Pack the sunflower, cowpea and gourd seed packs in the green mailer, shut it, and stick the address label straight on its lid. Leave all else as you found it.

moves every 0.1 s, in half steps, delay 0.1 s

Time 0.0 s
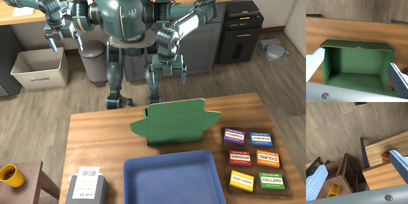C551 R392666462500600501600500495110e334623508 L503675415499600500600501496110e545633475

hold
R500496500 L500496500
R500488500e500488500 L500488500e500488500
R500476500e500474500 L500474500e500474500
R500464500e500464500 L500464500e500462500
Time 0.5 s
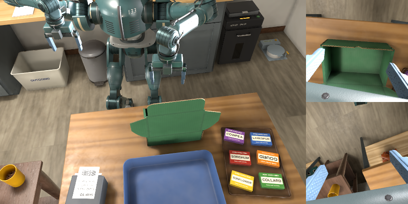C551 R392662462500600501600500495110e334621508 L503671415499600500600501496110e545630475

R500454500e500458500 L500454500e498458500
R500448500e502456500 L500448500e498456500
R500454500e502458500 L500454500e498458500
R500458500e500460500 L500460500e500460500
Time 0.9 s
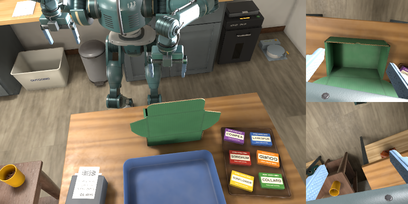C551 R392651462500600501600500495110e335611508 L503661415499600500600501496110e545620476

R500460500e500460500 L500462500e500462500
R500462500e500460500 L500462500e500460500
R500462500e500460500 L500460500e500460500
R500464500e500462500 L500462500e500462500
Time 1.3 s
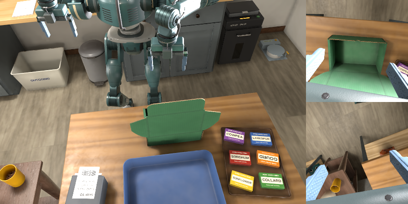C551 R392643462500600501600500495110e335603508 L503652415499600500600501496110e545612475

R500462500e500462500 L500462500e500462500
R500462500e500462500 L500464500e502462500
R500460500e500460500 L500460500e500460500
R500462500e500460500 L500462500e500462500
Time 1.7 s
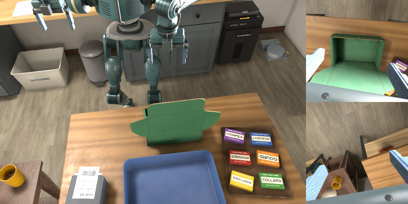C551 R392635462500600501600500495110e335594508 L503645415499600500600501496110e545603475

R500460500e500460500 L500460500e500460500
R500460500e500460500 L500462500e500460500
R500460500e500460500 L500460500e500460500
R500466500e498462500 L500464500e502462500
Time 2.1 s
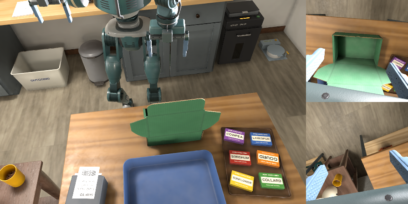C551 R392626462500600501600500495110e335586508 L503635415499600500600501496110e545595475

R500476500e498466498 L500474500e504466499
R500488500e498480498 Le502480500
L500498500
hold
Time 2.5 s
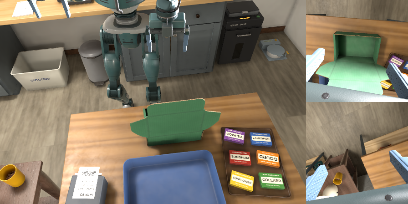C551 R392623462500600501600500495110e334581508 L503633415499600500600501496110e545590475

hold
hold
hold
B501502499
B505506496
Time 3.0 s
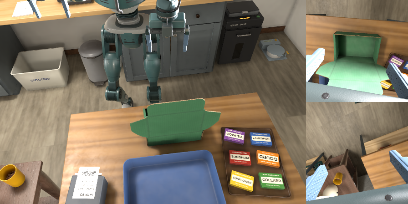C551 R392623462500600501600500495110e335581508 L503633415499600500600501496110e545590475

B509511491
B514517487
B518522484
B521526482
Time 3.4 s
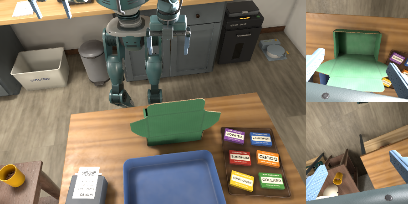C551 R396623459500600500600500491110e340581506 L505633407499600500600501492110e549590466

B524529479
B526532476
B528534474
B529535473
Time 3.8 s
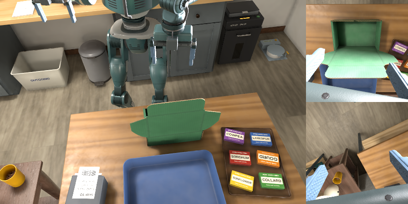C551 R401623452500600501599500485110e350581502 L508633394499600500599501486110e556590447

B530536473
B529535474
B528534475
B526532476
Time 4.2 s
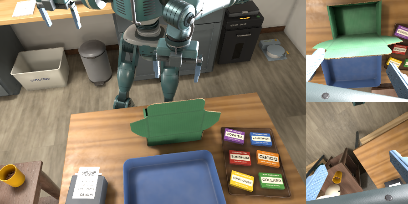C551 R409623442500600501597500477110e361581497 L510633376499600501598501478110e562590425

B524529479
B521525481
B517521484
B513516488
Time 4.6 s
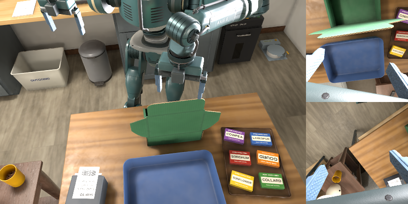C551 R414623434500600501596501471110e369581492 L510633361499600501596501472110e566590409

B509511492
B505506496
hold
hold
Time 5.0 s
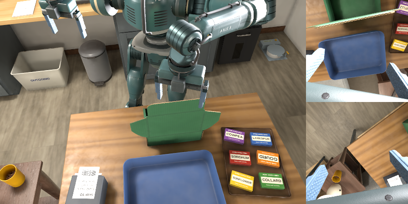C551 R415623431500600501595500469110e371581490 L510633357499600501595501470110e566590404

hold
hold
hold
R528524486508520468496 L515516493498492500500
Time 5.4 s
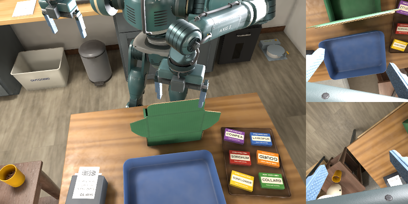C551 R415623431500600501595500469110e371581490 L510633357499600501596501470110e566590405

R555544470515542434491 L528534486498486498495
R566542455518556419500e470558492 L535544480498482498500
R569526447519564416494e473556496 L537546482498478498496
R567506439524568419500e477552497 L541548483496474499500
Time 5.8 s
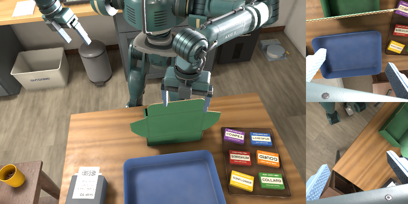C551 R428631423553585502565461435095e365592488 L517641353500600499599499483102e572594405

R561492428528570421495e482548493 L543550481495472497496
R550484418531572424500 L546552476493468497500
R536478411534572428494 L546552476493466497495
R525474405539574431500 L545554480493464497500
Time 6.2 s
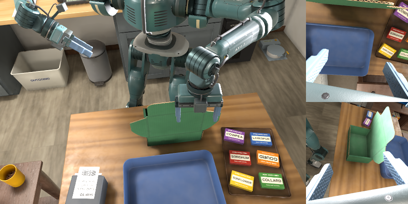C551 R439628406586547480499462408084e362602486 L527653349503600495600497507093e577598405

R512476399545574431494 L545554480493462497496
R500484400548572435500e500516482 L545552478493462497500e515514503
R492494402550572438494e505508476 L546552478493462497495e511512502
R484508405557572439500e507506474 L546552478493460497500
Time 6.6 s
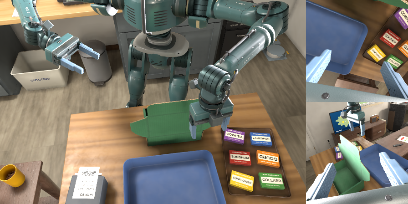C551 R440624387583521449447503415073e362606482 L535663345507599492595496532085e580602406

R478522415560570443494e512496469 L545552478493460497495
R474538426562568446500 L543552481493460497500
R475550438567568449493 L545552480493460495500
R478562454570568453500e540442457 L543554481493460495500e505534495
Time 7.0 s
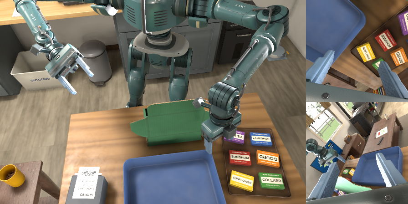C551 R436631370557522421428559464061e367601474 L545674341512599490580496559079e581606405

R479570470571566457494 L541554481493462497496e505538495
R483566489564556466500 L536548484495468497500e499528494
R488554502556546474500 L530540488495474497500e497520495
R492550510550540477493e586414470 L525536491496476499500e497514495
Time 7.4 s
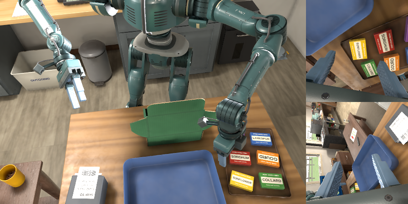C551 R431646364529554421450579536053e379586466 L554686337518598490560497580075e581613404

R492542512545538480500e581428475 L523532491496480499500
R495528513538534486500e542468485 L519528492498484498500
R496528519538530486500e500510488 L515526493498486498500
R497528523538528484500e477536488 L515526493498486498500
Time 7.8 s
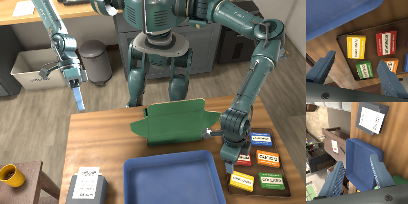C551 R430653367517573434474568569046e388578462 L559693335520598491548498588075e580615403

R496528531547536482494e470552484 L517532492498486498500
R495526546566548476500e475560477 L523542491498484498500
R496516560580556471494 L523546491498484498500
R497498564583554468500 L519546492498488500500
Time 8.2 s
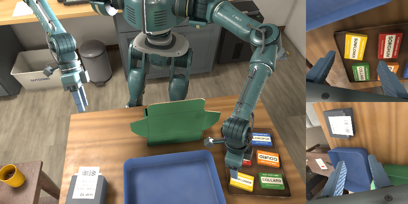C551 R429658377516594468511530595034e384589457 L563701333522597492538499593075e578620401

R500488551564540474500 L513534495498492500500
R501492524530520488500 L506516499
hold
L500500500
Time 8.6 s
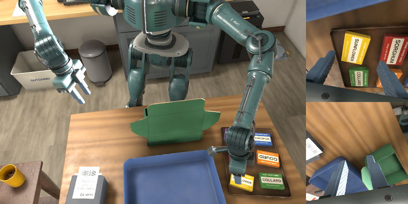C551 R429656383523597493530500595034e385591454 L565706332523597492534500594075e577623401

hold
hold
hold
L509520496500500500497
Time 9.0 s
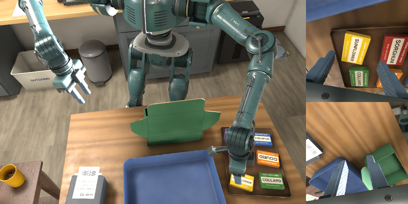C551 R429657383523597492530500595034e385591454 L565706332522597492535500594075e577623401

L519540492500500500494
R500500500 L522550489
L518550490
L513544493
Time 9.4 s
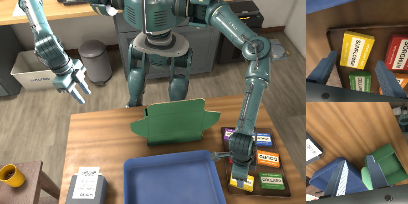C551 R429657383523597492530500595034e385591455 L570717330523597492534500594069e575630400

L509536496
L506522499
L502510500
hold
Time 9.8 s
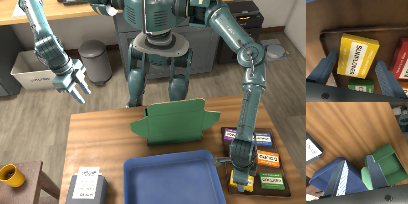C551 R429657383523597492530500595034e385591455 L571721330523597492534500594069e573633399

hold
L500500500500500500484
hold
hold
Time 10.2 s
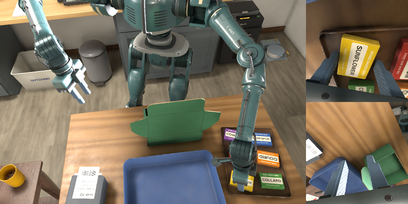C551 R429657383523597492530500595034e385591455 L571721330523597492535500594055e573634399

hold
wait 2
L501462504500502502500e517466505
L502424512503506504500
L505410544504516511500
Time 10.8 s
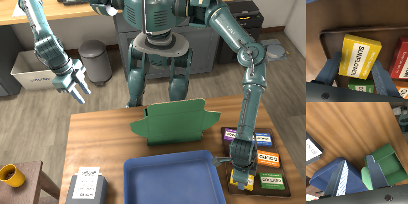C551 R429657383523597492530500595034e385591455 L571713331521597492536500593054e577627401

L506420578508526517500
L506430599510532520500
L504438607512536520500
L499446611514538518500
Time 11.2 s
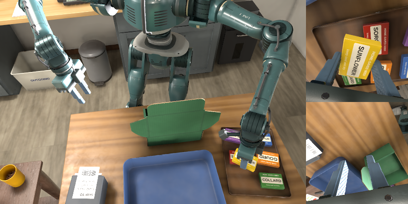C551 R429657383523597492530500595034e385591454 L572699348508600494554501584054e599619417

L493450614513540516500
L490454617513540512500
L484460618512540510500
L475466616509540506500
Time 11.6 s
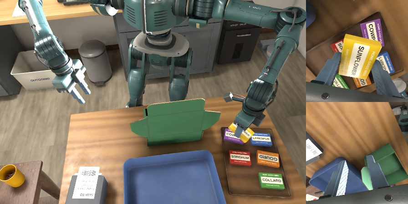C551 R429657383523597492530500595034e385591455 L569688375496600503578501563054e612622435

L462474612505538503500
L436488593500534500500
L411502572497534496500
Re500500500 L393514545493532495500e470474437
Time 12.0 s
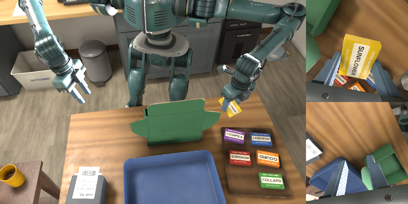C551 R429656383523597492530500595034e385591455 L559684394496600504590502543054e615623440

L387524526489528494500e451460410
L384528510485524495500e428460392
L382532500481522496500e411468388
L380534492479520496500
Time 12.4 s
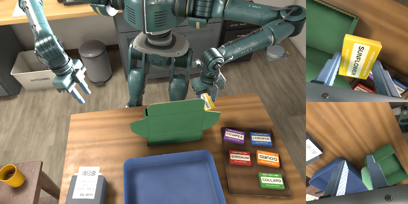C551 R429656383523597492530500595034e385591455 L534689398502600494597500523054e600615418

L383534488479516496500
L397530485480512500500
L416526487484508501500
L451516492490504500500e445504471
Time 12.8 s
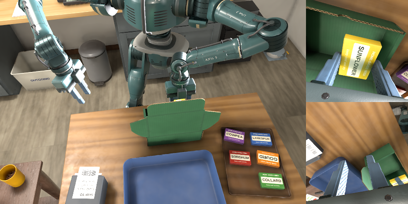C551 R429657383523597492530500595034e385591455 L510697395503597478599500512054e577616401

L483506495e480498490
Le500498500
L500498500500500502500
L500504498
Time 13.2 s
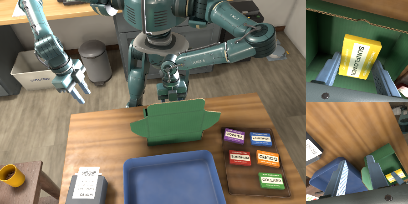C551 R429657383523597492530500595034e385591455 L507698395503597476599500511054e574615400

L500532490
L500562482
L501578477500502500500e484538491
L501578477e481536490
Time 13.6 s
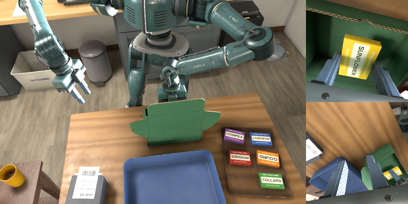C551 R429657383523597492530500595034e385591455 L507706392503597476599500511054e572621399

L500570480e482534493
L501556484
L500534492
L500512498500500500515
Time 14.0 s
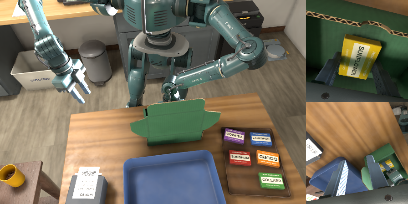C551 R429657383523597492530500595034e385591455 L508721388503597476599500511054e569628397

hold
hold
hold
hold
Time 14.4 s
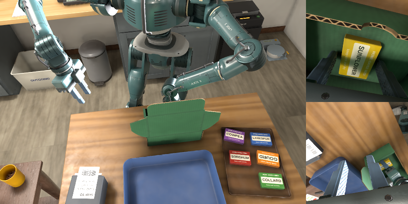C551 R429657383523597492530500595034e385591455 L508721388503597476599500510069e569628397

hold
L502456500
L508414498500502500506
L538400496500510498500e557438527
L573408495501520496509
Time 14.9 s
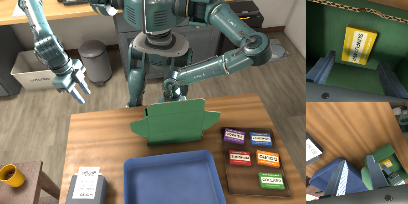C551 R429657383523597492530500595034e385591455 L511707388502597475600500507075e576619400

L599426494501524496500
L617448492501526496508e631506599
L627468492501526496500
L629482491499524496508
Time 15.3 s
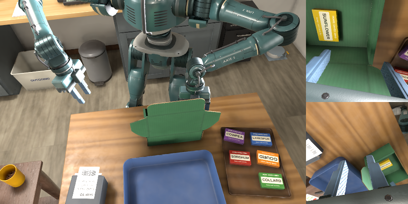C551 R429657383523597492530500595034e385591455 L538694386499597476599498486095e603618421

L629496491500522498500
L629508491500518500500
L629524489500516502500
L618542490500514502500
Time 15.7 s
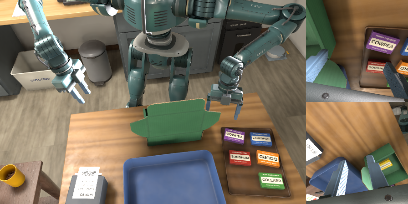C551 R429656383523597492530500595034e385591455 L565697384494597476596500473099e618627448

L588558490
L553562489502504500500
L525542491
hold
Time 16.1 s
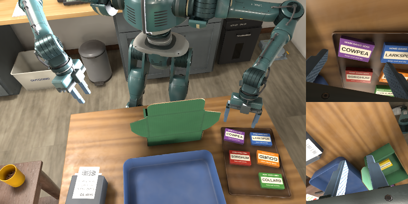C551 R429657383523597492530500595034e385591455 L576707382493597477595500470099e619628453

hold
hold
hold
hold
L494518489500500500496
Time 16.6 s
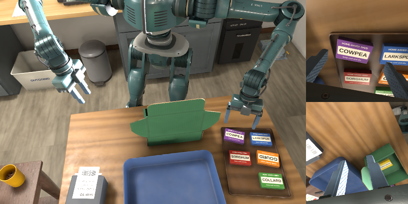C551 R429657383523597492530500595034e385591455 L575707382493597477595500470098e619628453

L487536478500498500494
L486546474
L489546478
L493540487
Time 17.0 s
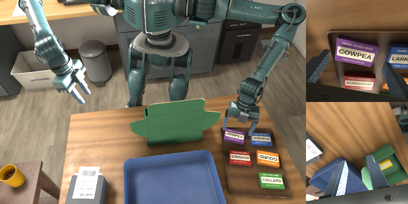C551 R429657383523597492530500595034e385591455 L573717377493597477596500471093e616626443

L496530493
L499520496
L500510498
L500504498
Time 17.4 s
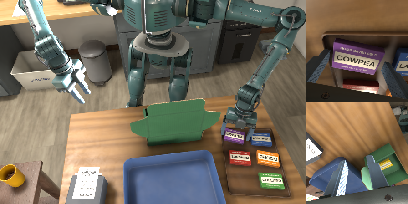C551 R429656383523597492530500595034e385591455 L573720377493597477596500471093e614626439

hold
hold
L500500498498500500485
hold
hold
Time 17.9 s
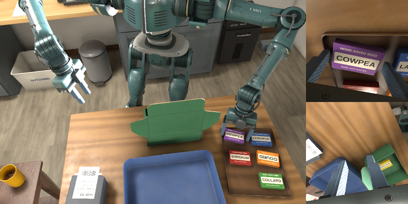C551 R429657383523597492530500595034e385591455 L573720376493597477596500471085e614626439

hold
hold
hold
L498462502
L495424507502500498500
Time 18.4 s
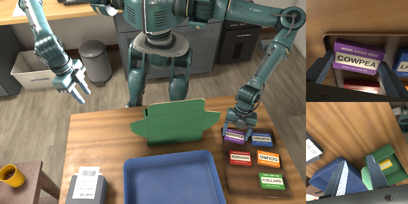C551 R429657383523597492530500595034e385591455 L573718376493597477596500471079e615626441

L476410534504498497500
L451418557507498494500
L427432562507496492500
L409446556507492494500
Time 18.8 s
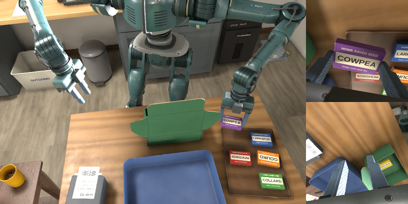C551 R429656383523597492530500595034e385591455 L560699388497598481596497473079e617626446

L394464541505488497500
L383480527502484500500
L379494515498478502500
L377504507496474503500
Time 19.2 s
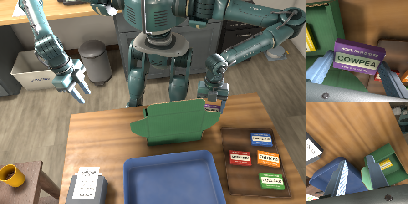C551 R429657383523597492530500595034e385591455 L539695393501598481599496484079e607622426

L376508503495470505500
L378512501495470505500
L394512500493474506500
L414508500493480506500
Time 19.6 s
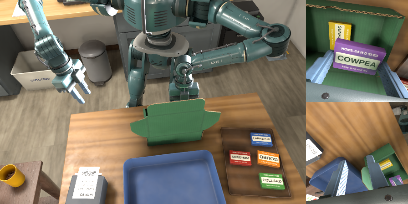C551 R429657383523597492530500595034e385591455 L511697393503597477600499507079e584623404

L451504500
L484502499
hold
hold
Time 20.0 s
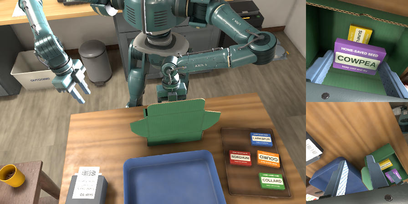C551 R429657383523597492530500595034e385591455 L507698392502597476600500510079e577624401

L501526496500498500500
L502554489
L501568487e489530496
L501568487e489526496
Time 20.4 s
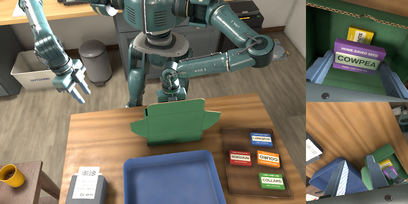C551 R429657383523597492530500595034e385591455 L507709390503597476599500511079e576628400

L502558489e491524498
L501546494e489522498
L500526498
L500510498500498500515
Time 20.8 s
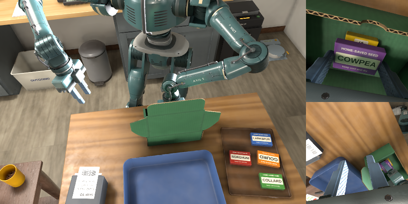C551 R429657383523597492530500595034e385591455 L508717389503597476599500511079e574633400

hold
hold
hold
hold
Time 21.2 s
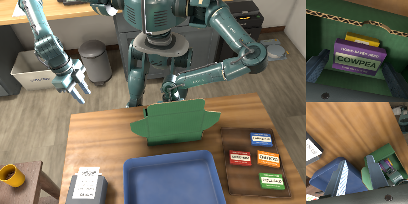C551 R429657383523597492530500595034e385591455 L508717389503597476599500512094e574633400

hold
L502458500
L508416500502500502500
L542408507507502503500
L579422516511500506497
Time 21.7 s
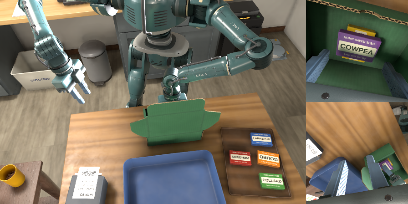C551 R429657383523597492530500595034e385591455 L513702390501598479599501511093e581626403

Re500500500 L603436521514498507500e618466586
L613444521514494507500
L617452521512488508500
L619458514510480508495
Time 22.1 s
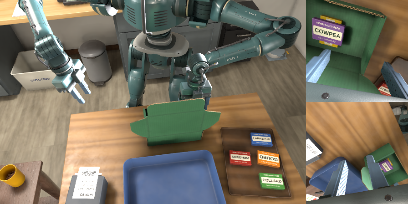C551 R429657383523597492530500595034e385591455 L534691394496599487599506516091e606622425

L621466501507474505500
L622474487507468503500
L621488464504458501500
L615502445500452498496
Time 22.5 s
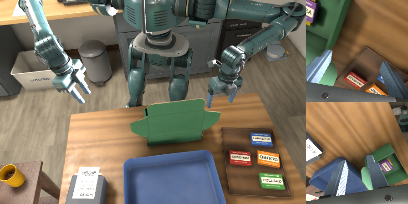C551 R429657383523597492530500595034e385591455 L560685392494599490592509539086e618625448

L605516427498444492500
L594528413498440488500
L582538401495436487500
L573546399495436485500
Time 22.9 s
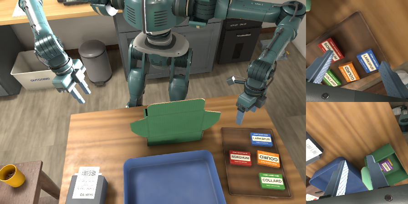C551 R429657383523597492530500595034e385591455 L583692372507599489562504578082e616625444

Re500500500 L562554397496436482500e456490407
L549560400498440482500
L536560419497454484500
L526562448498470490500
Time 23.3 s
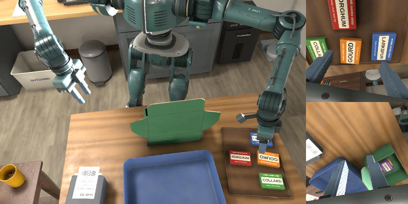C551 R429657383523597492530500595034e385591455 L593704353522597494528500596082e606624424

L515540472499484494500
hold
hold
hold
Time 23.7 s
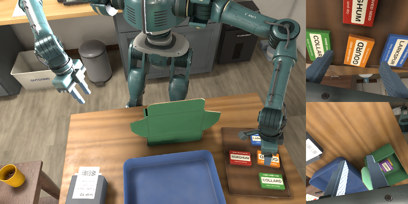C551 R429657383523597492530500595034e385591455 L594708351524597495524500597082e602626420

L512520500498500500495
L522538499500500500493
L525548501
L520548500500500500500
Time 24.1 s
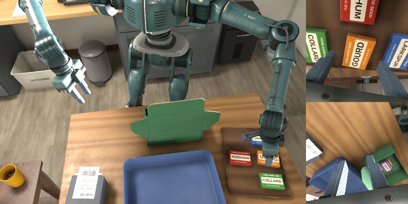C551 R429657383523597492530500595034e385591455 L598714351524597495523500597075e601628419

L516542499
L510532498
L504520499
L502510500
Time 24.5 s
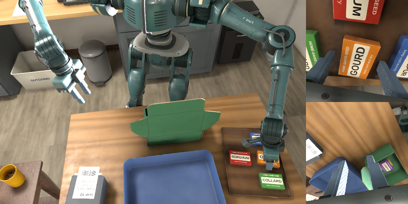C551 R429657383523597492530500595034e385591455 L601722351524597495523500597075e599631417

hold
L500502500
L500502500500500500478
L500500500
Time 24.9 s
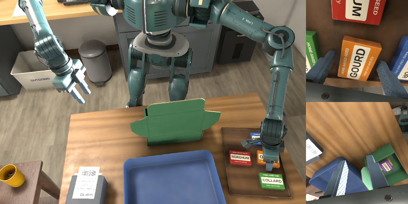C551 R429657383523597492530500595034e385591455 L601722351524597495523500597074e599631417

hold
hold
hold
L500500500500500500497
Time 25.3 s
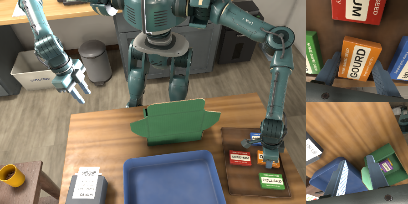C551 R429657383523597492530500595034e385591455 L601722351524597495523500597054e599631417

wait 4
L498460502500504500500
L492420512500512502500
L476408542503530505500
L460420572508550507500
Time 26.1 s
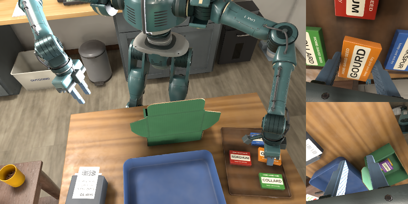C551 R429657383523597492530500595034e385591455 L598709355521598493534500594054e606626425

L449430588509562506500
L444438591509564506500
L434446594509566506500
L426456593509564506500
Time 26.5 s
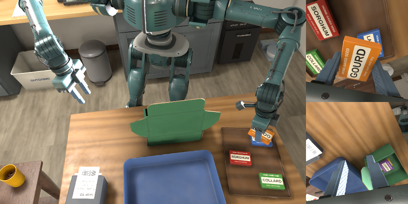C551 R429657383523597492530500595034e385591455 L586695374513599490573497568054e616625442

L417470591509560504500
L407482585507556503500
L396494569502548502500
L386504550500542500500
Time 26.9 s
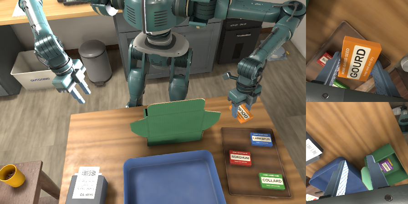C551 R429656383523597492530500595034e385591455 L566690391507599489594497533054e617625446

Re500500500 L376512534500534500500e466490415
L373516520496526501500
L375516506492518502500
L376520501492512502500
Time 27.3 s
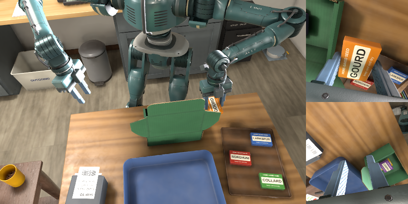C551 R429657383523597492530500595034e385591455 L539693396505599485599497513054e606623425

L374520496490506502500
L376520491491502504500e390502403
L390520490491500504500e392504422
L410516492493498504500
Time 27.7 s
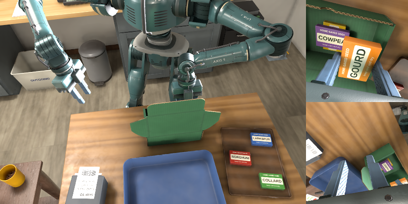C551 R429657383523597492530500595034e385591455 L513698394504597478599498510054e583623404

L450508494
L483502497
hold
hold
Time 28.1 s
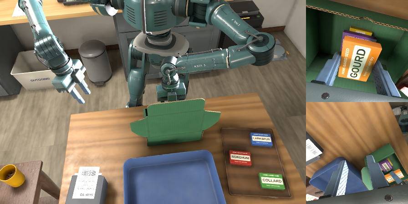C551 R429657383523597492530500595034e385591455 L507699394503597476599500511054e577624400

L504534489
L504568481
L504576479
L502562481
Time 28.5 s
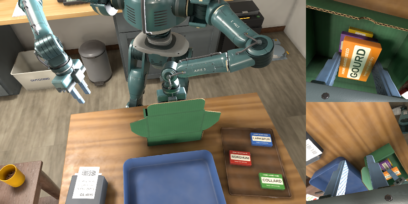C551 R429657383523597492530500595034e385591455 L507708391503597477599500511054e576630400

L502536489
L499512496498500500515
L500502500
hold
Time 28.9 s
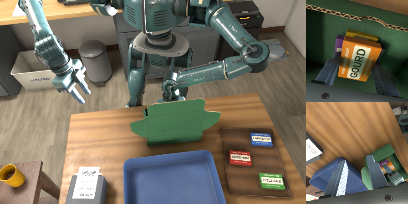C551 R429657383523597492530500595034e385591455 L508715389503597476599500511060e575633400

L500500500
hold
hold
hold
L500458500500502500500e508472500
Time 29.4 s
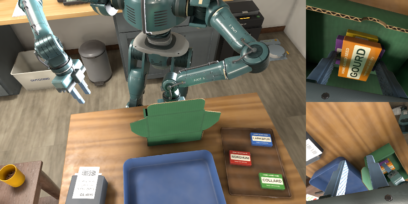C551 R429657383523597492530500595034e385591455 L508715389503597476599500511069e575633400

L500418500502508500497e515452503
L499402506501538496500e524442507
L500406512502572489497
L499414513502590489500
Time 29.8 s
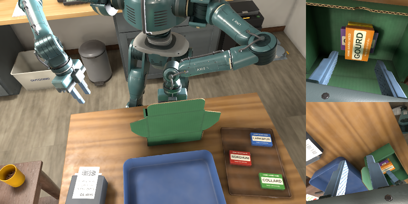C551 R429656383523597492530500595034e385591454 L507695390499597476598497483064e580621402

L497428513500592492497
L497434513499592494500
L494434511499592496497e527470523
L491436508502592498500e527474521
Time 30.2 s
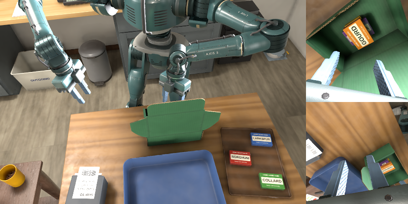C551 R429657383523597492530500595034e385591454 L507680393488597481564493424058e587614407

L491436504502592502497e521478520
L489432498505592503500e517484515
L489430494507592503497e501486504
L489432488507582503500
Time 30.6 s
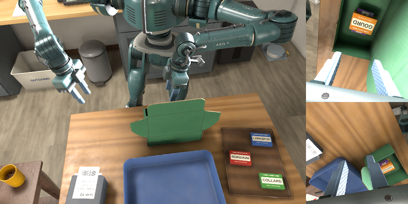C551 R429657383523597492530500595034e385591455 L504663393477597499494497400052e590610410

L488438484506570501497
L492462489504542501500
L495488497502516500497
hold
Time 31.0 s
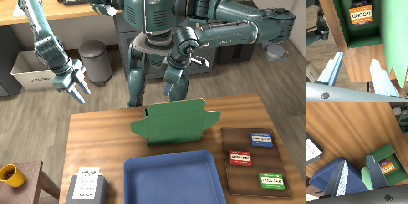C551 R429657383523597492530500595034e385591455 L503656391477597508469500405046e587609408

L502502500500498500497
hold
L500500500500500500497
hold
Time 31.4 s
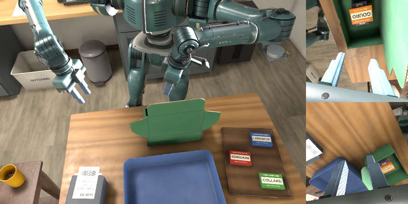C551 R429657383523597492530500595034e385591455 L503657391477597508469500405040e587609408

L500500500500500500497
L500500500
L500500500500500500497 B497498508
B492496522
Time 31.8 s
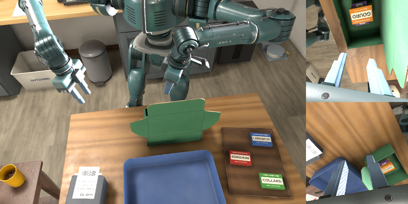C551 R431657383523597493529500596034e385591454 L504657392477597507471500404034e587609409

B486493537
B481490550
B477487562
B476486568
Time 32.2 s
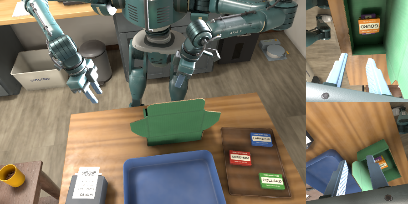C551 R445657384524597496515500599034e391591448 L517657402476597504484500401034e597609432

B475486570
B476487566
B478488561
B482490550
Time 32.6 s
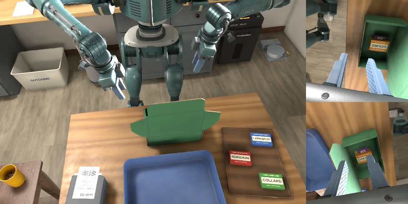C551 R467656389524597501495500600034e401591440 L533656421476597499504500400034e606609466

B487493537
B493496521
hold
hold
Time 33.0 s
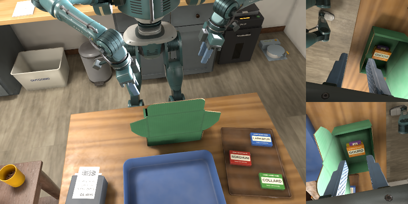C551 R474657391524597503488500599034e405591438 L538657428476597497511500401034e607609479

hold
hold
hold
R506530468 L504512462
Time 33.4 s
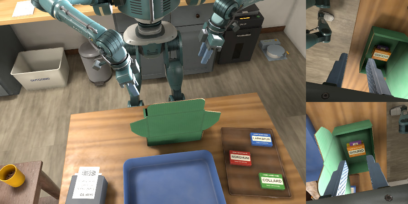C551 R474657390524597502488501599034e405591438 L538657427476597497511500401034e607609478

R510558439 L510524420
R512568430 L514534393
R510556441 L514536383e455512440
R505530466 L514536383e446512436
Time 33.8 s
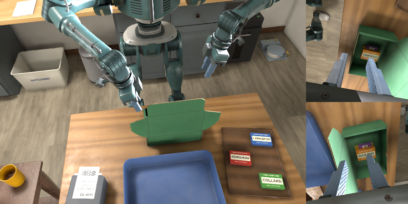C551 R476670377524597503488500599034e414602431 L541664404476597498511501401034e600611467

R502508489 L515536385e440516437
L512532401
R500500500 L510524422
L507512456
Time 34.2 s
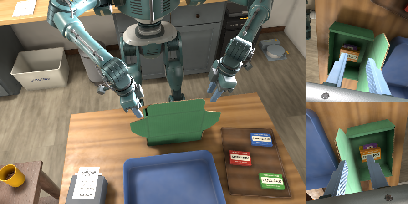C551 R476670376524597502488500599034e415603430 L544670386476597498511501401034e588615455

hold
hold
hold
hold
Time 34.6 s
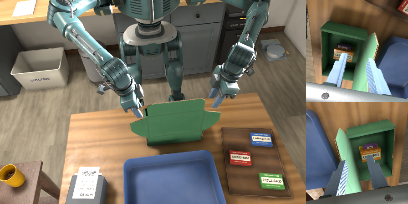C551 R476670376524597502488501599034e415603430 L544670384476597497511500401034e586616454

hold
R499498486500502500497 L497500484500498500497
R497498474500502500495e521506494 L494500471500498500496
R498504470e525510493 L493502465
R498508472500502500500 L493504469
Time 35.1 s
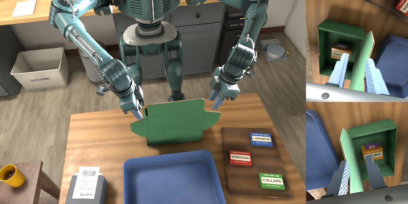C551 R476670372524597502489500599029e418605429 L543670380476597497512500401030e581616451

R503518485 L494516479
R507526494500500500497 L494528489500500500496
R508528498 L493532495
R506526499 L493528497
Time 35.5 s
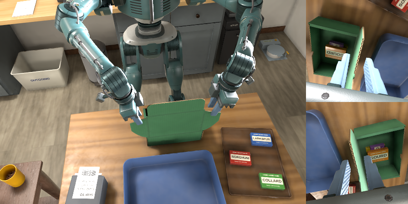C551 R477675369524597503489500599026e421609428 L542675376476597497512500401026e578619449

R504516497 L496516499
hold
L500500500
R500498500500500500474 L500500500500500500474
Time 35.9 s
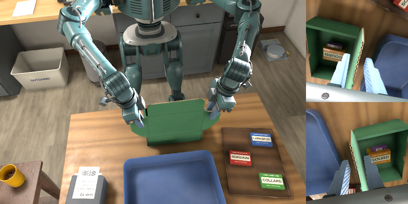C551 R478677369524597502489500599026e422610428 L541677376476597497512500401026e577620448

hold
hold
hold
hold
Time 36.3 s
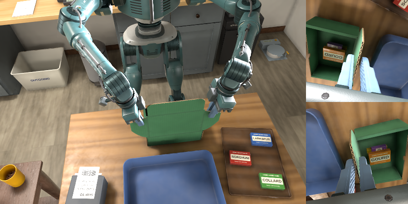C551 R478677369524597502489500599003e422610428 L541677376476597497512500401004e577621448

hold
hold
hold
R499500504500520500500 L499500504500482500500
R500500508500542500500e483472508 L498500509500460500500e526486515
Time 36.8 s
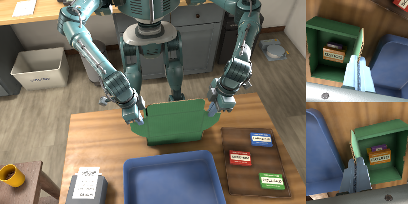C551 R478677369524597501495500600002e421609428 L541677376476597496517500401002e578620449

R500500512500560500500e477472509 L496500511500440500500e532480518
R505500513500572500500e479474508 L494500511500428500500
R507500515500580500500e487476507 L490498512500420500500
R509500514500584500500e497476507 L488498513500416500500
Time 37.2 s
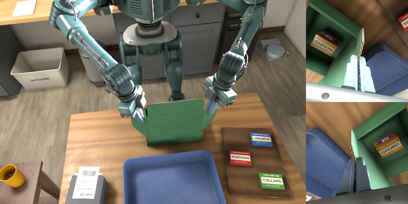C551 R478677373521597487552500586002e416603430 L540677379482597483569500428002e585616453

R511500514500584502500e507482505 L486498511500416500500
R513500514500582500500e516486501 L484500510500416500500
R513502516496580499500e515490501 L482500510494420501500
R514502518489576496500e515486503 L482502514488426500500
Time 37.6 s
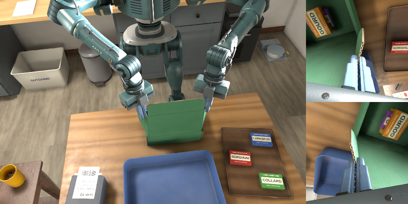C551 R480677375512596476588501547002e417599431 L537677381494597475596499473002e584610454

R515504523482566493500e511484504 L484504520480434502500
R512506528476558493500e509486504 L485506526474442503500
R509510533467544490500e500494502 L486510530466456505500
R505516536461530490500e493510497 L489516533460470502500
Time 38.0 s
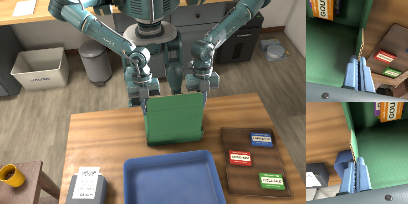C551 R482679381504590456600499506002e418596432 L534679386506590457599501517002e585606455

R502522538455516491500e494522493 L490524539455484499500
R500528539452506494500e504532489 L490530541452496496500
R500534539449498498500e504562481 L492534540449504492500
R500538537445494499500e510592478 L493538536447508491500e506574491
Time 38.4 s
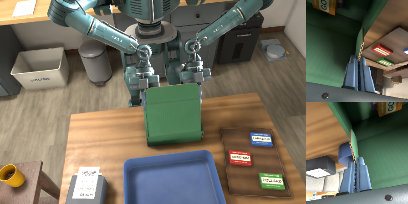C551 R481686390505565424600494501002e417604430 L533686396512565425598506521002e588611456

R499544535443494500500e512620479 L490544533445506489500e502608489
R500546531443496500500e514636487 L492544530445504491500e497624496
R503542524449496500500e512632500 L491542524451504492500e493620508
R502538520455496501500e510618510 L492538518457504491500e491610516
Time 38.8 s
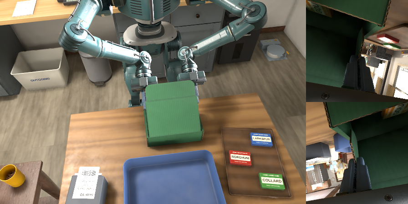C551 R480695396508531405600494507002e419631427 L533695401514531406598506516002e588636456

R503532514464498501500e509592514 L490530512465504491500e490586519
R502530512472498502500e510576516 L492528510474504491500e492570518
R504518507480498502500e505552513 L493516504482504493500e493548516
R505510505488498502514e502534510 L492508502489502496514e496530511
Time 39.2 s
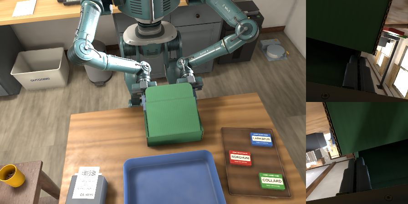C551 R480700398509515402600496509002e419646430 L533700403513515402599504514002e587651460

R507504503
R504504501496500503500 L494500499
hold
hold
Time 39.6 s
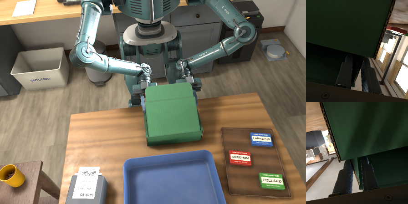C551 R481700398510512401600497509016e420649431 L531700403513512402599504513016e587652461

hold
hold
hold
R500500498 L502502498
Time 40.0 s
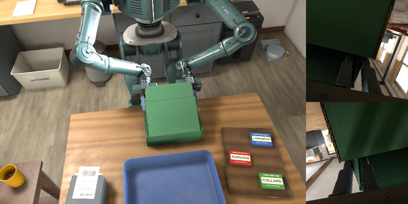C551 R481700398510512401600497509016e420649431 L532700403513512402599503513016e587652461

hold
hold
hold
R500492529498492502500e481510506 L505492536504504497500e526508525
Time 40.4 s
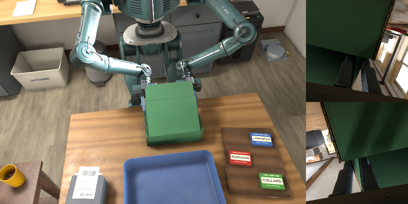C551 R481700398510512401600497509016e420649431 L532700403513512402599503514016e587652461

R502486559496480509504e464520514 L514482567509512492497e552496542
R507482574493468516500e456514513 L543466560514524481500e583442554
R513480573490458522507e451500510 L569452528522536471497e609388579
R521476569490448529500e443486510 L567450486526542468500e601388603
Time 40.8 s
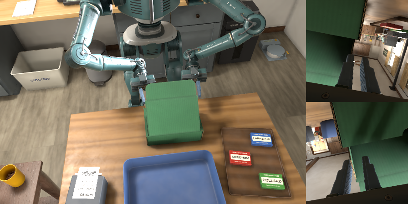C551 R482697412530510405595509531023e411651433 L540694414499523403599490496010e604641473

R528474568489444535503e435478512 L547454451524546470500e574412599
R533472562488444541500e437472513 L530458426522552471500e541430569
R540474555489448545504e449468511 L517466415523556475497e516438525
R549474541486454550500e472466502 L501474408525560481500e486426470
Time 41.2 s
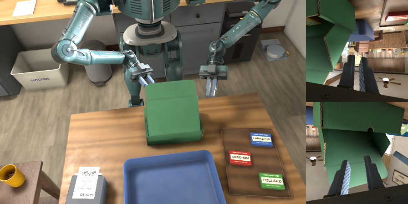C551 R490690427564519426564541566030e398645436 L548684397467545417584473453003e614625488

R559474527483460555503e496470493 L488482404525564484495
R560472512480468553500e521470483 L475500409524560489500
R556472505477472548500e543454473 L463520420525556493500
R552472495476476542500 L454536436526548497500e413512398
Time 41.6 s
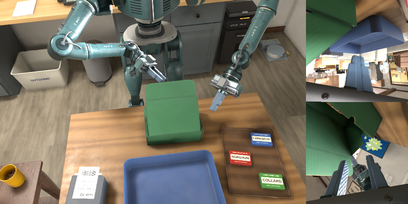C551 R503684430571534438526569568033e402638432 L542685378440561447553480417000e600610468

R546474486475482536500 L451544449525540501500e421550414
R539476484476486532500 L451550459523536501500e424576428
R534476477476488530500e533466491 L454550467521530502500e420582439
R532476467475488526500e541446491 L457548472519522502500e411578447
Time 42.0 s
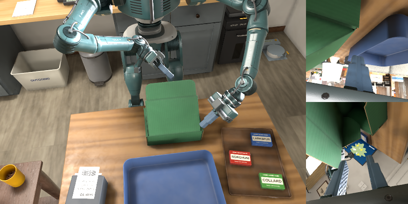C551 R510680426569539439504582556033e413626428 L532694370430566472532494405000e582624451

R522482471479490517500e538442494 L467536480515514501500
R511488485489496508500e518470498 L486516491
Re502496500
hold
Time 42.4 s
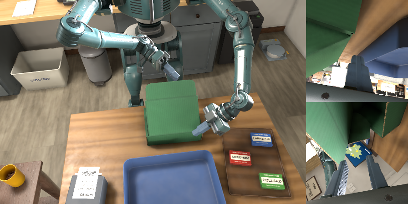C551 R513677423568539438495587549033e418618427 L528699368428567481526500403000e572632446

hold
hold
R505486483513500501500 L498510500
R507472466527500503497 L496520501
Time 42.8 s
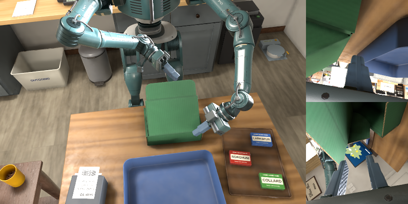C551 R514675420568543441494584554033e417616428 L528700368428567481526500403000e572632446

R507462458535500503500 L496524501
R510466461533498503497 L498524500
R523488464521498502500e514458507 L496524501
R534518468 L496524503
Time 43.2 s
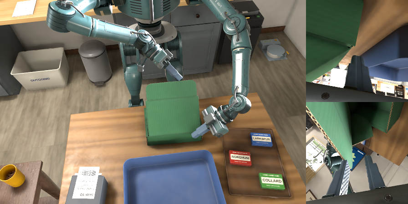C551 R518670412568554451492572569028e415604430 L527705368428567480526500404000e570636446

R539534469 L499524504
R533542464502502502472 L496530511
R523540464 L493532514
hold
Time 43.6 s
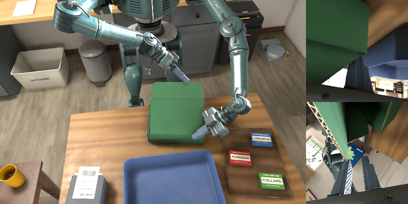C551 R523672412570553451493572569004e420607429 L528705366427565478527498404000e568639446

R507532464
hold
hold
R502518463499506504500
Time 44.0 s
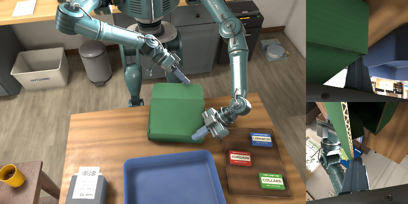C551 R523674412569555453492571570000e421608428 L528705366428566479527499404000e568639446

hold
hold
hold
hold
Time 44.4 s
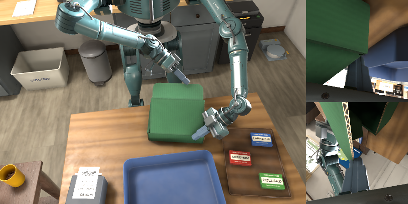C551 R523674412569555454491571570000e421607428 L528705367428566480527500404000e567639446

hold
hold
hold
R502514463
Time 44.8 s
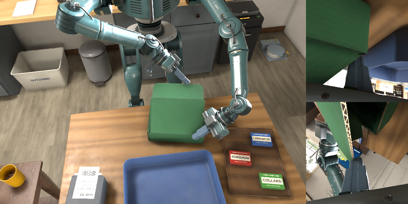C551 R523674412569555454491570570000e421607428 L528705367428567480527501404000e567639446

hold
hold
L491532516
hold
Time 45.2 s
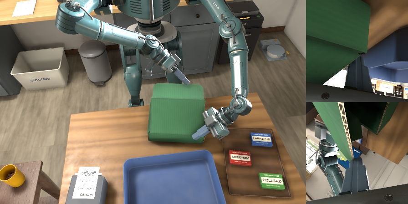C551 R524674412569555454491570570000e421607428 L528705367428567481527501404000e567639446

L491532514498502498500
hold
hold
hold
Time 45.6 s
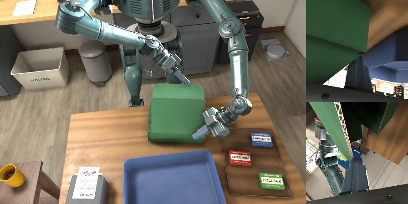C551 R524674412569556454491570570000e421607428 L528705367428567481526501404000e567639446

R499506476 L491522508
R500500490496508501510 L495512503
R501492506498506500508 L497500496
R503488524498502502515 L503486493
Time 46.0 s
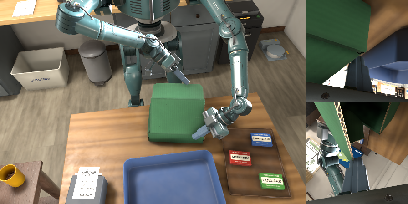C551 R523672413568555451493571570006e421607429 L528704367428567482525501403000e567638445

R499482533496500501500 L507474492
R492480540492500500516e505488503 L511468496
R483478538487500499500 L509468496
R479480535485498499510 L510470498
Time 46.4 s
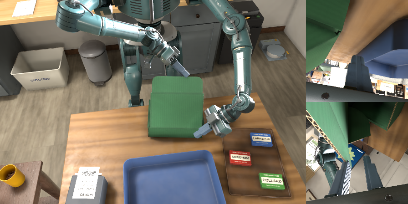C551 R521669420568552448493575566025e421605429 L530698366428567481526500403000e570634446

R478482531485498499500 L510472498
R481484526485500499500 L510474498
R489490517 L506482499
hold
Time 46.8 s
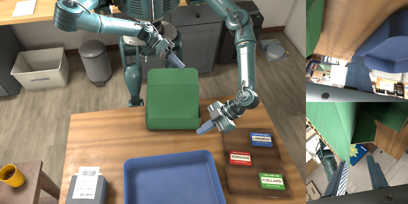C551 R518665426569546444494581559034e420605429 L531693366428567481526500403000e572630446

hold
hold
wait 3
R500502502 L498502502
hold
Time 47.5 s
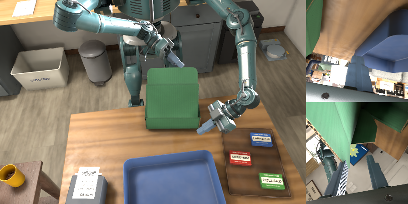C551 R518665426569546444494581559034e420605429 L531693366428567481526500403000e573630446

L500500500
hold
hold
L515478532484514512510
L528456566464528524517
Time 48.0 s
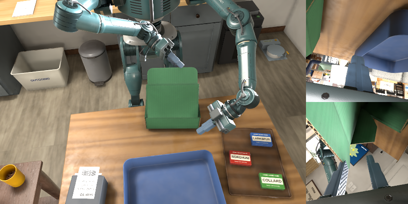C551 R517666426569546444494581559034e420605429 L532692368426564481522497402000e577629448

R502500502498500502500 L540438592447536531500
L536434603440542535522
L534432611436540536500
L528436613439534531509
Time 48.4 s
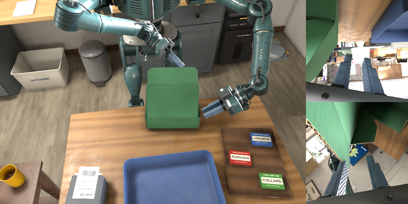C551 R518666426568546444493581558034e420605429 L539680386410540482502463407029e601630467

L516440617448526525500e567504596
L502444618457518521500e557498594
L495452601471508516500e545492589
L492464579484504512500
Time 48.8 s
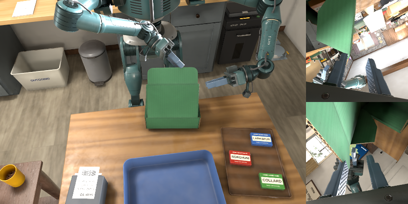C551 R518666426568546444493581558034e420605429 L541667411403518486498432426034e614630488

L493482544493502506500
L497494515
hold
hold
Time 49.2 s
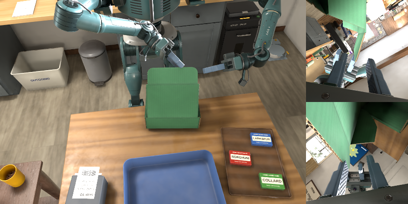C551 R518666426568546444493581558034e420605429 L540664419402514486500429430034e616629493

R500500500 L483500495492500502500
L465498491486500501500
L455500491490500500500
L451502492496500501495
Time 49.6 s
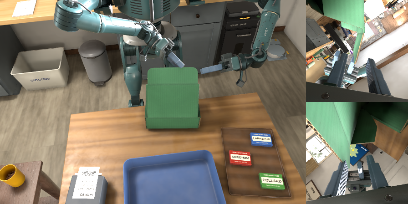C551 R518666426568546444493581558034e420605429 L534663417402513485500424435034e614630490

L449506492
L451506492500500500496
L456506493
L462504496
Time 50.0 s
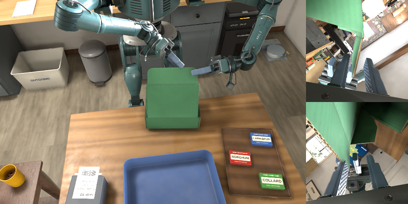C551 R518666426568546444493581558034e420605429 L523665415402513485500424435026e612632485

L477502499
hold
hold
L500502500500500500494
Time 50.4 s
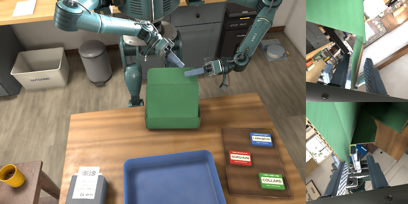C551 R518666426568546444493581558034e420605429 L520665415402513485500424435026e611633483

hold
L500500500
L502498500500500500494
hold
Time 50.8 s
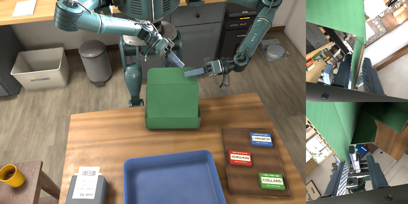C551 R518666426568546444493581558034e420605429 L521665415402513485500424435014e611633483

L500500500500500500495
hold
L500500500500500500497
hold
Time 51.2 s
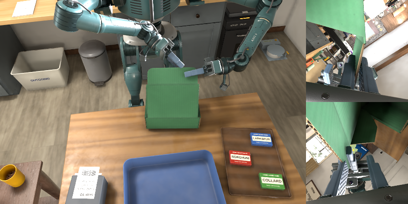C551 R518665426568546443494581558034e420605429 L521665415402513485500424435003e611633483

L500498498500500500497
hold
hold
L500498498500500502504
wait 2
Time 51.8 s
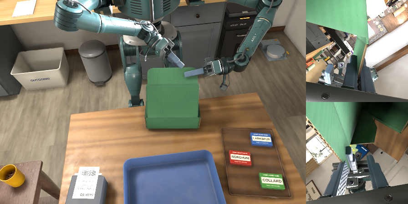C551 R518665426568546443494581558034e420605429 L521665415402513486499424435003e611633483

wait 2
R499500504 L499502496
R499498506 L501504494
R500496508 L500506490
R500492512 L501510485
R501490516 L503512483500496500500
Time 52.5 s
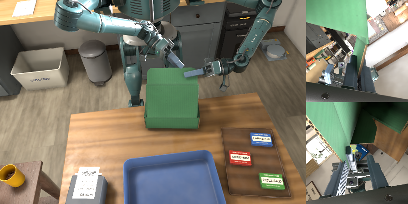C551 R517666425567547442494581559034e420604429 L520666415401512488499424435003e610634481

R504488520 L504516481
L506516480
R504486520
hold
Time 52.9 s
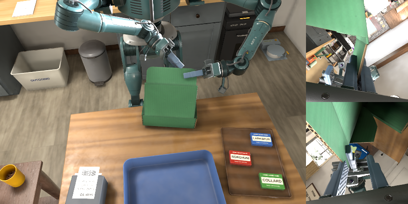C551 R517666426566548442494580560034e421604429 L520666414401511489498424435003e610634480

hold
R499490515489494498500e504494501
R497494513482494500500
R494496509473494499500
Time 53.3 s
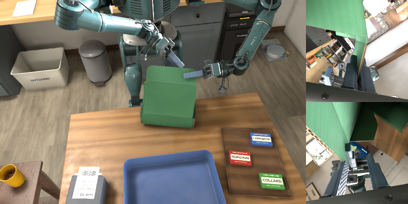C551 R517666426567546441494582557034e422604429 L519666414401512489498424435003e609634480

R489498504469496500500
R492506491468498503500
R494506489468500503500
R496504491468500503500e528514496
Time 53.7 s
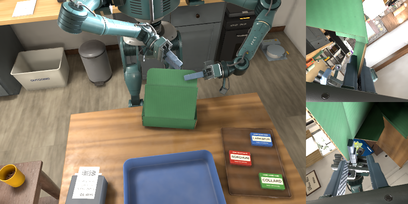C551 R515666426568531434491594534034e425608428 L520667412402513486500424435003e610634480

R499504494468498503500e532512497
R501504494468498503500
R500504492468500503500
R499502494468500503500e515528495
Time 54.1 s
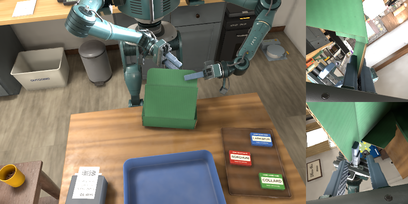C551 R515666425569517429489598513034e432611427 L520667412402513486500424435003e610634480

R499502494468500503500e507536494
R498502492468500503500e497544495
R498502492468500503500e493542495
R498500492470500502500e491542498
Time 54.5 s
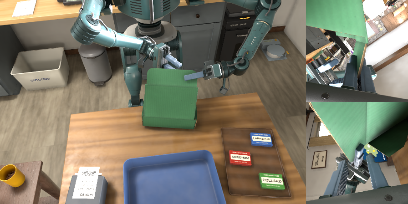C551 R515667423569501427487599489034e432620427 L520667412402513486500424435003e610634480

R501500494470500502500e489540498 Le500500500
R499500494468498503500e488538500
R499502494468498505500e488538502
R498500492470500504500e484532501
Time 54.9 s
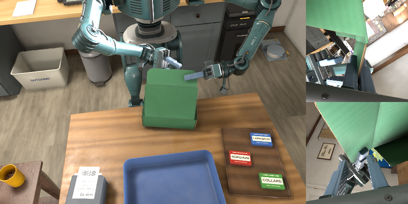C551 R515666422570484430485592463034e429628426 L520667412402513486500424435003e610634480

R499500494472500502500e486534503
R501498494474498501500e484528503
R501498494478500503500e482526504
R499500496486500501500
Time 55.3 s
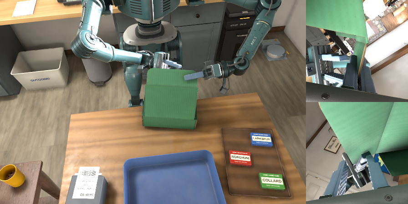C551 R515666420570472435484584448034e426635427 L520667412402513486500424435003e610634480

hold
R500500500
hold
hold
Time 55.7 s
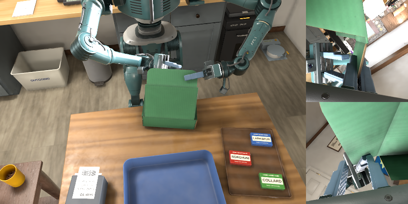C551 R515666420570470436484581444034e426635427 L520667413402513486500424435003e610634480

hold
hold
R502500498
hold
R500500498
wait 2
R496498509526502499500e464520505
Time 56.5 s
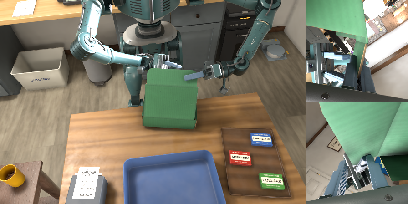C551 R515666420570470436484581444034e426635427 L520667413402513486500424435003e610634480

R489496517553504497500e433536512
R481488524569504496500e435518512
R479482527576504494500e448488505
R483478516583504495500e456466503
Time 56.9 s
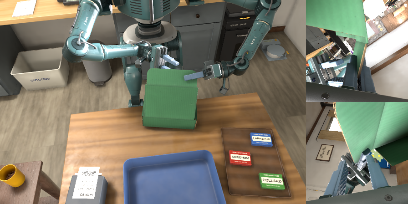C551 R511664425568502427485598489034e413638429 L520667412402513486500424435003e610634480

R485478505585504495500e454450504 L500504500
R490476500585504495500e456440505 L495508507498500498500
R494476501581504495500e458436507 L493512516495500497500
R498478500573502495500e465444509 L492520528491500496500e504502507
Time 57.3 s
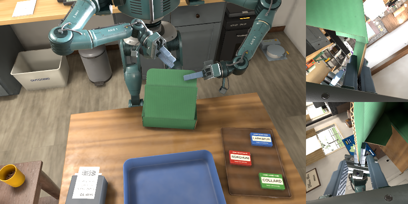C551 R509658426567542439490587548034e404626430 L519668414402514485498423437003e610634481

R500484500560502496500 L491528535487500497500e508510519
R500492500536502499500 L495532534485498497500
L497532527484498499500
R500502500502500500500 L498530511484494501500
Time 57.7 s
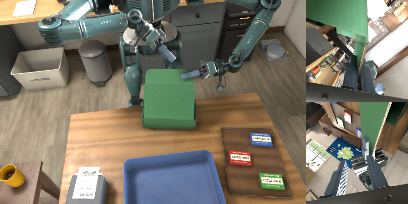C551 R509655427567557452492570571034e400620432 L518674421403515483497416446003e612637486

L498526492488492500500
L499514474494488499500
L499508464498486500500
L499504457500486500500
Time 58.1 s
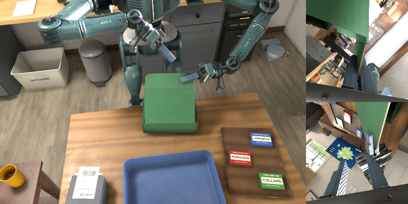C551 R509655427567556452492570571034e400621432 L517678416405513473502413452003e611640486

L499502457502486500500
L498498462504488499500
L497496468504490501500
L499492476506494501500
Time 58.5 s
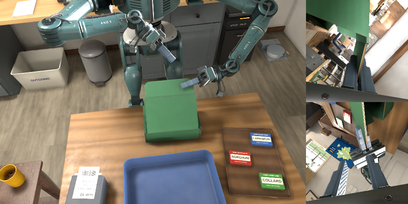C551 R509655427567556452492570571034e400621432 L517677408407514466506414450003e609642483

L499490484508498500500
L500494490
hold
hold
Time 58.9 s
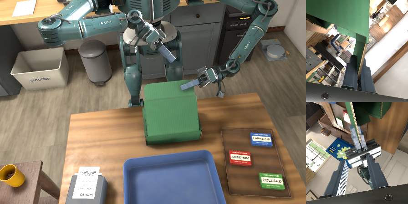C551 R509655427567556452492570571034e400621432 L517676407407515466506415447003e609640481

hold
L501498496500498500528
L501494494502498500540
L501492494506500501535
L501494496508500500528
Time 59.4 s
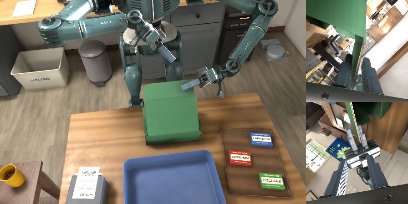C551 R509655426567556452492570571034e400621432 L517675406407515466506416446027e609639481

L511496502506500501500
L524494509
L548492516
L568490521500500500497
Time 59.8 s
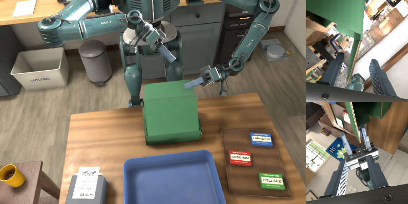C551 R509655426567556452492570571034e400621432 L523674407407516466507418443046e611637484

L584492513504500499500
L587498496507498496494
L575512456517494494500e497482484
R500502498 L550526418527492490494e478482443
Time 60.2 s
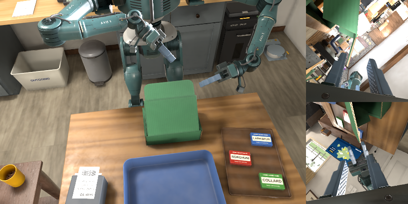C551 R509655427567556452492570571034e400621432 L541674406408520465507422438037e614633489

R500508490498500500500 L519532396538490488500
R501512484494500499503 L492538393549486488494
R502518479490500500500 L469546400559482488500
R503520477490502500500 L453556414567480486494
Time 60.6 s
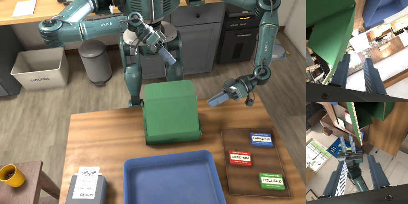C551 R509658423567554450492573568037e400623432 L541682383414539468508447415025e602630468

R503520477489502498500 L442566428569478486500
R503520477489500498503 L437570442567478488494
R501518477492500500500 L442562457555482490500
R502516481492500500500 L453550471540486494496
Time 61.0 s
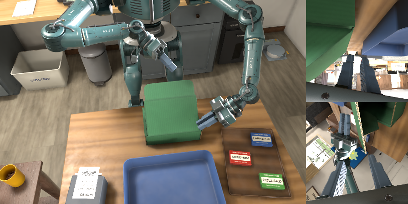C551 R510662418567550445493578563040e400628432 L528695370422559480519491402013e578632449

L474528485522492495500
L491510496506498499497
L500500500500500500500
R500500500
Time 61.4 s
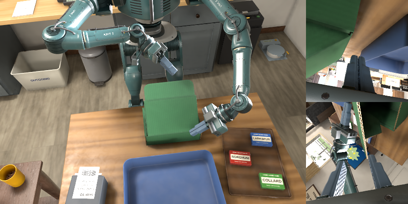C551 R510663417567548444494579561040e400629432 L525699368423561483522500402001e571635446

hold
R500502500 L500502500
R500510508494500499500 L500506500
R501518514489500498500 L498514500
R501522516487500499500 L496516501
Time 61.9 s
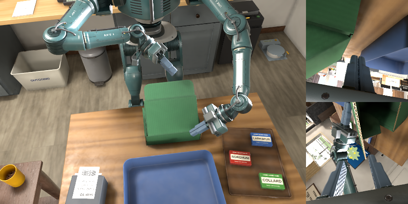C551 R510666419568545442494582557040e401632432 L525701368423562483521500402001e570636446

R502522512487500499497 L498516500
R512520500 L500516498
R525518483 L498516500
R535522470e533504491 L496516501
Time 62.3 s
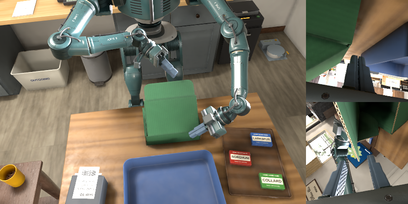C551 R514670417568542440495584553037e404637432 L525704368423562483522500402001e568639446

R540526465500500500495 L496516501
R539526463 L498516502
R536524468500500502496 L501518504
R528516476 L501514504
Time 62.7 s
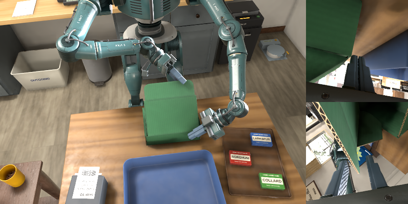C551 R522675411568542440494584553028e411639430 L524707369423562483522500402001e567642446

R519510484 L499510504
R508506490 L499506504
hold
hold
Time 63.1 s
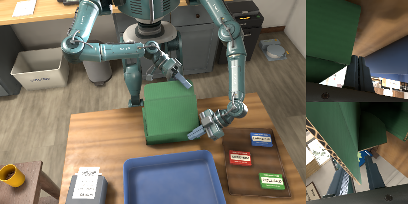C551 R524676408568543440494584553028e414640430 L524709370423561483522500402001e567642446

R498500502500500500472
hold
R500500500
hold
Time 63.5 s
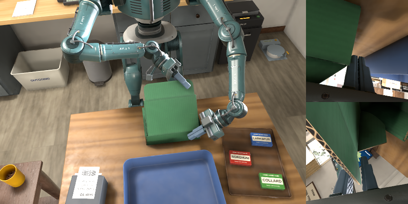C551 R524676409568542440494584553003e414640430 L524709370423562483522500402001e567642446

hold
hold
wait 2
R500500498487500499500
R501502496473500497500
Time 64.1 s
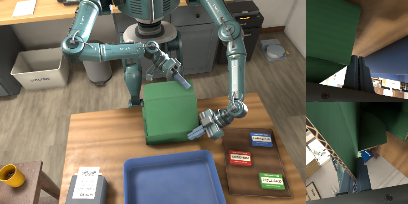C551 R524676408568540439495586550002e414641430 L524709370423562483522500402001e567642446

R501502494458500496500
R500502490448500495500e507546513
R501504485442500494500e509548514
R501504484440500494500e512548516
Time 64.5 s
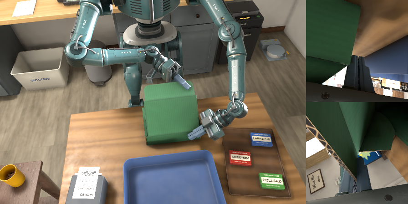C551 R524677407569518430498597522002e415651432 L524709369423562483522500402000e567642446

R502506481438502495500e515544515
R502506479438502495500e523536514
R500512482434502495500e531534512
R501516485438502497520e537530511
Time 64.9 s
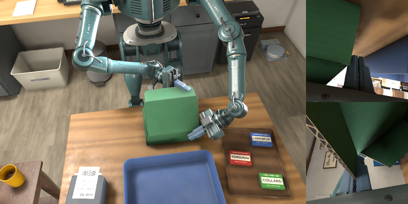C551 R525678404569480431503597476002e419659436 L524709369423562483522500402000e567642446

R501524487
R501530485504502501534
R501532487531502504500
R500536490550502506531
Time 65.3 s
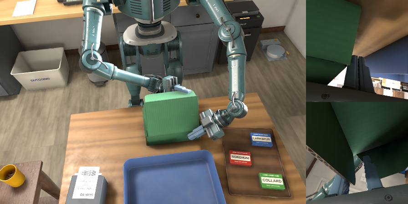C551 R525682402569468434505592461034e422663437 L524709369423562483522500402000e567642446

R499540496563498509500e472482494
R496540503570494510516e469468488
R497534507571494510500e472462485
R498526509573494507500e478454482
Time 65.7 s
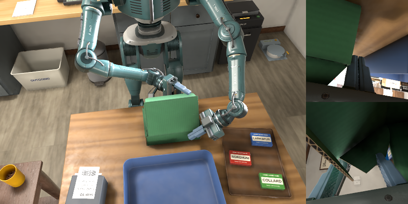C551 R525690403572508431499599511071e416657435 L524709369423562483522500402000e567642446

R498516511564496505500e484450481
R497506513554496505500e490448482
R496504521540498504500e493456485
R496502529529500504500e498470490
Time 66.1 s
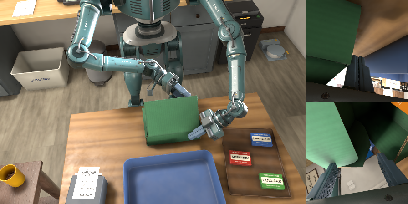C551 R524691407573535442496588547070e413648432 L524709369423562483522500402000e567642446

R497494535523500503500e498474492 L500502500
R497484533521500502500
R498472529519500502500
R499460527519502502495
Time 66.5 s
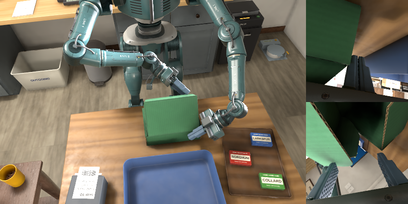C551 R523688414572545447494580560070e413642430 L524709369423562483522500402001e567643446

R500444539517510505500
R502432547516522509486e541446483
R510430518521534520500e576428482
R520432479525542532486e597414486
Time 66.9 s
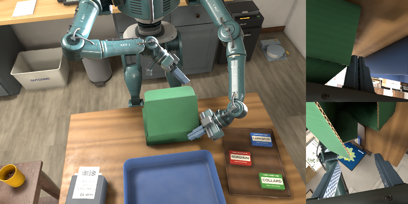C551 R523676421564554445498572569052e421630427 L524709370423562483522500402001e567643446

R519450445530536545500
R512472430533526550500
R505486434531516542500
R502496449525506530500
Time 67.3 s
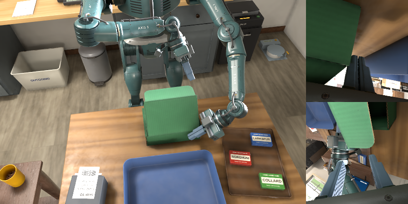C551 R527667409528581448495555583042e439616427 L524709370423562483522500402001e566643446

R500500471513502516500
hold
hold
hold
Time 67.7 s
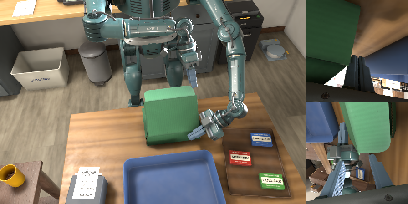C551 R527667404518587455491547588042e442615428 L524709369423562483522500402001e566642446

R501538504
R503572505500502500500
R504572499
R503550487
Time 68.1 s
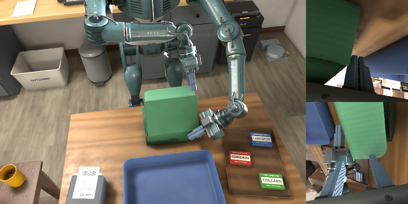C551 R528678404518587455492547588042e443622428 L524709369423562483522500402001e566642446

R502536481
R500528482500500500497
R501526484
R499524486
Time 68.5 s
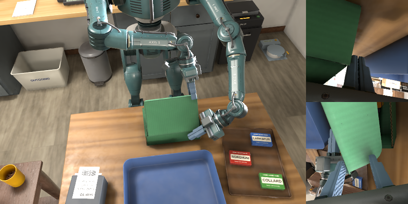C551 R528684401518588455492547588039e444625428 L524709369423562483522500402000e566642446

R500526492
R499528496
R500528500e504510501
R498528502e500504500
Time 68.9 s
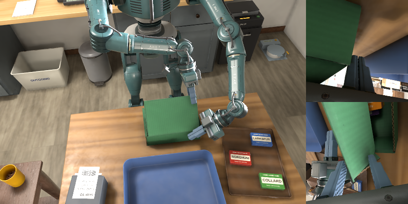C551 R528688400518588455492547588040e444628428 L524709369423562483522500402000e566643446

R498528502500500500503e504510501
R498526502500500500504
R498526502
R498528502500500500504
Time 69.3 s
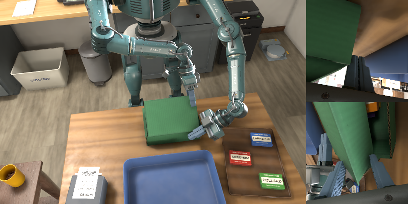C551 R528694402518587455492547588045e445630428 L524709369423562483522500402000e566643446

R500528500
R500524498
R500518498500500500497
R500510498
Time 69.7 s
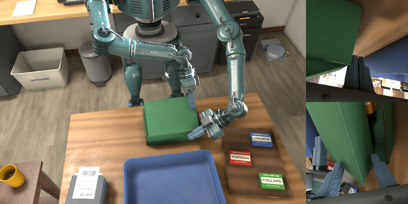C551 R528698402518587454492548588048e445632429 L524709369423562483522500402000e566643446

hold
hold
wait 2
R499510504502500502516
R498512511502500502532
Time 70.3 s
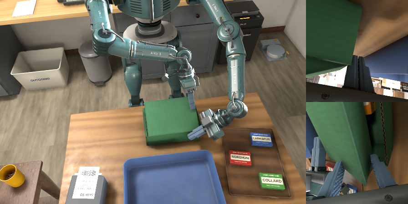C551 R528698402518587454492548587047e445633429 L524709370423562483522500402000e566642446

R500510508
hold
hold
hold
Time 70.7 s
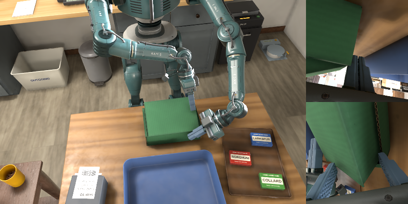C551 R528700404518588455492547588079e445633429 L524709369423562483522500402001e566643446

hold
R500502502
R500510510
R499520516
R498530519
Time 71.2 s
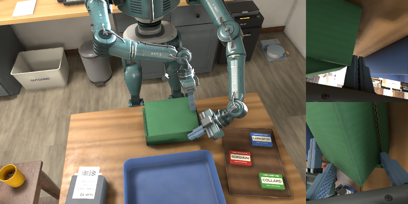C551 R528700405518587455492547588079e445634429 L524709370423562483522500402001e566642446

R499542515
R500552510502500500500
R499562506
R500570500
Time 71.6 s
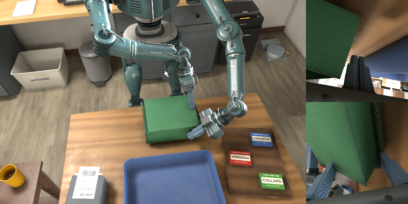C551 R527701408518587455492547588078e445635429 L524708370423562483522500402001e566643446

R501576496
R504506491500500500500 L503508493
hold
hold
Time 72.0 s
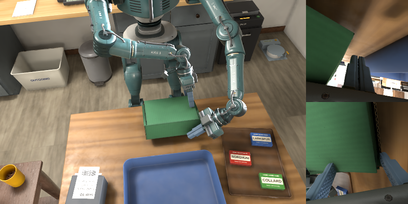C551 R528701408517589458490544589079e445635429 L524710370423562483522500402001e566643446

R500498502495500497497
hold
R500504500498500498503
R496512503500500500500
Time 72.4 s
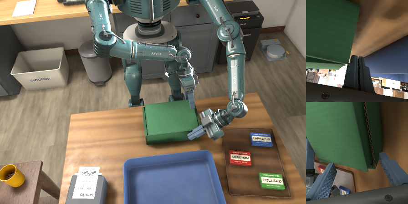C551 R528702408518588456491546588079e445635429 L524709369423562483522500402001e566642446

R493518506
R496520503
R498520502
R500516502
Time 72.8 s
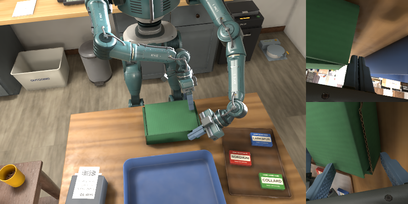C551 R527705408518588456491546588079e445638430 L524709369423562483522500402001e566642446

R500510502
R500508502500500500500
hold
hold
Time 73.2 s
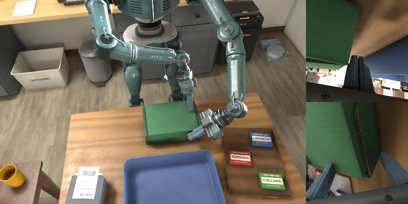C551 R527707408518588455491547588080e445638430 L524709370423562483522500402001e566643446

R502480498500498500500
R505456493500498498500
R505454483
R505470476498500498500e497476496
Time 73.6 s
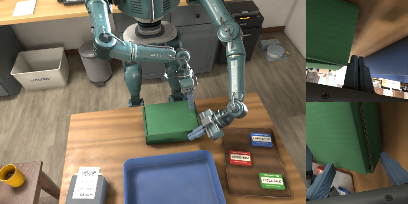C551 R528701407519587455491547588079e444635429 L524709370423562483522500402001e566643446

R503486475
R502494481
R501488487
R501476487500500500500
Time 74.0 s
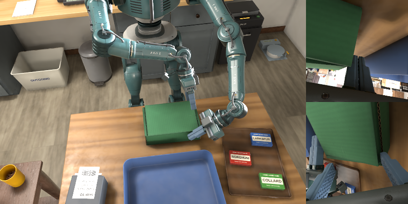C551 R528697403519587455491548588080e444633429 L524709369423562483522500402000e566643446

R500470488
R500472488
R499474486
R499474486
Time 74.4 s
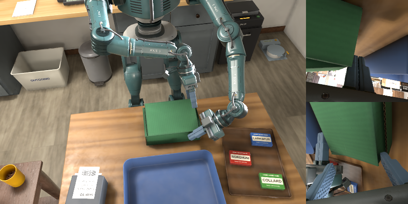C551 R529692402519587455491547588080e444630428 L524709369423562483522500402000e566643446

R499472484
R501474484
R500476482
R500476482
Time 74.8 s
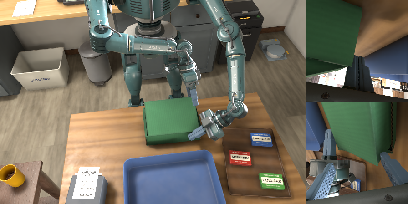C551 R529686400519588456491547588080e444627428 L524709369423562483522500402000e566643446

R500476480
R499478478
R499480478
R499480476
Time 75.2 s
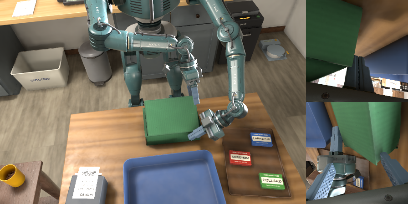C551 R529681398519588456491546588080e444625428 L524709369423562483522499402000e566643446

R499482476
R499482478
R498482492
R496478511e494480499
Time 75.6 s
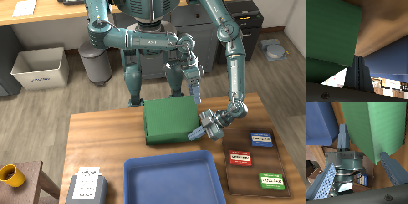C551 R529676395519587456491547588080e444622428 L524709369423562483522500402000e566643446

R496464519
R497454517
R500470510
hold
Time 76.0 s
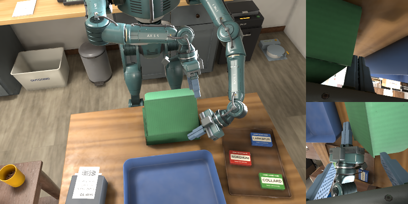C551 R529669398519587454491548587079e443618428 L524709370423562483522500402001e566643446

hold
hold
hold
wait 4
R497504515500500500488
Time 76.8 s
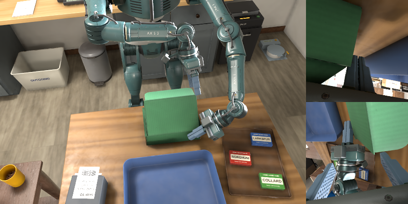C551 R529669399519587454491548587079e443618428 L524709370423562483522500402001e566643446

R494508530500500500474
R492510532
R494510532500500500473
R494510532
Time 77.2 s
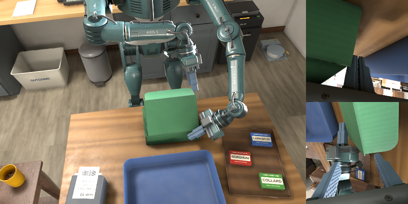C551 R527671406520587454491548587046e442618428 L524709369423562483522500402001e566643446

R494508528
R495506517
hold
hold
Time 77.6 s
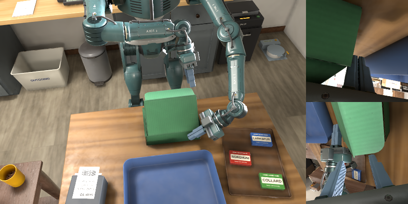C551 R526672409519587454491548587042e441619427 L524709369423562483522500402001e566643446

hold
R500530498
R499558496500500500503e502524500
R500556488
R502536479
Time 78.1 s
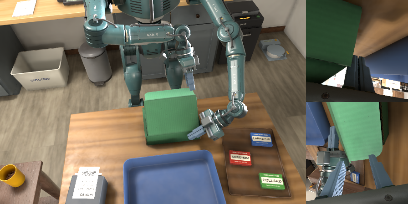C551 R526681407519587454491548587045e441623427 L524709369423562483522500402001e566643446

R502526479
R500524482500500500496
R501522484
R499522486500500500496
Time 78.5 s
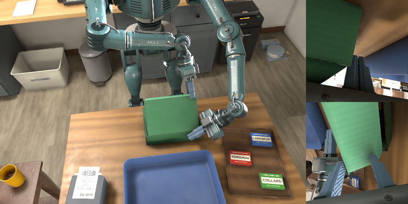C551 R527686404520587455491548587041e442626428 L524709369423562483522500402000e566643446

R500524490
R499528494
R500528500
R498526502498500500505
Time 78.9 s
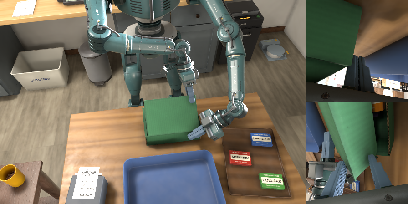C551 R527691403520587455491547588040e442629428 L524709369423562483522500402000e566643446

R498526502
R500526502498500500505
R500526500
R500524500500500500500
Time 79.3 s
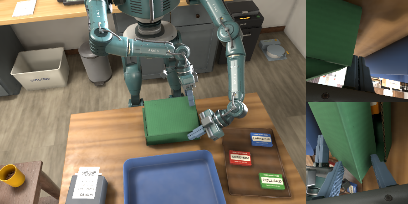C551 R527696404519587454491548587049e443632428 L524709369423562483522500402000e566643446

R500514498
hold
hold
R500500500513500501505
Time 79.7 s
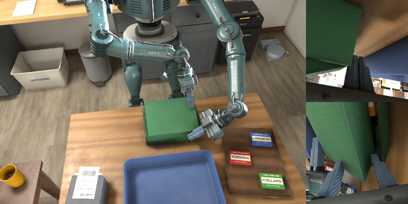C551 R527698404519587455491547588049e443633428 L524709369423562483522500402000e566643446

R499500504525500503512
R499498506529500502500
R500496508527500503507e506496501
R500498510516500501500
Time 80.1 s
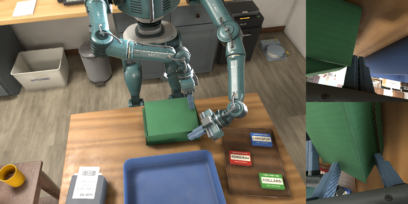C551 R526698405517595473490529595068e443633429 L524709370423562483521500402001e566643446

R500498510504500499507
R498502509500500500500
R499502506
hold
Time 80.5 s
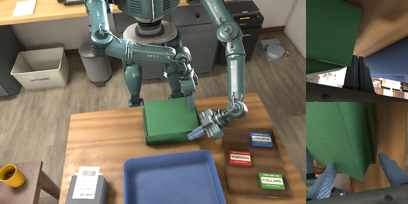C551 R526698407517595475490527596075e443633428 L524709370423562483522500402001e566643446

hold
hold
R500506502
R501512504
R499520506
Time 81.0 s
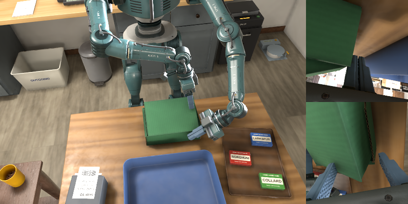C551 R526699407517595475490527596075e443634429 L524709370423562483522500402001e566643446

R499524506
R499526506
R499526504
R501524504
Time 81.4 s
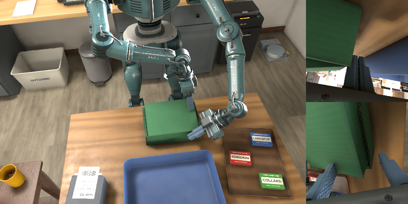C551 R526702409517595474490527596075e443636429 L524709370423562483522500402001e566643446

R500520502
R500514500
R500508500
hold
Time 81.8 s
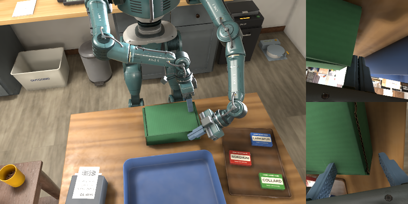C551 R526705409517595475490527596075e444638429 L524709370423562483522500402001e566643446

hold
R500514500
R500520500
R500516500
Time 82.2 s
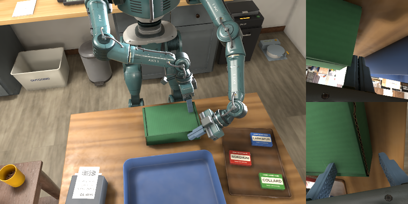C551 R526708409517595475490527596075e444639430 L524709370423562483522500402001e566643446

hold
hold
R500508500
R500510500
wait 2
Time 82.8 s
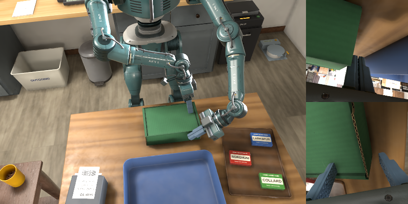C551 R526708409518595474491528596075e444639430 L524709370423562483522500402001e566643446

R498470498
R491434494502498502494e483458489
R462418473500500500500
R432428457496502501493
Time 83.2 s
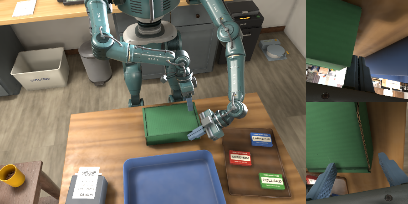C551 R525699408517595474490528596069e439632428 L524709370423561483522500402001e566643446

R410448443492502502500
R401468437490504502493 L500500500
R398482433486504503500e415482503
R398490431482506504492e420482507 Le500500500
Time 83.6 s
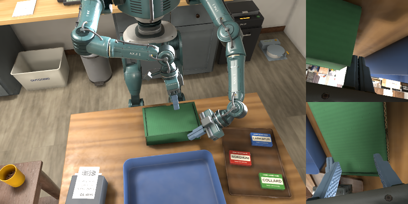C551 R505689395516593468492534594055e421627427 L524709370423562483522500402001e565642446

R396498432477508505500e421490512
R396502432473508506492e430498515
R397500430468510505500e434498518
R395502430464512505493e435506522
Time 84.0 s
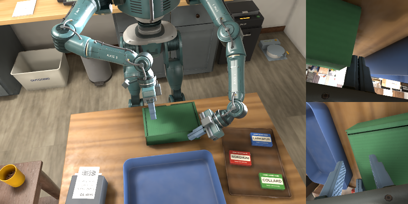C551 R483688380511586450496550586039e405625430 L524709370423562483522500402001e566643446

R395504430462512506500e443512522
R393504430459512509497e448512523
R393502430457514507500
R396500434455514507500
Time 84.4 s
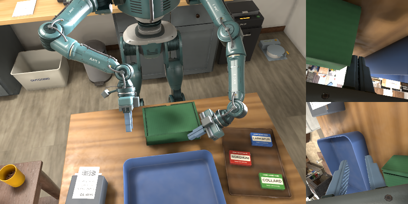C551 R460689365501568427500573568030e393628435 L524709370423562483522500402001e566643446

R394502434455514507500
R397502436458512507500
R407502444464510505500
R428500458473508506500e490518510
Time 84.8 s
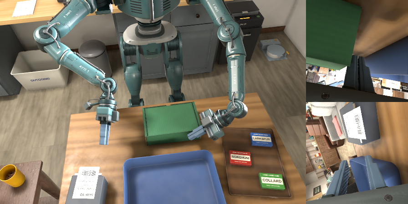C551 R435689349490540409502592540030e386636440 L524709370423562483522500402001e566642446

R458500476484504503500
hold
hold
hold
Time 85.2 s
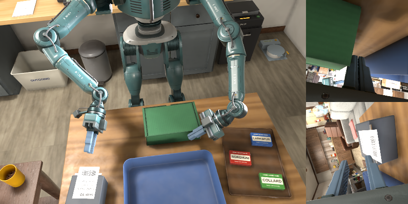C551 R430689346488533406502594533030e386637441 L524709370423562483522500402001e566642446

hold
R499520494496498499500
R498540488491494498500
R497550486489492498500
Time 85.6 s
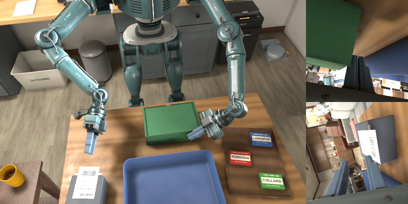C551 R429694345490530405502595530030e387640441 L524709370423562483522500402001e566643446

R497548486487492499496
R498544480488494500500
R498536472490496500495
R499524464494498499500
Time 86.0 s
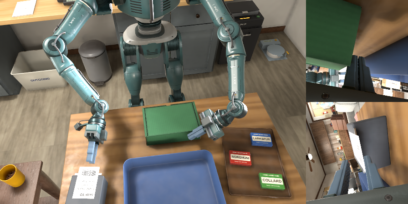C551 R429703340494522403501598522024e392648441 L524709370423562483522500402001e566642446

R499514464
R499504478
R499502494
hold
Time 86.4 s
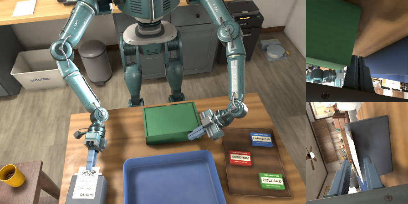C551 R429705335495521402501598521024e396651439 L524709370423562483522500402001e566642446

R500500500500500500476
hold
hold
hold
hold
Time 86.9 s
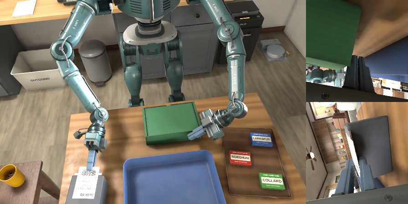C551 R429705335494521402501598521003e396651439 L524709370423562483522500402001e566642446

hold
hold
hold
R501486504492498502500e496494499
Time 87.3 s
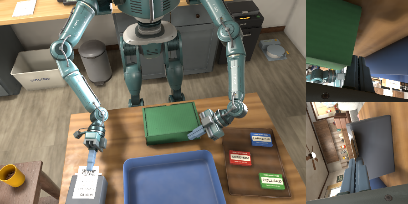C551 R429704335494520402502598520000e396651439 L524709370423562483522500402001e566643446

R501464506480498502500
R500446512478500503500
R505448523482500502500
R529458539
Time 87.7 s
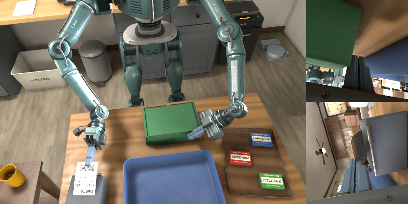C551 R429694338495506400500600506000e393649440 L524709370423562483522500402001e566643446

R555472556500498498500e484486503
R572476569505496497500e488484500
R574476572507496496500e494488499
R579480573507494496500e502496498
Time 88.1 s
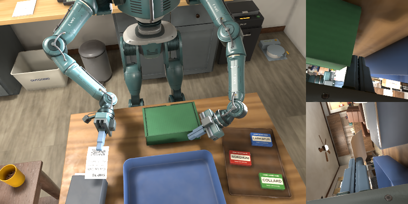C551 R445688354498509400502600509000e390646441 L524709370423562483522500402001e566643446

R581480573505494497500e511500494
R579482575504494499500
R581482575504494499500 L500496500
R579488575502494500500 L500472500
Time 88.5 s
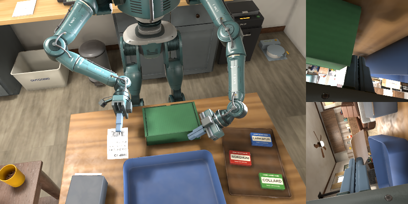C551 R462684370503513401502599513000e393647440 L524708370423562483522500402001e566642446

R581492573e544520485 L500446500
R583500573498496500500e556524484 L492436512500504498500
R584506570496494501500e565530486 L481440524500508498500
R586514568494494501500e574540493 L470448533499510496500
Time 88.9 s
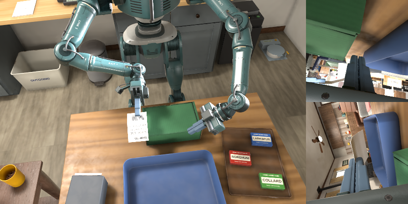C551 R480685386506511401501599511000e404653437 L521695373423562485518499402001e574630447

R587522564494496501500e581544497 L463460540501510494500
R590530557492496502500e591544504 L460466543502510491500
R588534549492496502500e590542510 L464476542502508491500
R578532539494498501500 L479486525
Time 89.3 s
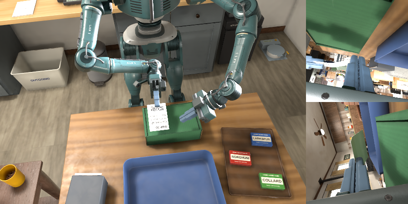C551 R499691398509505401500600505000e423662437 L513689382426567491512500401001e578619449

R561528530496498501500 L493496508502502500500
R534518515 L500500500
R511508504
hold
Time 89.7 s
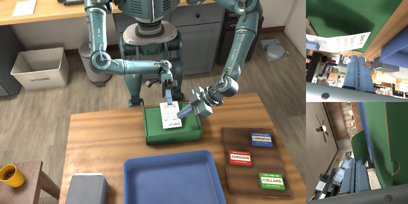C551 R505694401509504401500600504000e431666440 L513688382426567492511500401001e578618449

hold
R500512500511500502500 L483520497
R500526500523500501500 L465538497
R500534500527500503500 L463550498
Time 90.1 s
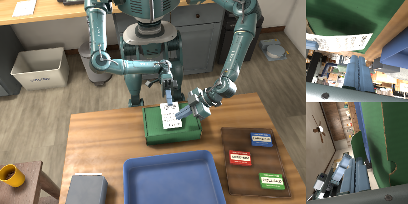C551 R505698401509515402499599515000e431667440 L508694381426567492511500401001e575621447

R500534500525500503500 L473550496
R500522500516500501500 L484544499
L494534499
L500524500
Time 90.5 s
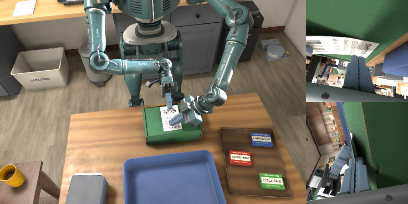C551 R505702401509524403498597524000e429667441 L505702381426567492511500401001e571628445

L500518500
R500500500
hold
hold
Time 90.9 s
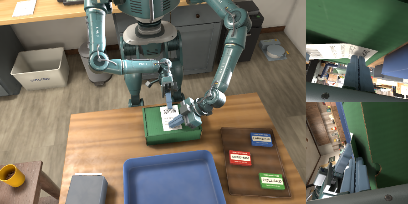C551 R505702401509524403498597524000e429667441 L505703381426566491511500401001e570629445

R500496500500500502512
R500492502
R500494508500500500500e501494496
R498498519 L503510504
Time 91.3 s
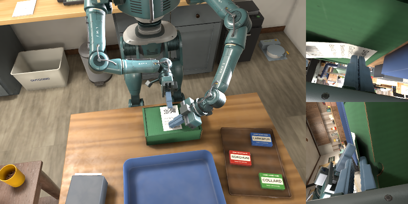C551 R505701401509524403498597524012e430667440 L505703381426566491512500401001e570629445

R496498540
R488494550500500500520 L503508504
R454478532 L502496508
R414458508500500500534e419470486 L499484516
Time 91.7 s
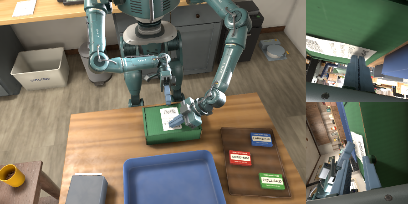C551 R501698410510524404497597524030e426668441 L505703382426567492511500401001e571628446

R391446496e395454485 L496482538
R387444497500502500531e389450495 L494496558
R399448497e399452505 L497514544
R418458497e415460512 L499524516
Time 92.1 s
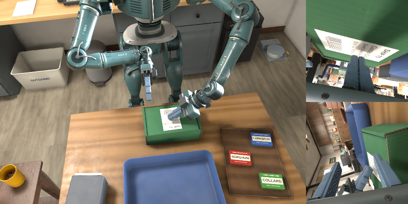C551 R478687410509525404498597525066e403658439 L504702391426567491512500401001e577624448

R454478495e451476508 L500520500
R485492497498500500500
L500510502
hold
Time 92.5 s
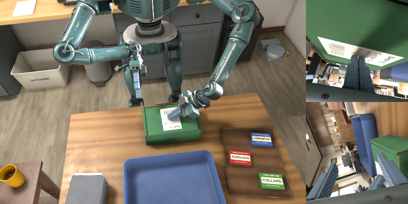C551 R472684409509524403498597524070e397654441 L504703391426566491512500401001e577625448

hold
hold
L502496508
L499484516
L496482538
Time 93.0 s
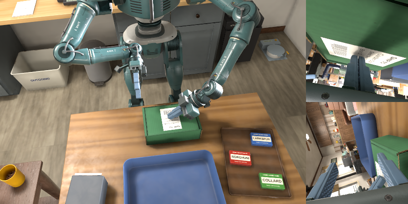C551 R472684409509524403497597524070e397655441 L504701393426567491512500401001e578623449

L493494557
L496514542
L499526515
L500520502500502500500
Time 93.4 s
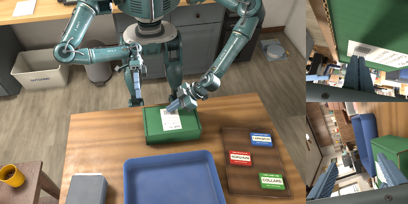C551 R472684409509524403497597524070e397654441 L503704400426567491512500401001e582622451

hold
hold
hold
L508476500
L521446504502500498519
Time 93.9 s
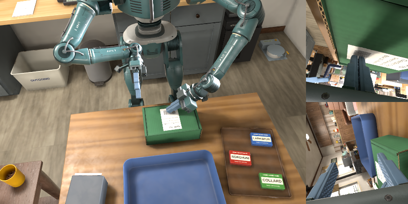C551 R472684409509524403498597524070e397655441 L503704400426567492511500401001e583621451

L549434510
L580444522500500500533e564466550
L595448525e577484566
L595450525500500500534e574492572
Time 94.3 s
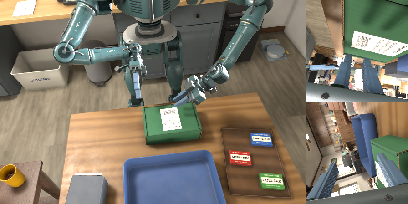C551 R472684409509524403497597524070e397654441 L519689404426567491511500401033e595613461

L593450525e566502572
L591452524500500500528e555500568
L580458520e543500560
L561466518e530504545
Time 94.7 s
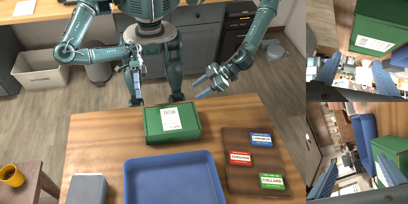C551 R472684409509524403497597524070e397654441 L538679410426567491512499401069e607612477

L535484509e515508523
L513494501e506506509
hold
hold
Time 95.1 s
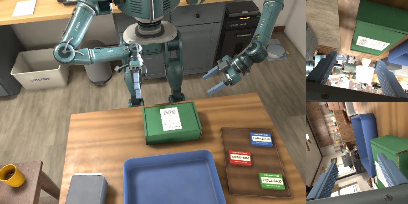C551 R472684409509524403498597524070e397654441 L542676411426567491511500401070e610613480

hold
hold
hold
hold
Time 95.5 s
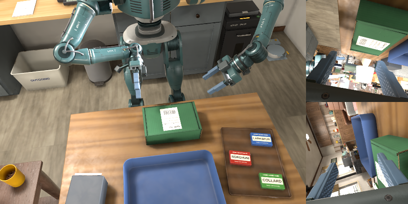C551 R472684409509524403498597524070e397654441 L542677411426567491511500401070e610613480

hold
hold
hold
hold
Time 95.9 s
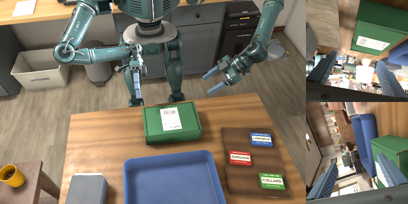C551 R472684409509524403498597524070e397654441 L542677411426567491511500401070e610613480

done
